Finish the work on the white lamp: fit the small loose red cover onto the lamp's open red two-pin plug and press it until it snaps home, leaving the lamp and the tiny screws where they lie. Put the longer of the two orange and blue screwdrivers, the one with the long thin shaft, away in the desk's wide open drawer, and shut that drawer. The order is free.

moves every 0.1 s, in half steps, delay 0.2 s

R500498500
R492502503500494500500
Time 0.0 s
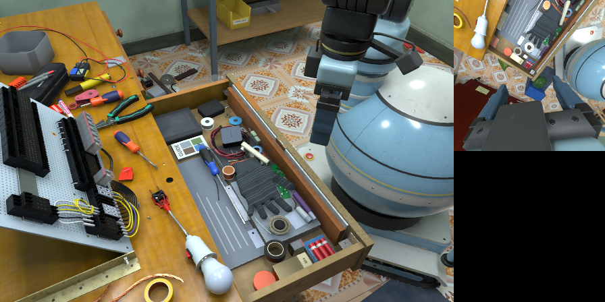C546 R544597361500600500533500594094e585481447

R478508507500486500492
R454518515501472501500
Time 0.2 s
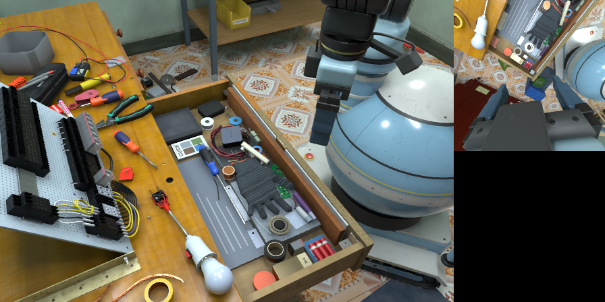C546 R543597361500600500531500595094e585481447

R430528523503456500486
R413536527503446500500
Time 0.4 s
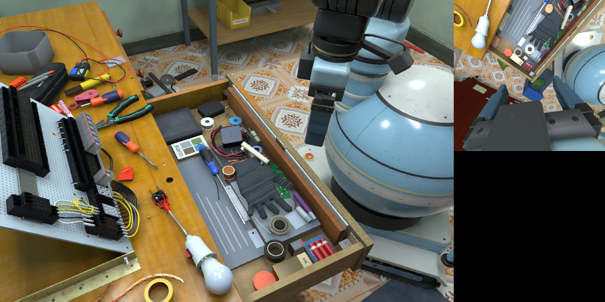C546 R539599363500600500522500598091e582481447

R406540528503442500491
R402540530501440501500
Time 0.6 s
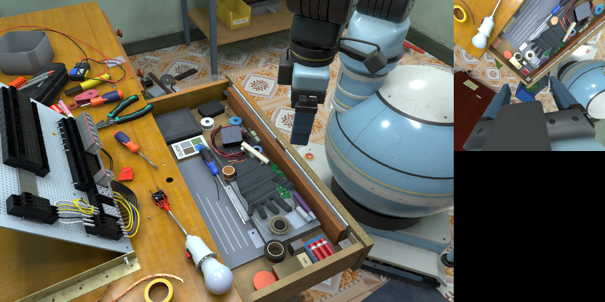C546 R529603366500600502502498600080e576484446

R401540531501438501493
R404538531503438503500
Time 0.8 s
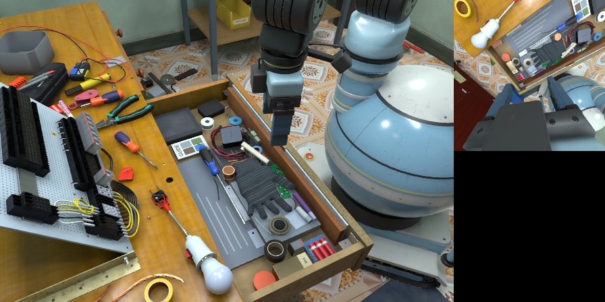C546 R519608369500600502480498598073e569486445

R402540530503440503494
R402540530503440503500
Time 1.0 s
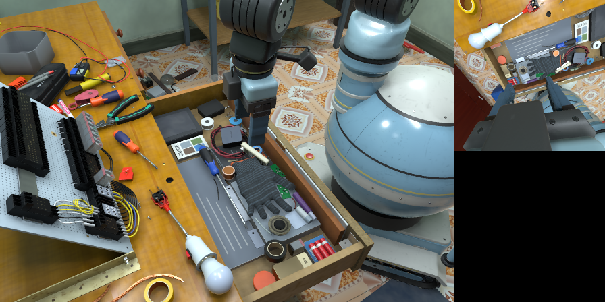C546 R508612372498600503458497591066e561489445

R402540530503438503494
R402540530501438501500
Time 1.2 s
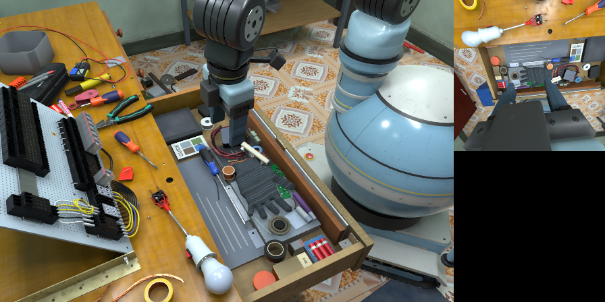C546 R497617376497600503439496579060e554493446

R399540530500440503493
R401540529502440504500
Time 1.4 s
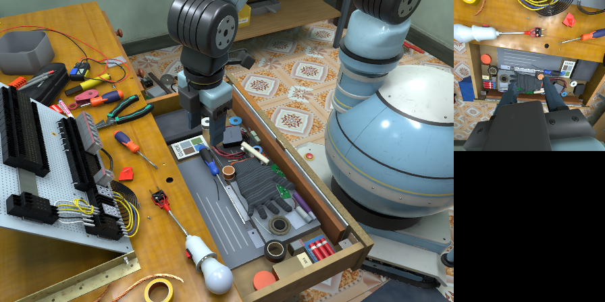C546 R487621379496600503422495562054e546498447

R405542527502438504497
R408550521500442503500
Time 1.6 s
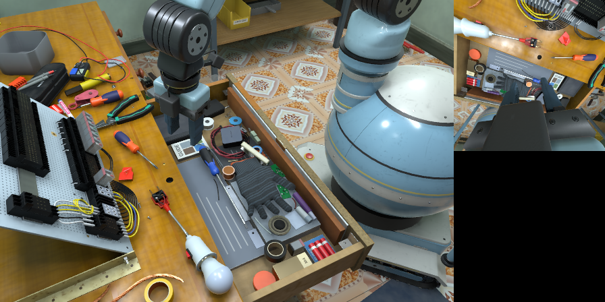C546 R476626382494600503410494543047e538502449

R410558515500450503500
R417564508500456503500
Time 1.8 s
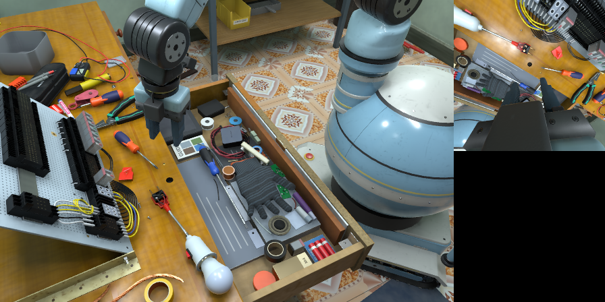C546 R465631385493600501403493522044e529508452

R425566502500462503497
R441556500500470503500
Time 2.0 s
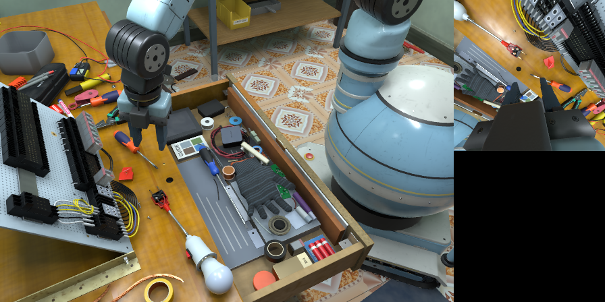C546 R456639386493600501400493505044e522516453

R459538498500480503500
R477518498499488501500
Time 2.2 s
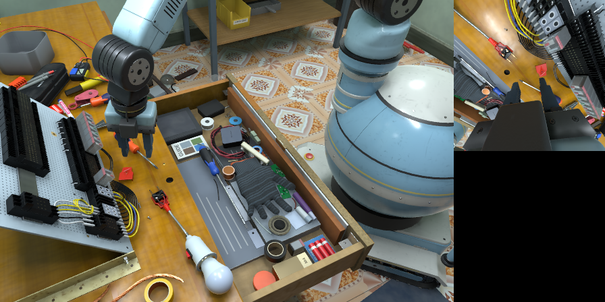C546 R449646386492600500401492493041e516523453

hold
hold
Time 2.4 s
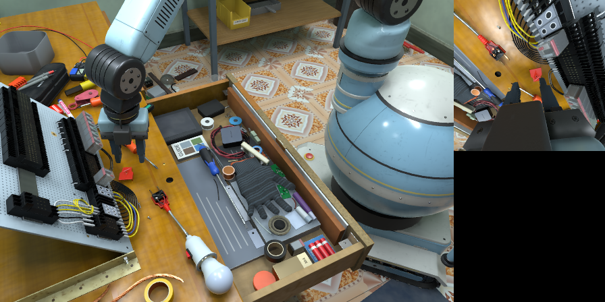C546 R446648386492600499401492488041e513526453

hold
hold
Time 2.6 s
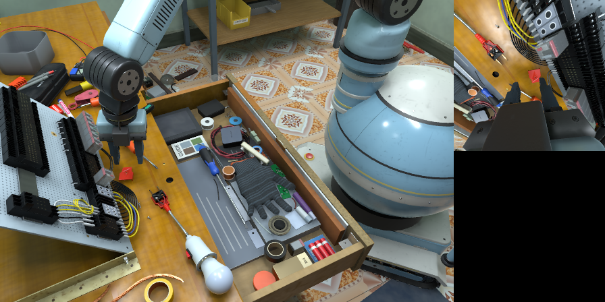C546 R446648386492600499401492488041e513526453

hold
hold
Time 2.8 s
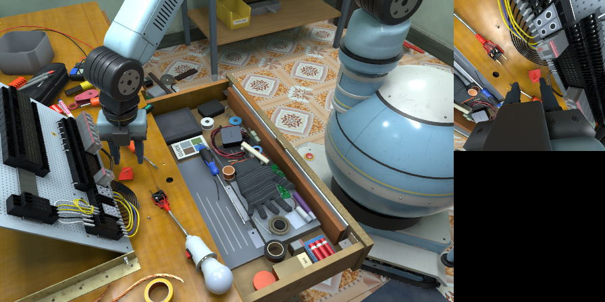C546 R446648386492600499401492488041e513526453

R503494500
hold
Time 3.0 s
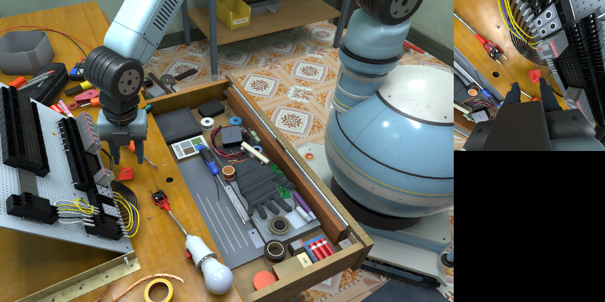C546 R446648386492600499401492488041e513526453

hold
hold
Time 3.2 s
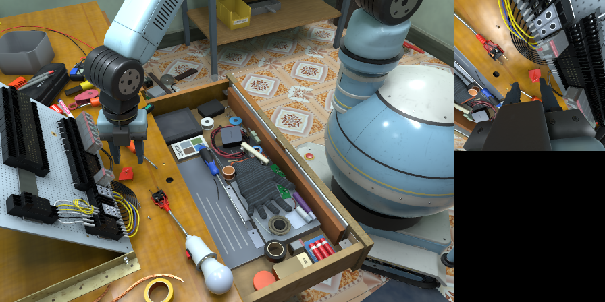C546 R446648386492600499401491488041e514526453

R496510499504502504500
R487524496509502505500
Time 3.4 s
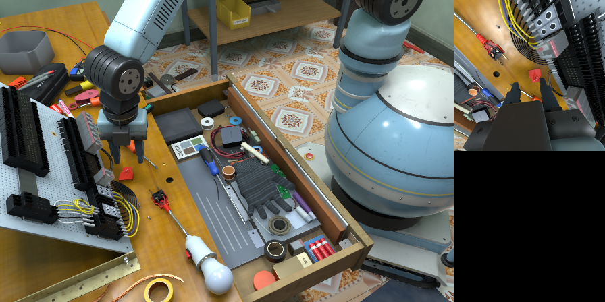C546 R446648386492600499401492488041e514526453

R484538494512504505500
R482544499512504505500
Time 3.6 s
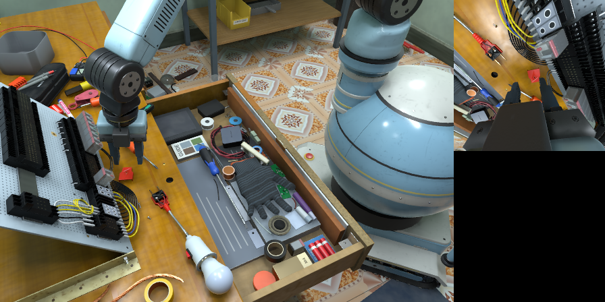C546 R445651385490599502401490489041e513528450

R487542496506502505500
R492536500
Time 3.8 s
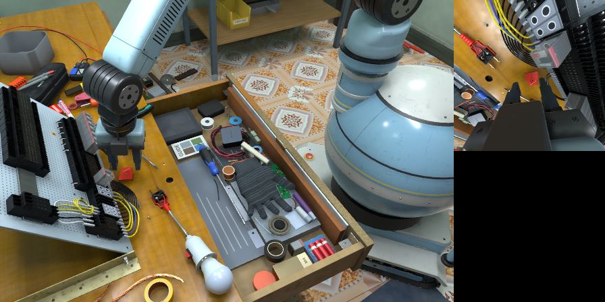C546 R443656385488599506401489490041e513532446

R497526500
R499520501
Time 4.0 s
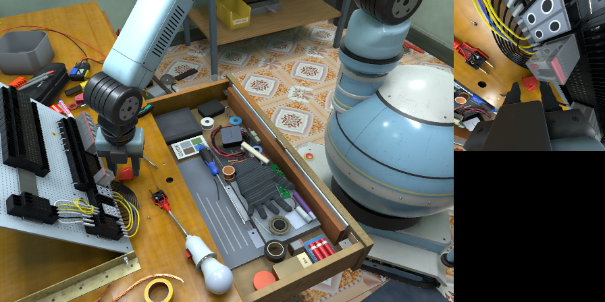C546 R441660385487599507401488490041e512535445

R499508501
R500500500
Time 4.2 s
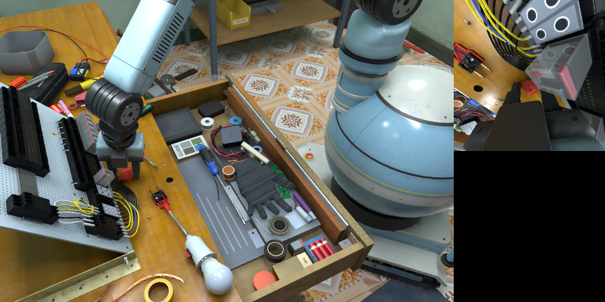C546 R441663386487599507401488490041e511536444

hold
R503496500500500500460
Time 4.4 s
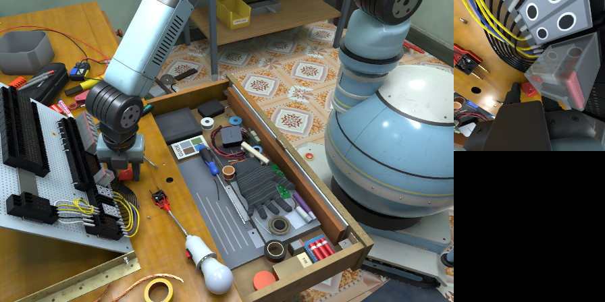C546 R441663386487599507401488490041e511537444

hold
hold
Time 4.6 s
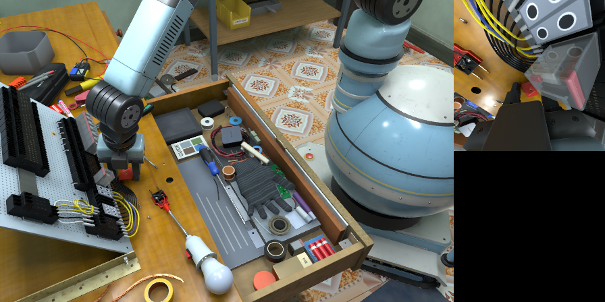C546 R441663386487599507401488490041e511537444

hold
hold
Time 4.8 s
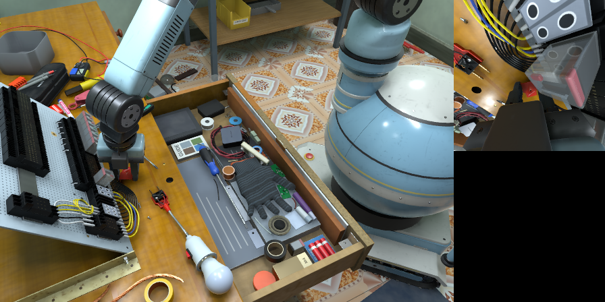C546 R441663386487599507401488490032e511536444

hold
hold
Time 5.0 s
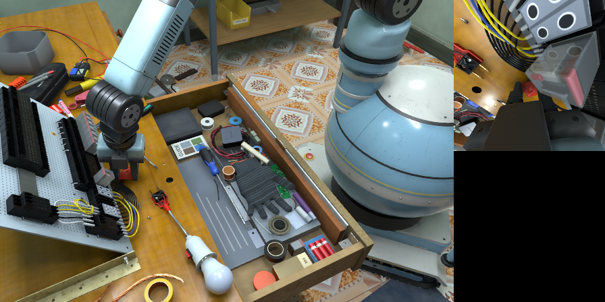C546 R441663386487599507401488490032e511537444

hold
hold
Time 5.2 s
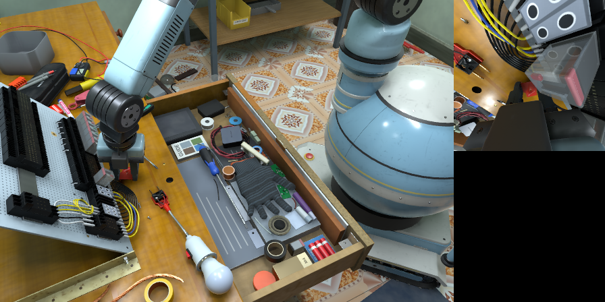C546 R441663386487599507401488490032e511537444

R500498500
R500500500
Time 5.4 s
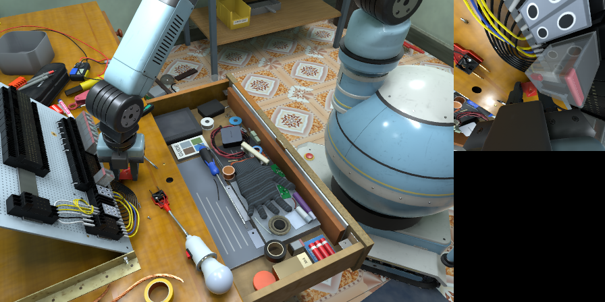C546 R441663386487599507401488490032e511537444

hold
hold
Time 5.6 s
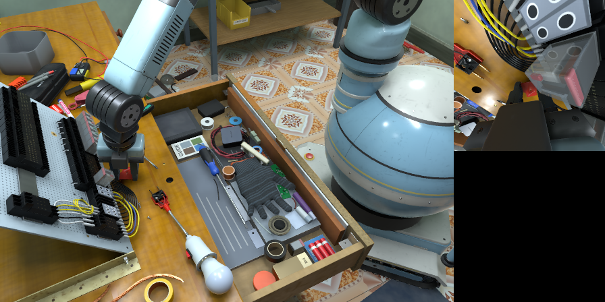C546 R441663386487599507401488490032e511537444

R501484499
R506468497500502500500
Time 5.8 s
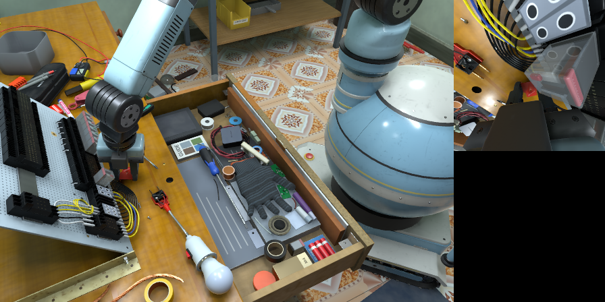C546 R441663386487599507401488490032e511537444

R514454494499514501500
R520454493499530501500
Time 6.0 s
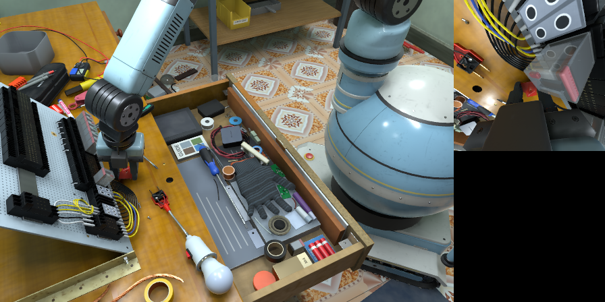C546 R441660385487599507401488491032e512535445

R525460493496552502500
R528472496492572500500
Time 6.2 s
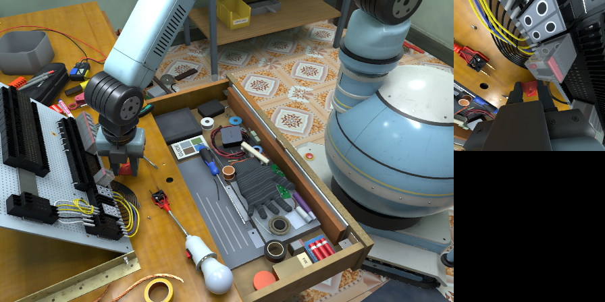C546 R443655385487599508401487501032e514531444

R529478494490580502500
R529478494492580503500
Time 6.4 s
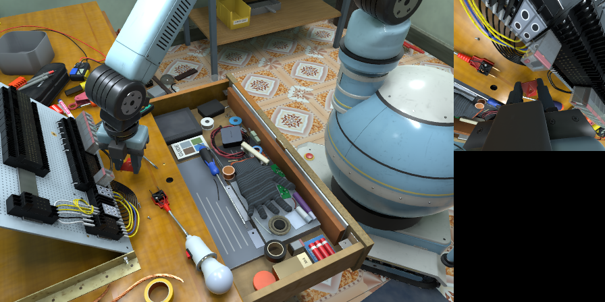C546 R446652384489599508405487528032e518528442

R532480491492580503500
R531480493492580503500
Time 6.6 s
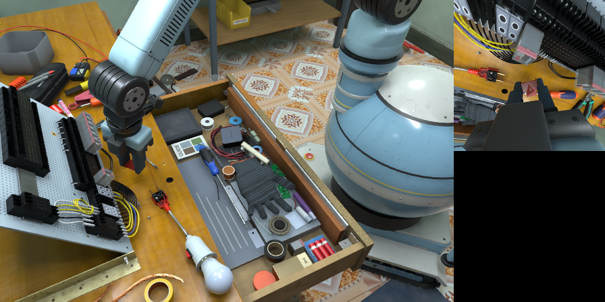C546 R449651384490599508418487555032e521525439

R528484490493580502500
R526488489492580503500
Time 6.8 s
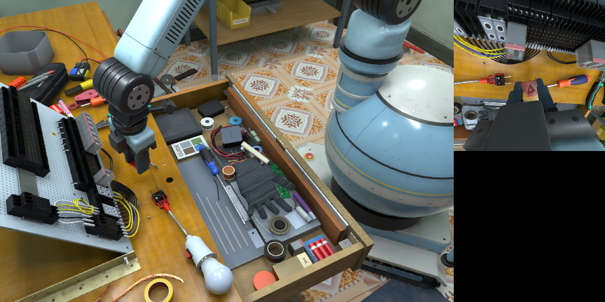C546 R453649383491599507438489578032e525523436

R521494489495580506500
R514496488498580509500
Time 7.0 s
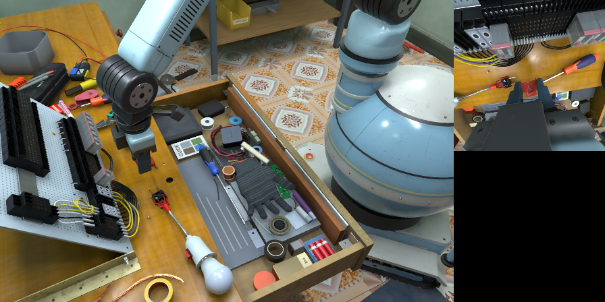C546 R455648382492599507464491593032e528521433

R509498487500580508500
R511500488500580508500
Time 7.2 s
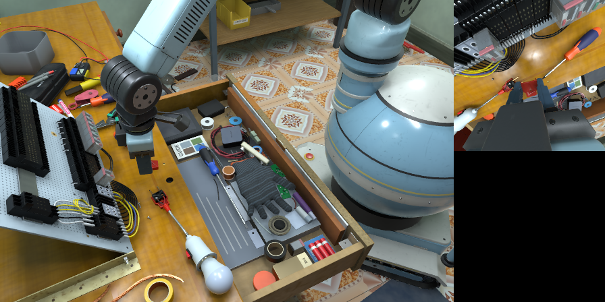C546 R457648381492599509493491599032e532521428

R511502488502580510500
R509504487502580510500
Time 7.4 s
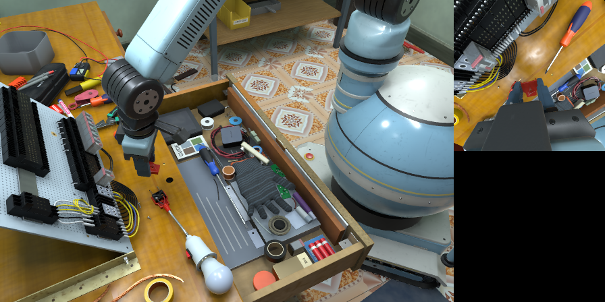C546 R458648379492599511524491597032e535522423

R509504487500576508500
R508502488499570510500
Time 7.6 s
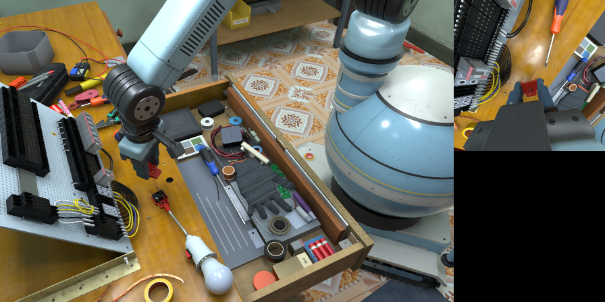C546 R459649378492599514552492585032e539524418

R507500490500554508500
R505498491500536506500
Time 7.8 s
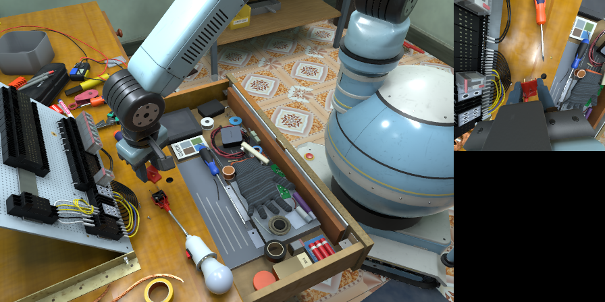C546 R459649377493598516573494569032e541526414

hold
R503498500500504500500
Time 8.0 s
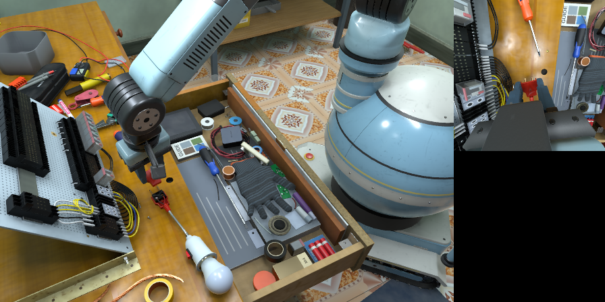C546 R460649376493598517582496557032e543527411

hold
R500498500
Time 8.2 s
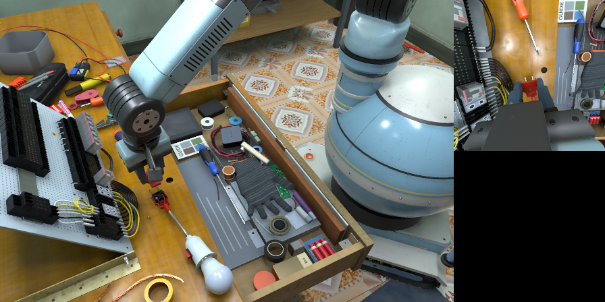C546 R460649376493598517583496556032e543527411

R501498499
R508504491
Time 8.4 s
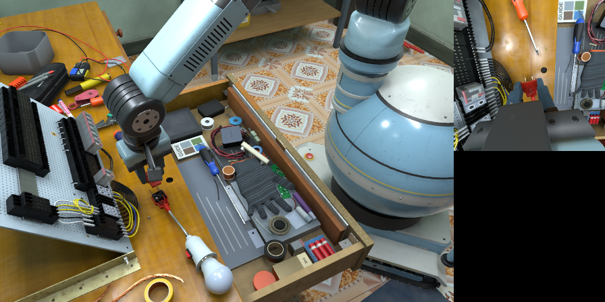C546 R460649376494598517583496556032e543528411

R513510482
R519516477499498501500
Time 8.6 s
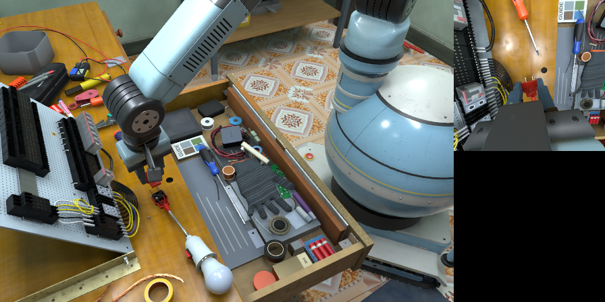C546 R461650375494598517583496556032e543528411

R519518477
R513518482
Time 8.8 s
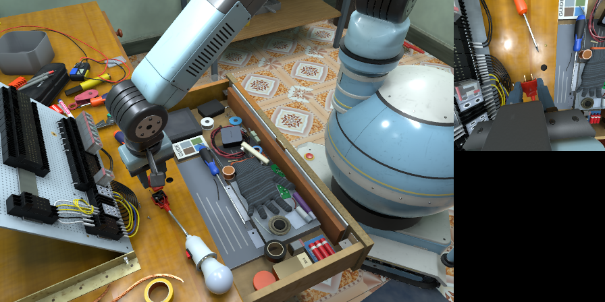C546 R462652373493598517583496556032e543529409

R505518491
R503514497
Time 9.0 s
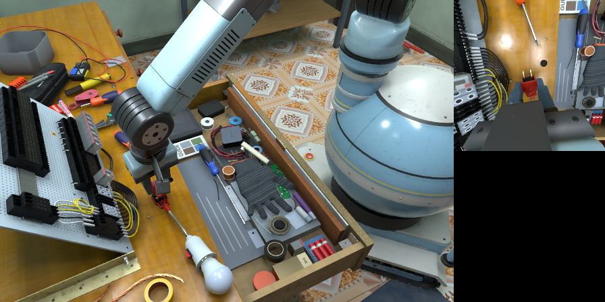C546 R464654371493598517582496557032e544530408

R503512500
R501508501
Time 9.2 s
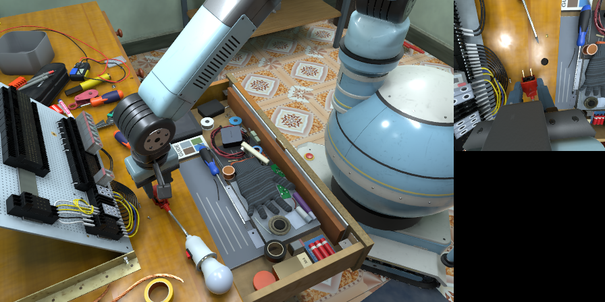C546 R464656370493598517582496557032e544531407

R500506500
R503502497497498500500
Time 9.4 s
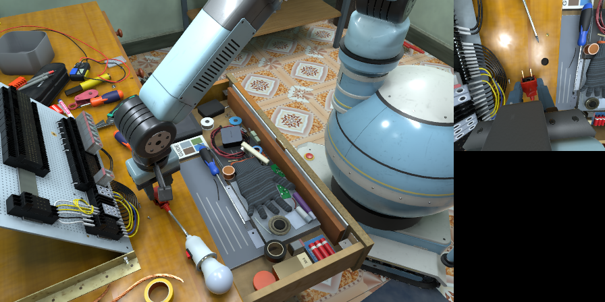C546 R464658370493598517582496557032e543532407

R504500496492498500500
R503502497479498497500
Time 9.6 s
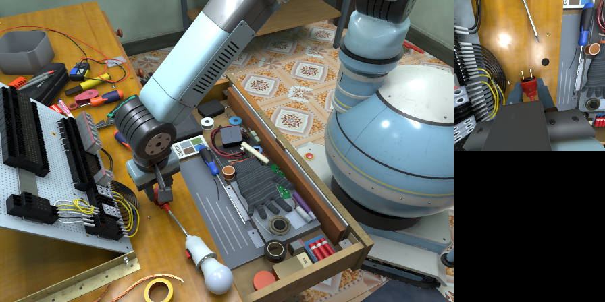C546 R464658370493598516582497557032e543532407

R500504500470498491500
R499502501476500491500
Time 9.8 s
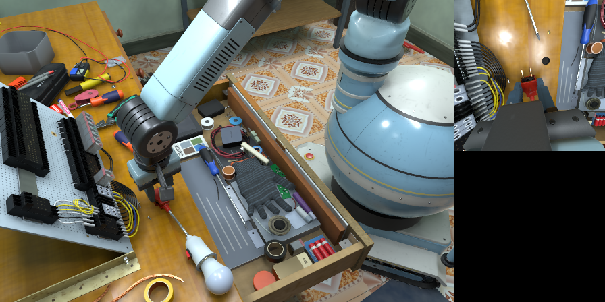C546 R464659370494599509582500558032e541530410

R499498499485500492500
R498498496493500493500
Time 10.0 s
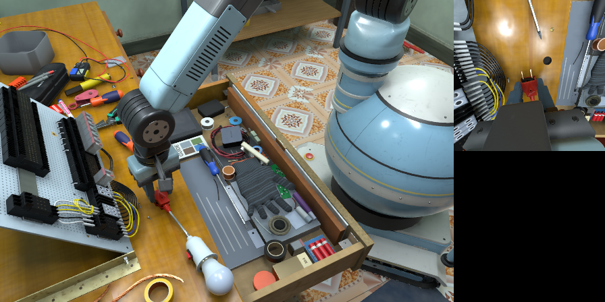C546 R464659370497600500582503558032e537528416

R496498499497500492500
R500502497501500482500
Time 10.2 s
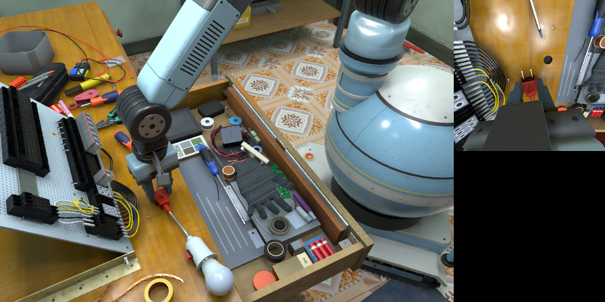C546 R464659370499600497582502558032e535528418

R500504500503502476500
R499502499502502480500
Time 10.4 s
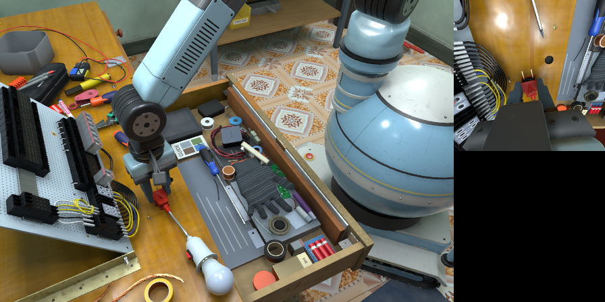C546 R464660369505600497582498558032e532530419

R503500497501500490500
hold
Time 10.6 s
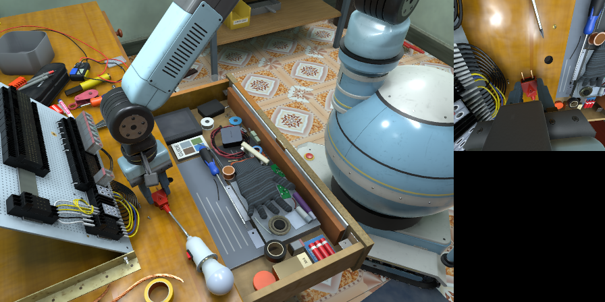C546 R463660369513599498582491557032e529534420

R504500496
hold
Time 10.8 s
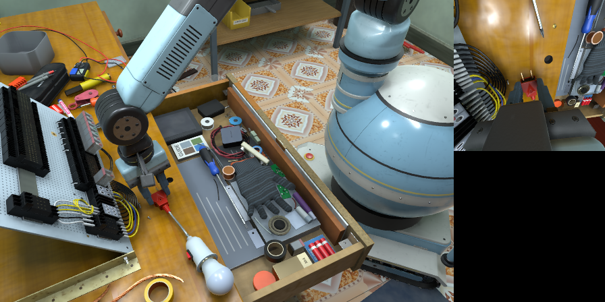C546 R464660369515599498581489557032e528534420

R503500497499500499500
R501502499
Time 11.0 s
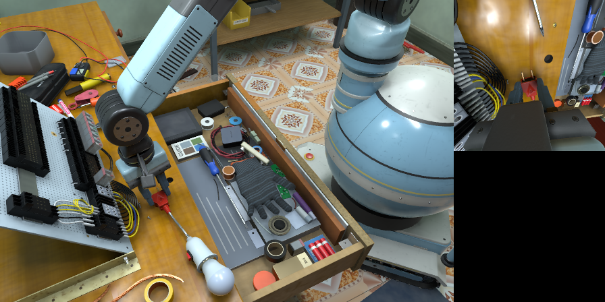C546 R464661369515599498581489557032e528535420

R501504499
hold
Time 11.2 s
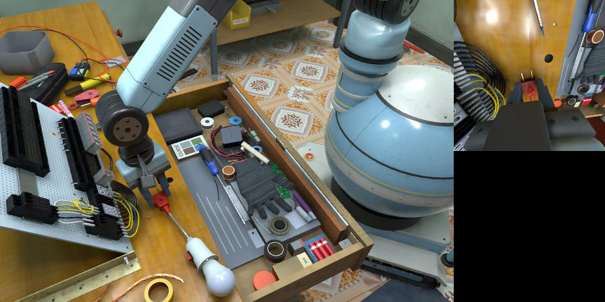C546 R464661369515599497581489557032e528535420

hold
R501504499500500500512
hold
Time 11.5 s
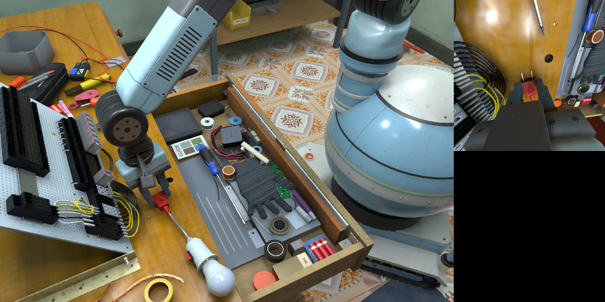C546 R464661369515599497581489557032e528535420

hold
hold
hold
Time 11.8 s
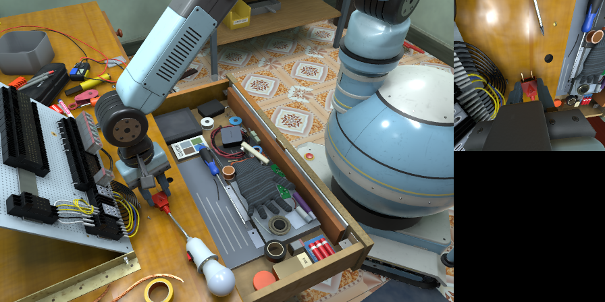C546 R464661369515599498581489557037e528535420

hold
R501488501
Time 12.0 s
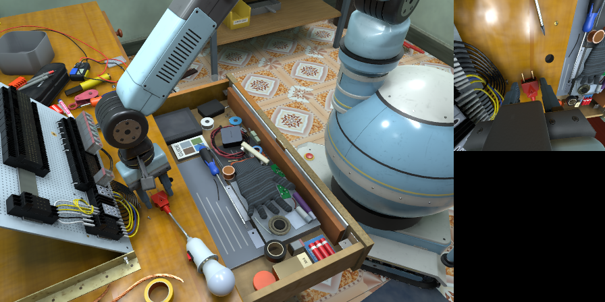C546 R464662368515599498581489557044e527536420

R501478501
R506476503500500508500
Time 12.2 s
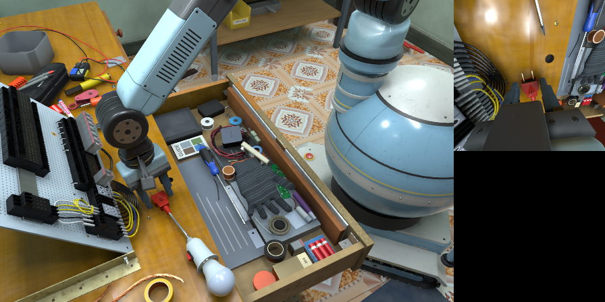C546 R464661369515599497581489557044e528535420

R516486506504498525500
R526492510506498529500
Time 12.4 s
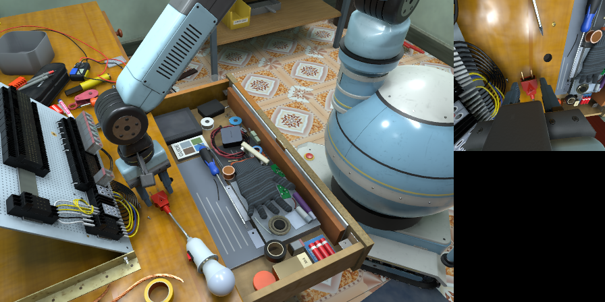C546 R464659369513599498581491557044e529533420

R530498511
R523506510
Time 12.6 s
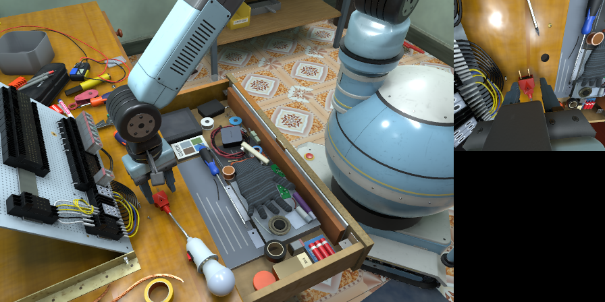C546 R467658370502600499582499558044e536527417

R512510505
R506510500
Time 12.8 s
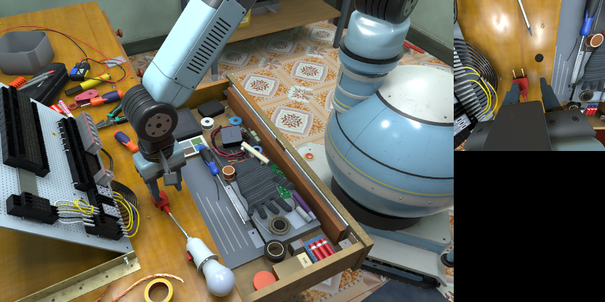C546 R469659371500600500582500558044e538526417

R503510500
R503512500
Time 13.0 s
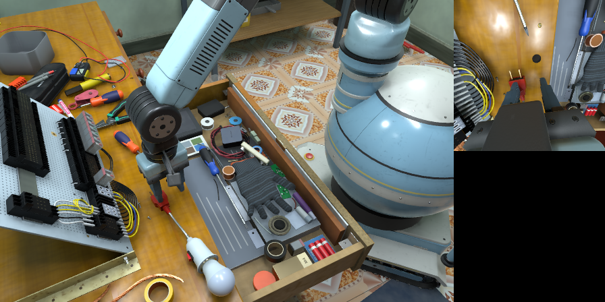C546 R470660371500600500582500558044e538526417

R503512500
R503510500
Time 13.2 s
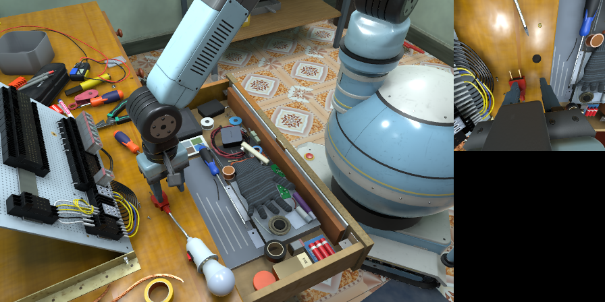C546 R470660371500600499582501558044e538526417

R503504500501500499500
R503502500
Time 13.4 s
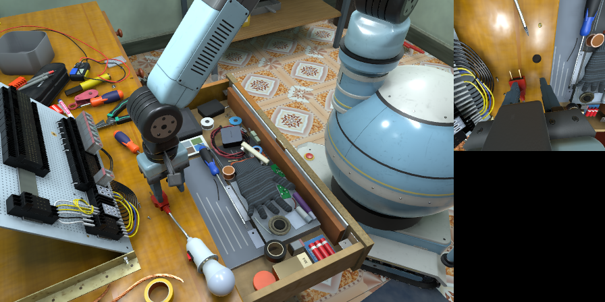C546 R470660371499600499582501558044e538526417

hold
hold
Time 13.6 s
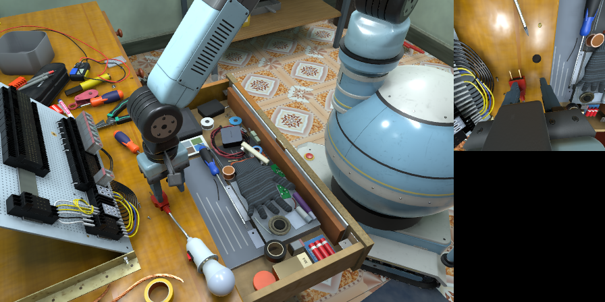C546 R470660371499600499582501558044e538526417

R503486500
R500468503
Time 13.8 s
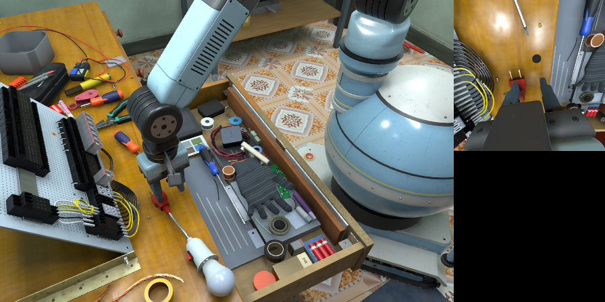C546 R470660371499600500582501558044e538526417

R489448515500498500500
R477442531499496501503
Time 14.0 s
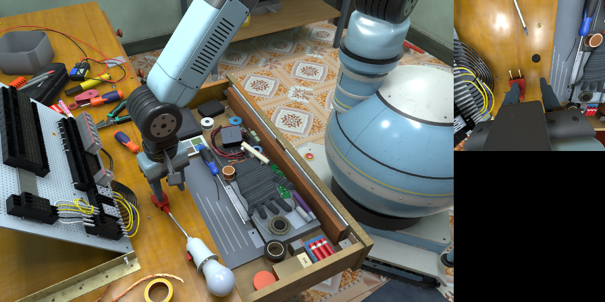C546 R470657371500600500582500558044e539524418

R459458557496492504500
R445484577495490506500
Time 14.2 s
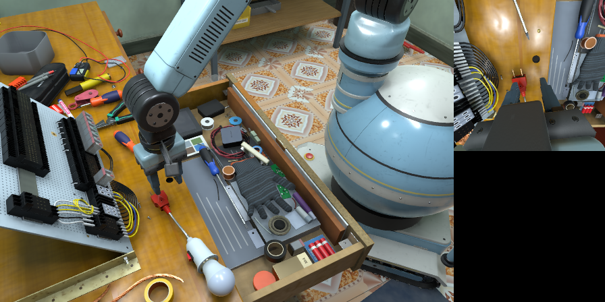C546 R467651375499600499581501559044e539520421

R437498589495488506500
R436498588495488506505
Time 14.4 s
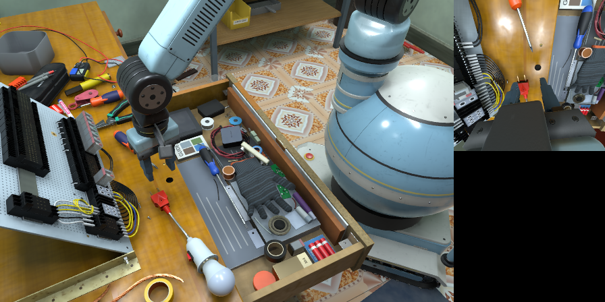C546 R461650383497600497578504562044e536518427

R436496588495488506500
R439496588496488507500
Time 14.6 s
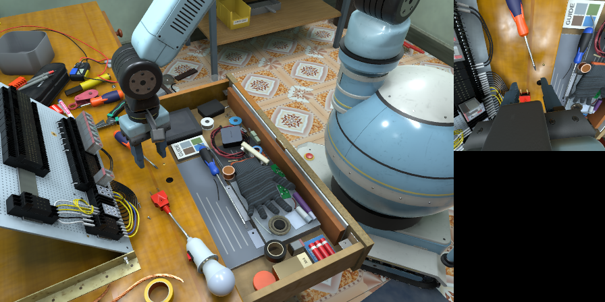C546 R454650392495600495575507565049e532517434

R440496583496490507500
R447498576496490504500
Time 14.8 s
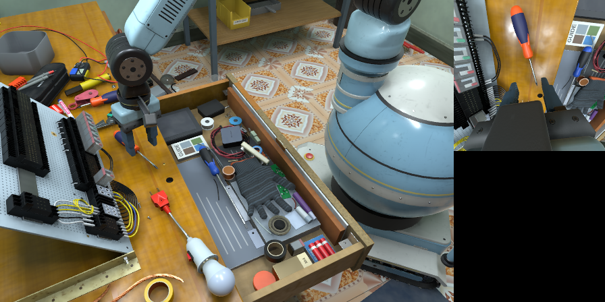C546 R448650402493600493572510569049e527517440

R459498560497492503500
R473496538497496503500
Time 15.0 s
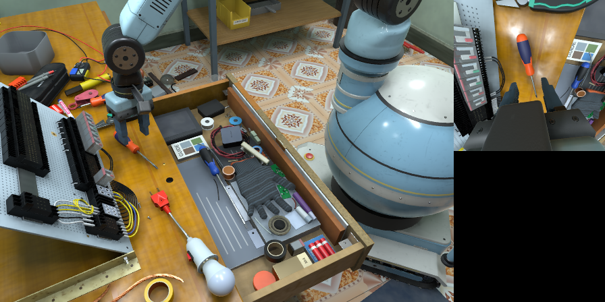C546 R442650410492599491569512571049e524517447

R488496516
R497496506
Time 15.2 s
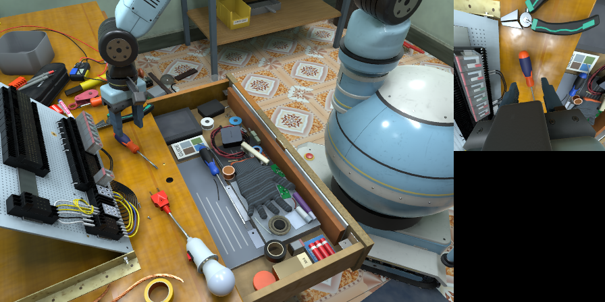C546 R438650415491599490568514572049e522517450

hold
hold
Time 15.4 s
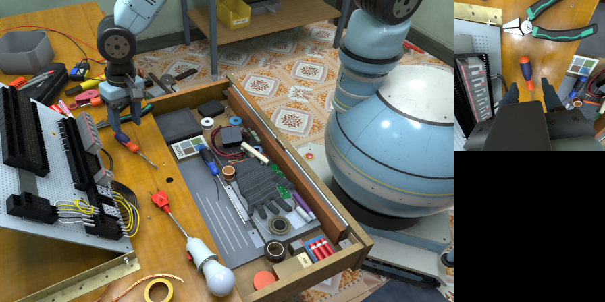C546 R438650416491599490568514572049e521517451

R496514499500498500500
R491530498500498500497
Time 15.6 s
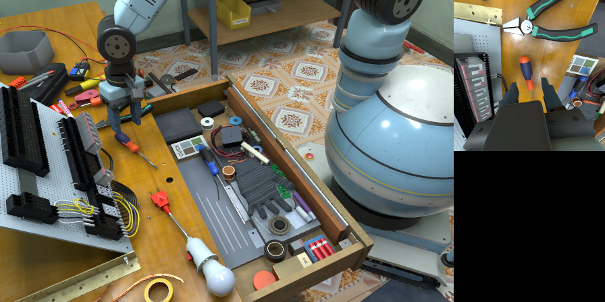C546 R438650416491599490568514572049e521517451

R490544496
R491546495
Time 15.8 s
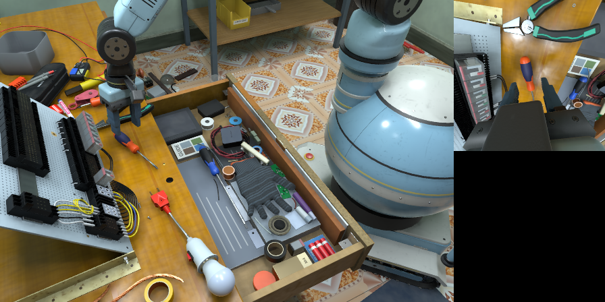C546 R437653416491599490567514573049e519520451

R494540495
R497526497
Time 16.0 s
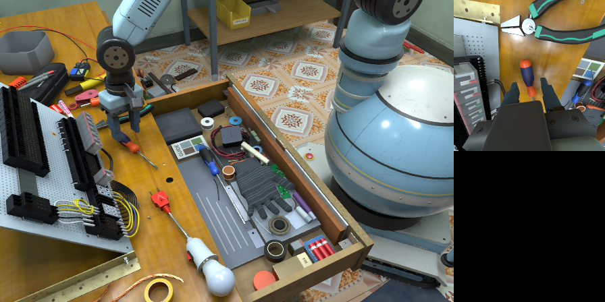C546 R436659415491599490567514573046e517524450

R500512497
R500502500
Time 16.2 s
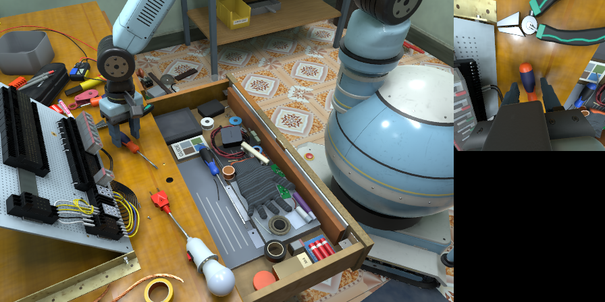C546 R435662415491599490567514573046e515526449

hold
R501496501500500500494
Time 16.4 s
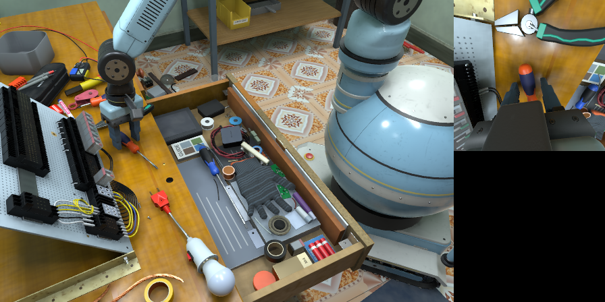C546 R435663414491599490567514573046e515527449

R501496499
hold
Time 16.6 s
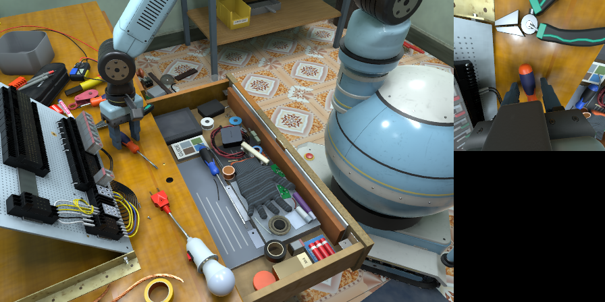C546 R435663415491599490567514573046e515526449

R501496499501500501494
hold
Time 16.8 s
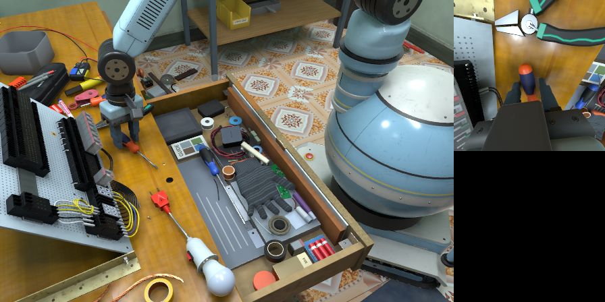C546 R435663414491599490567514573040e515526449

R501496499500498500494
hold
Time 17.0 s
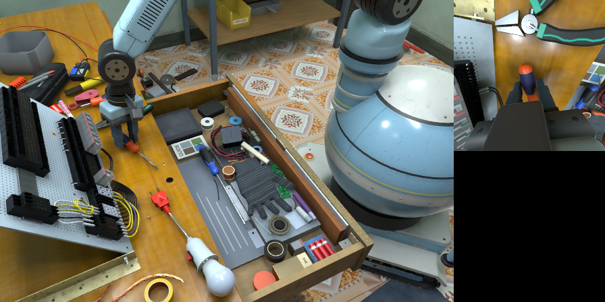C546 R435663414491599490567514573029e515526448

R501496501500500500494
hold
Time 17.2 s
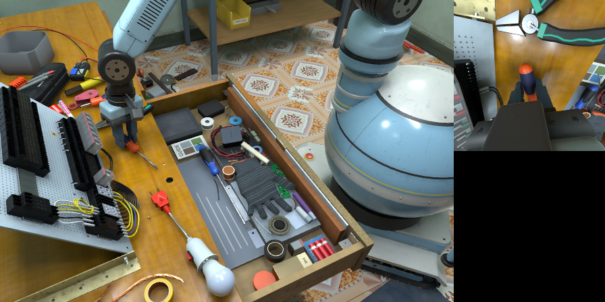C546 R435663414491599490567514573028e515526449

hold
hold
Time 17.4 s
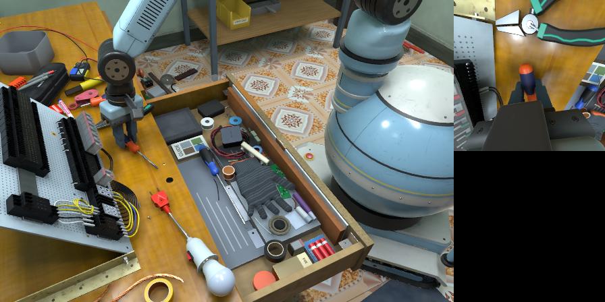C546 R435662415491599490567514573026e515526449

R501496499500500500494
hold
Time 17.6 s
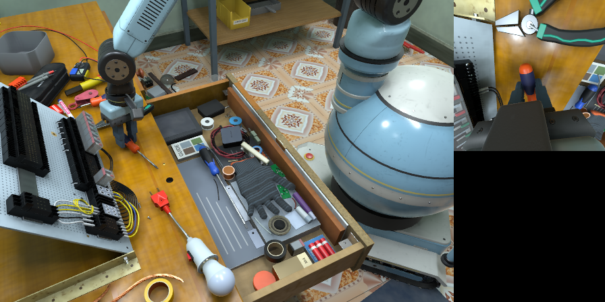C546 R435663415491599490567514573026e515526449

hold
hold
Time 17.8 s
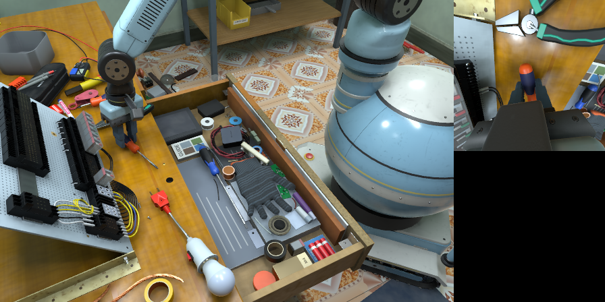C546 R435662414491599490567514573026e515526449

hold
hold
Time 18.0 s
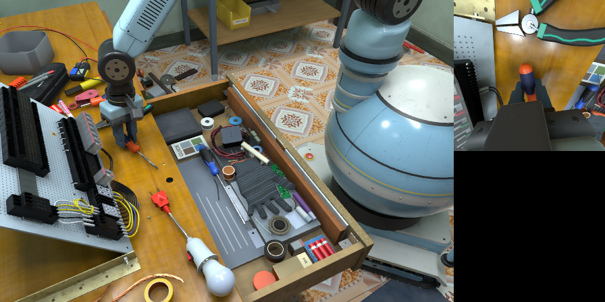C546 R435662414491599490567514573026e515526449

hold
R503478503
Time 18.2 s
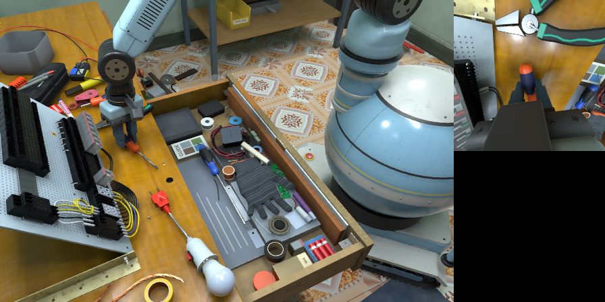C546 R435662414491599490567514573026e515526449

R509460502
R525444496499504501500
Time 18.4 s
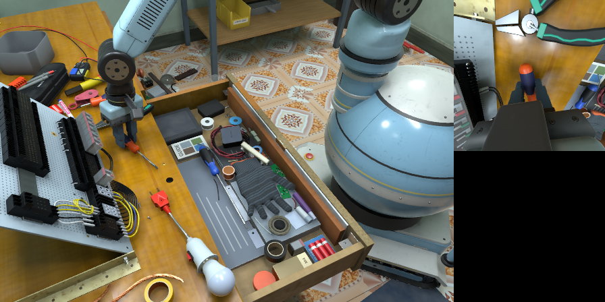C546 R435661415491599490567514573026e516525449

R546444482500508500500
R572460466500512500500
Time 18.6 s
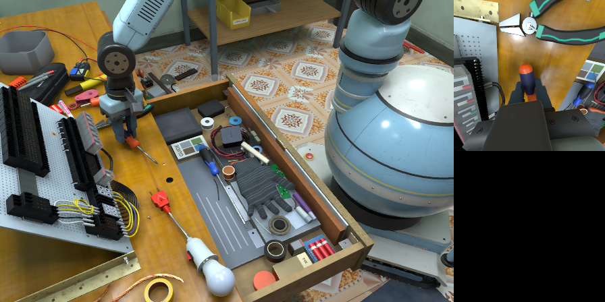C546 R437656415490599490568514572026e519521449

R591486453501514499500
R598496449500516500500
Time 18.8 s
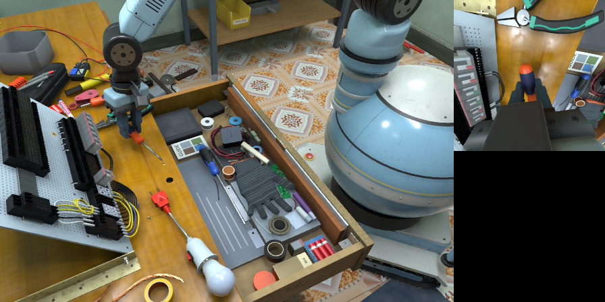C546 R445651411490599490571514569026e525516447

R601496446500516500500
R601496446500516500500
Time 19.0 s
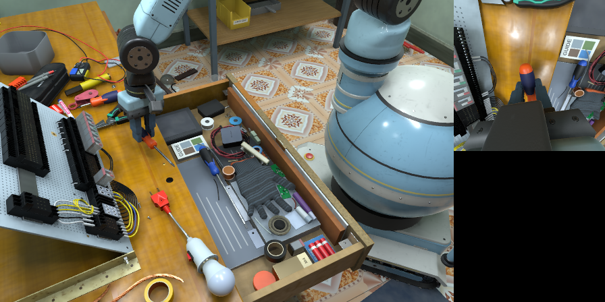C546 R455651405489599491575514565026e531512442

R599498445500516500500
R600498447501518499500
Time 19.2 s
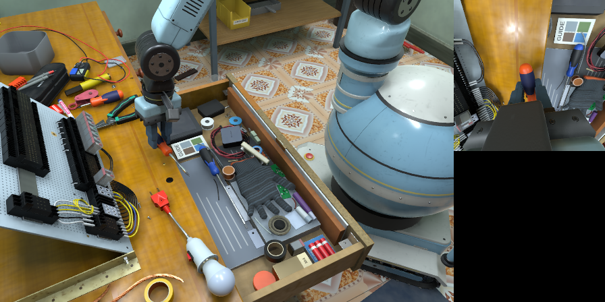C546 R466651400489599491578514560026e538509437

R601498446501518499500
R601500446500518500500
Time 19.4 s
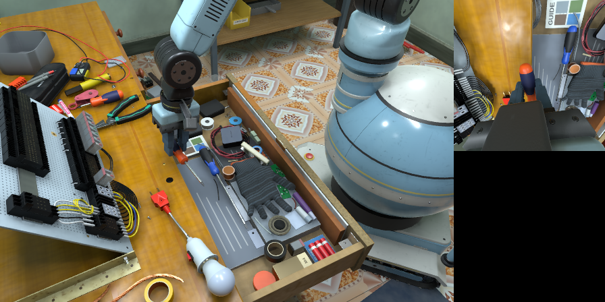C546 R476651394488599492582514555026e545507432

R597508447500516500500
R578530450500512500500
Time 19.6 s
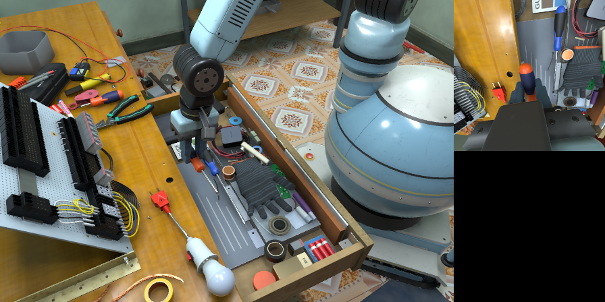C546 R487652388488599493586514549026e553505426

R556560456500510500500
R528582469
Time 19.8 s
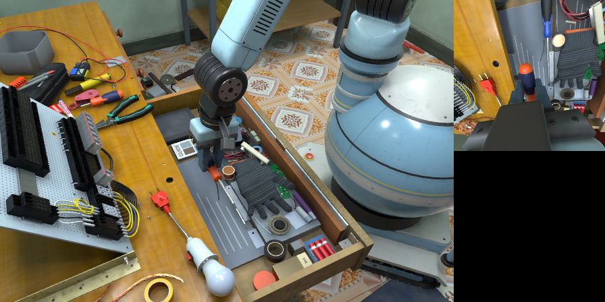C546 R496655383488599494588514545026e558506421

R507592477
R494594483
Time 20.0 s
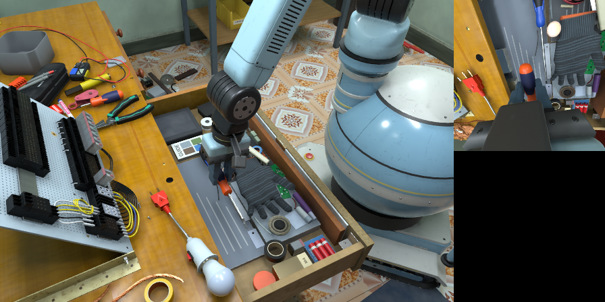C546 R500664379487599494589514543026e558512415

R494588486
R495570487
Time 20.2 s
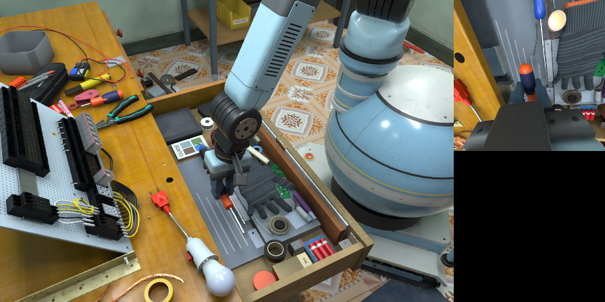C546 R499674377488599494589514543026e553519410

R497550492
R496532496
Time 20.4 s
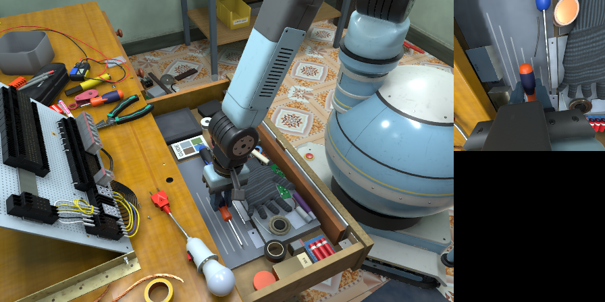C546 R499683376488599494589514543026e550526407

R499522499500500500518
R500512500
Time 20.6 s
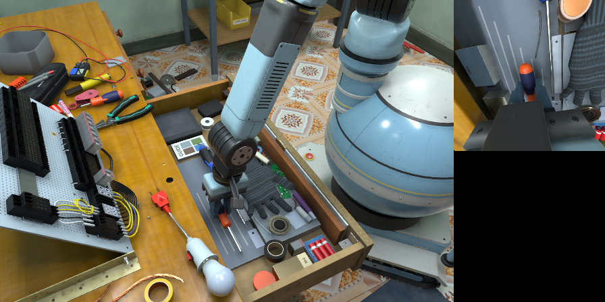C546 R498687375488599494589514543026e548529406

hold
hold
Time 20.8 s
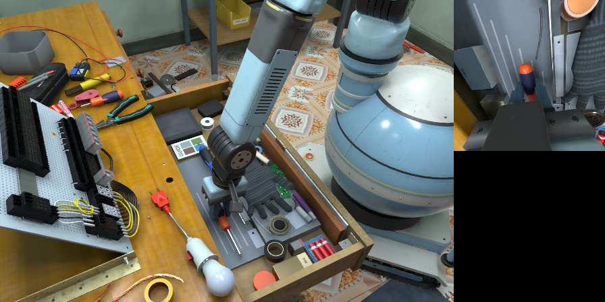C546 R498689375488599494589514543031e547531405

hold
hold
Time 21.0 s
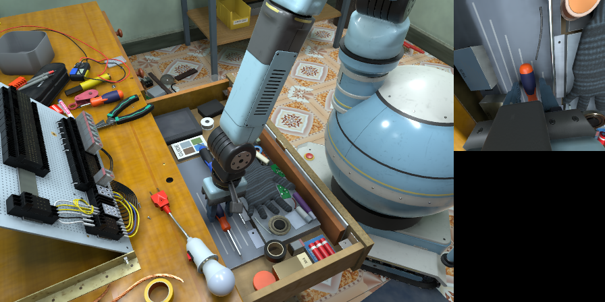C546 R498689375488599494589514543044e547531405

hold
hold
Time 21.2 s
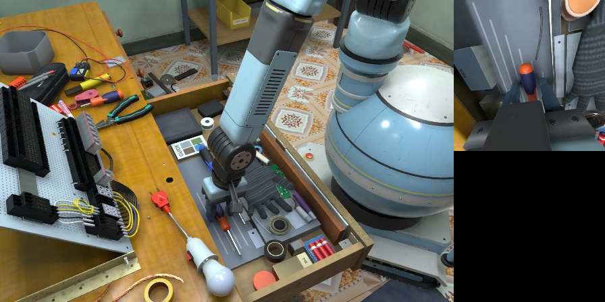C546 R498689375488599494589514543044e547531405

R503482500
R504466501
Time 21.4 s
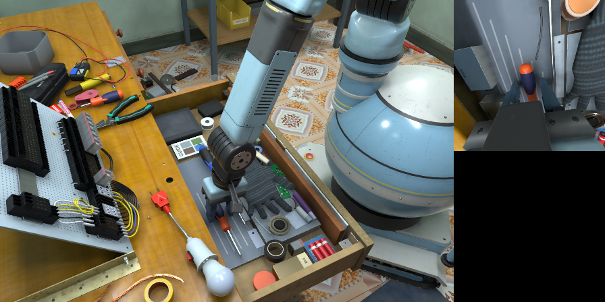C546 R498689375488599494589514543044e547531405

R510444504
R519430512501500499494
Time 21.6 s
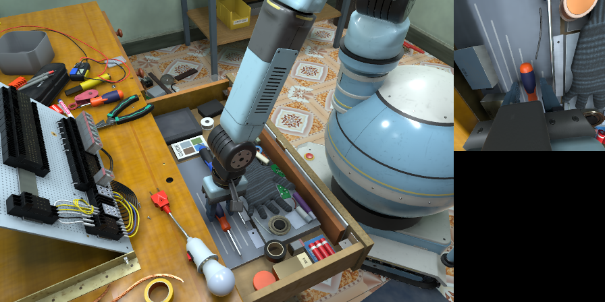C546 R498685375487599494589514543044e548528406

R539430528503500494500
R560446547506500487500
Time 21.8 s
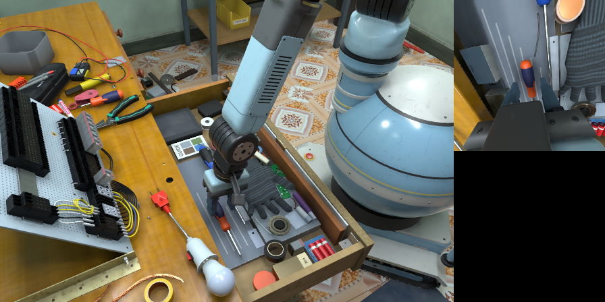C546 R500678376488599494589514543044e552522409

R576460559509500481494
R586470565510500480500
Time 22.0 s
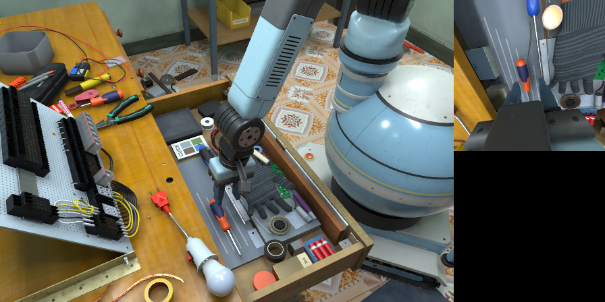C546 R506672381492600496590509543038e555516412

R589476568510500480494
R591478570510500480500
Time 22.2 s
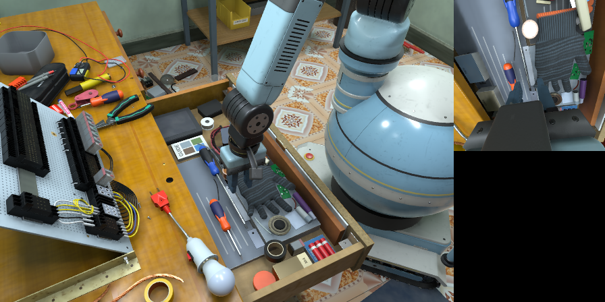C546 R515669388499600499590501543033e557511416

R592480568509500484494
R592484565506500487500e513468531
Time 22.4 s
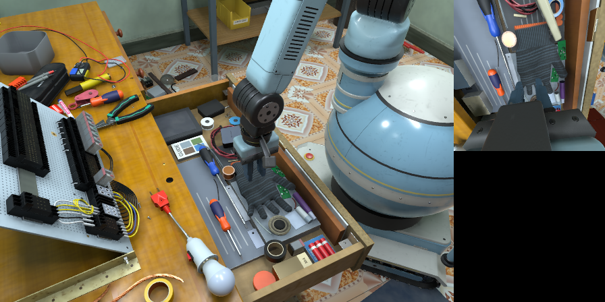C546 R525667396506600503590493543027e559507419

R592490562505500491494e513470531
R591494564e517474523
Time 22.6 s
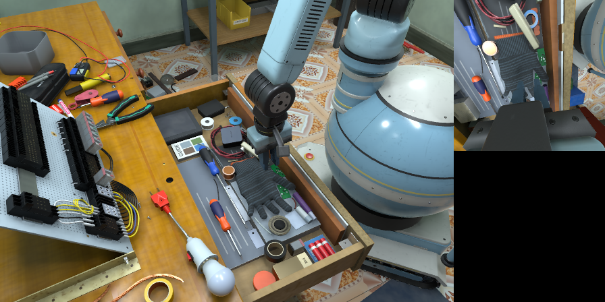C546 R535665403511599505589488543021e561503423

R593494561501500499495
R590500558
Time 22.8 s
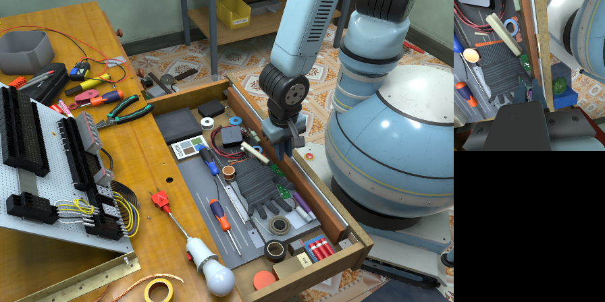C546 R544665409512599506589487543015e563500425

R577518549500502500497
R558542537
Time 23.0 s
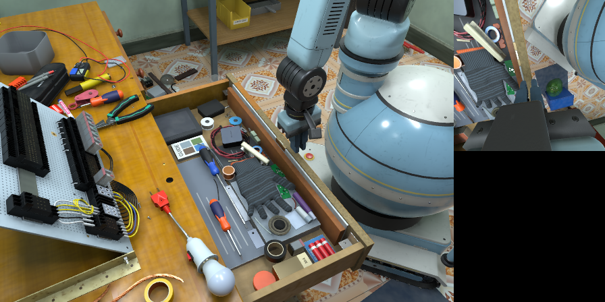C546 R554665416512599506589486543010e565498427

R532564521501500499497
R506572505
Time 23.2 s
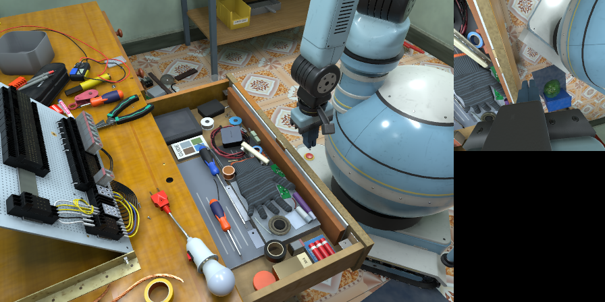C546 R561669420512599506590487542003e561500426

R480554490
R467528483
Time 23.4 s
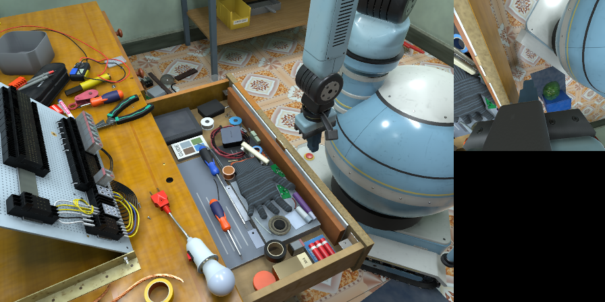C546 R562678421512599507589486542000e554508422

R465508482
R465500485499500501500
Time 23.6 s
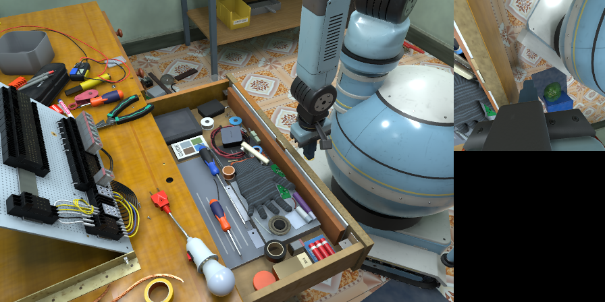C546 R558681419513599507589486542000e551512420

R462498482496500507500
R449498475494500513500
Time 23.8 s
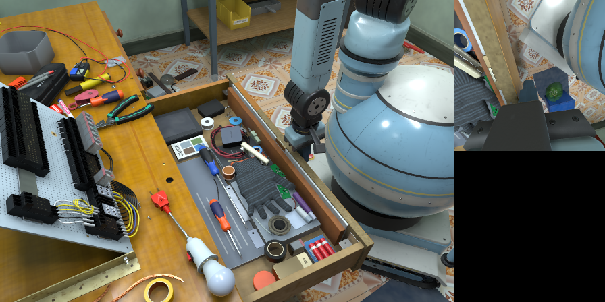C546 R554682417512599506589487543000e550512420

R431498466490500520500
R413498459486500528500
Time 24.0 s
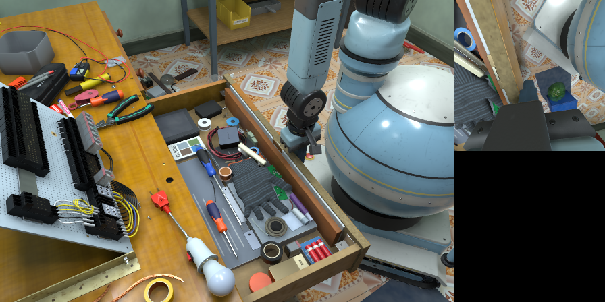C546 R550682415508600504590491543000e550512420

R402498453484500532500
R400498452485500535500
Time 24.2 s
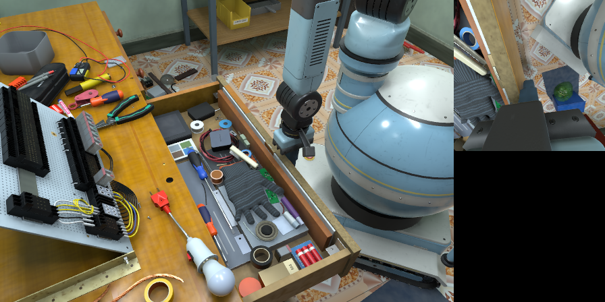C546 R541682411499600499590502543000e550512420

R402496453485500535500
R402496453483500533500
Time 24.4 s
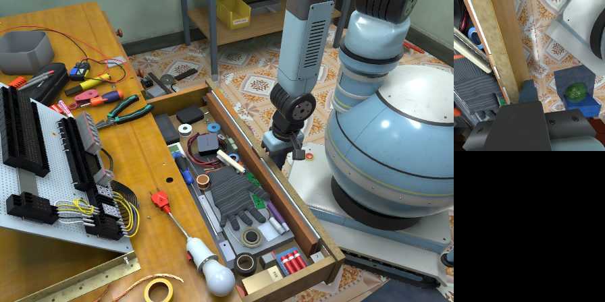C546 R530682406486599494589515543000e549514419

R400494452483500533500e481522491
R403494452483500533500
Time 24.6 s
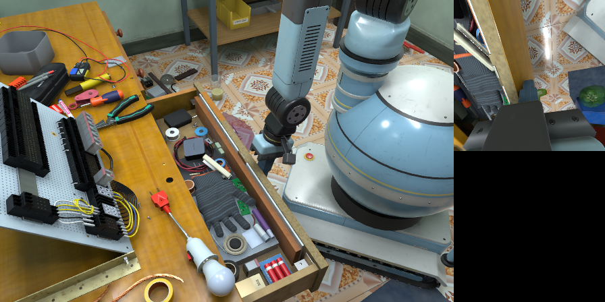C546 R520682401474596488586529542000e546516419

R406492452483500533500
R409494455484500532500
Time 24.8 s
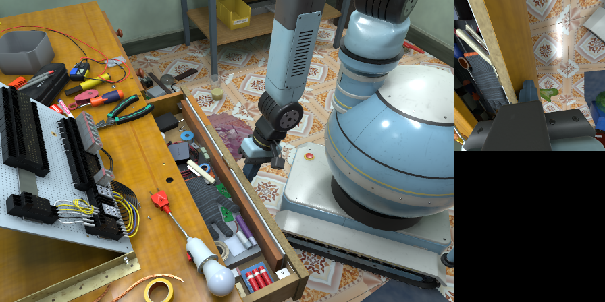C546 R509682396463591482582541539000e545519418

R417492460488500527500
R431494466491500519500
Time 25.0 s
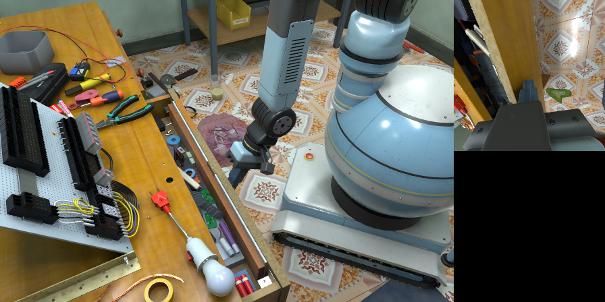C546 R499682391452585477576553537000e542522417

R439496472494500513500
R445498474496500510500e491522489
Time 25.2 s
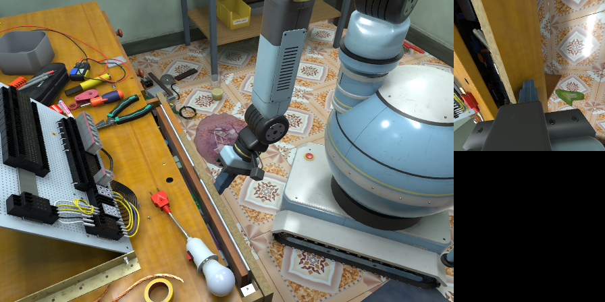C546 R492681387446580474572560535000e540525416

R457498479497500506500e497516489
R470496486499500504500e496510496
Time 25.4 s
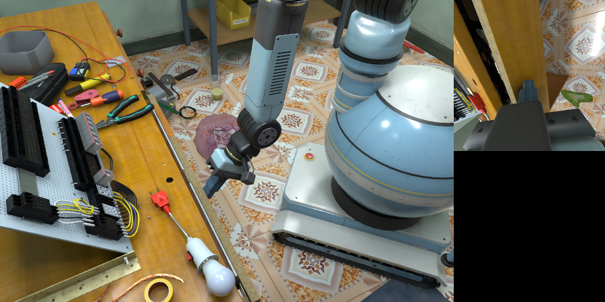C546 R485681384443578473570563534000e539527415

R480498490e496508499
R483498492e496506499
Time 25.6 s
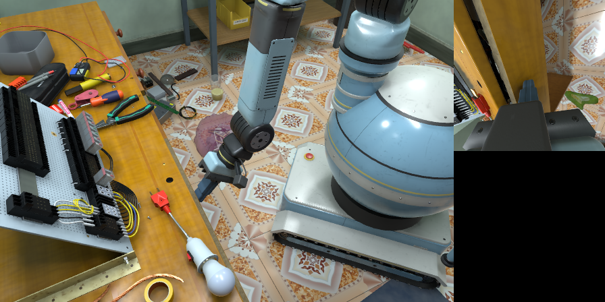C546 R482681383442577472569564533000e538528415

R488498495
hold
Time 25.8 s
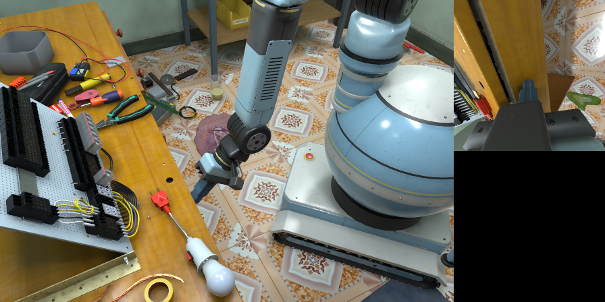C546 R480681382442577472569564533000e538529414

R494498497
hold
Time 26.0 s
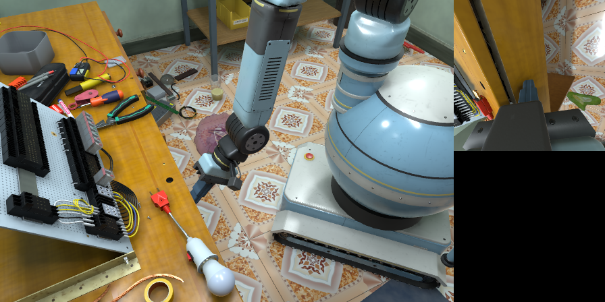C546 R480681382442577472569564533000e538529415

R496498499499500501510
R506496503
R519494509500500500525
R532488516
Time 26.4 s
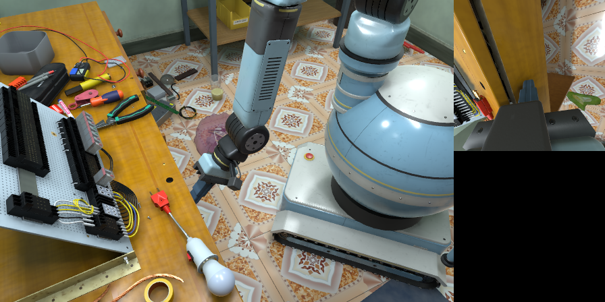C546 R480682382442577472569564533000e538529415

R543490518500500500526
R545490519
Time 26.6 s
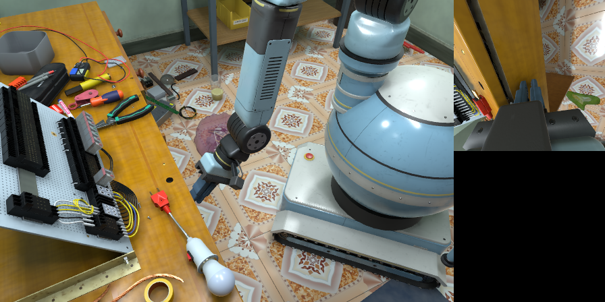C546 R482681383442577472569564533019e538527415

R543488521500500500522
R540482518
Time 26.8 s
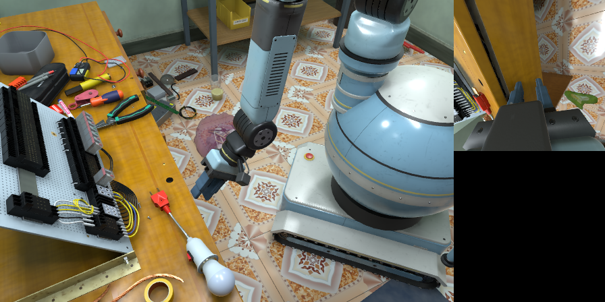C546 R487680385442577472569564533037e540525416

R539478517500500500521e525478499
R536468517e530470503
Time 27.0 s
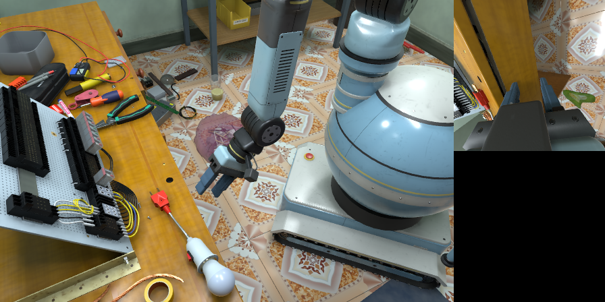C546 R491679388442577472569564533054e541523416

R536460517501500501522e529464510
R533454517e532458516
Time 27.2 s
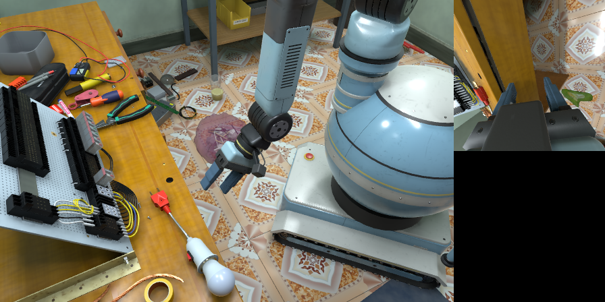C546 R496676389442577472569564533068e544520416

R530452514500502500514
R525458512
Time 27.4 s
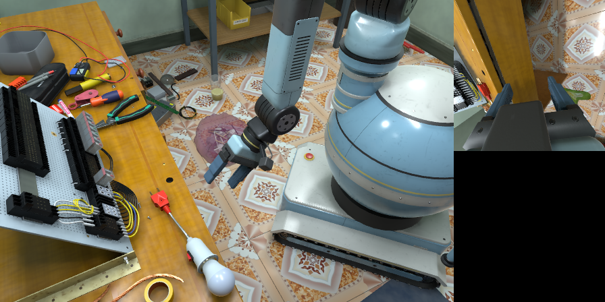C546 R499672391442576472569565533084e548516418

R520468508
R510482504
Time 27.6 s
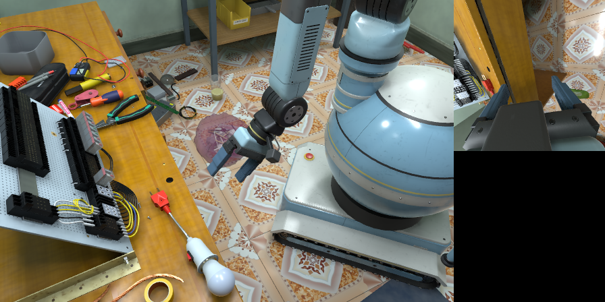C546 R502667393442576472569565533094e551511420

R504492501
hold
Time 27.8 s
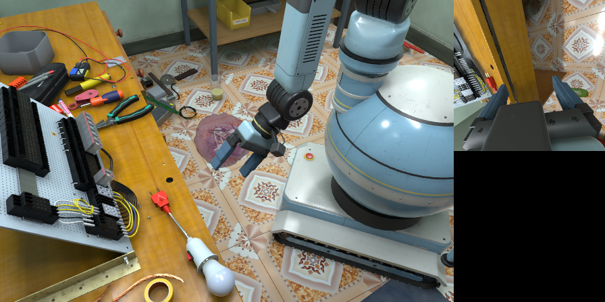C546 R504664393442576472569565533094e553509421

hold
hold
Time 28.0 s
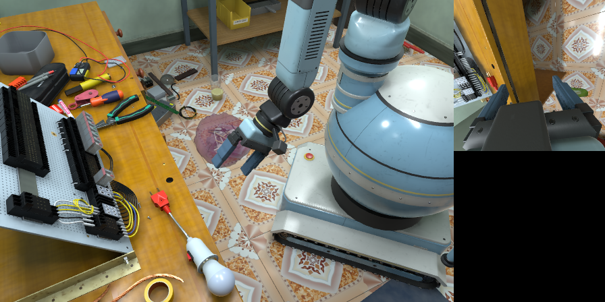C546 R504664393442576472569564533094e553509421

hold
hold
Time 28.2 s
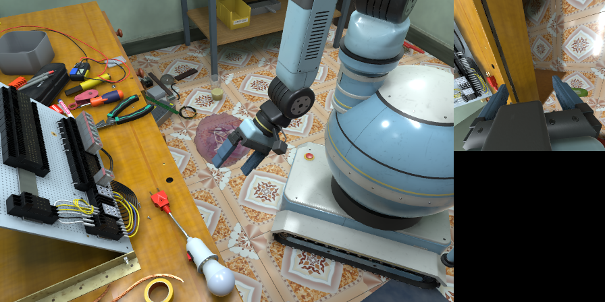C546 R504664393442576472569564533094e553509421

hold
hold
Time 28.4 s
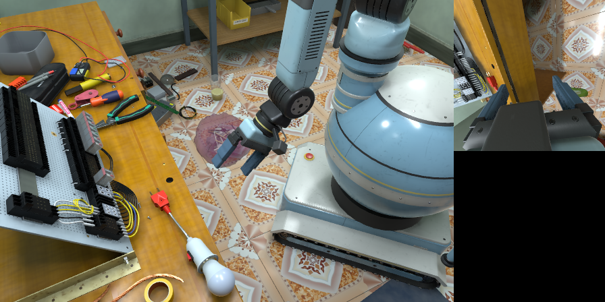C546 R504664393442576472569564533094e553509421

hold
hold
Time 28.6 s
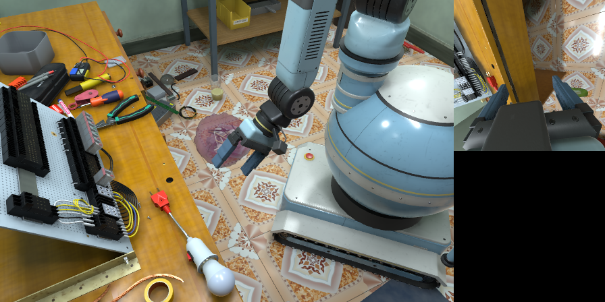C546 R504664393442576472569564533094e553509421

done
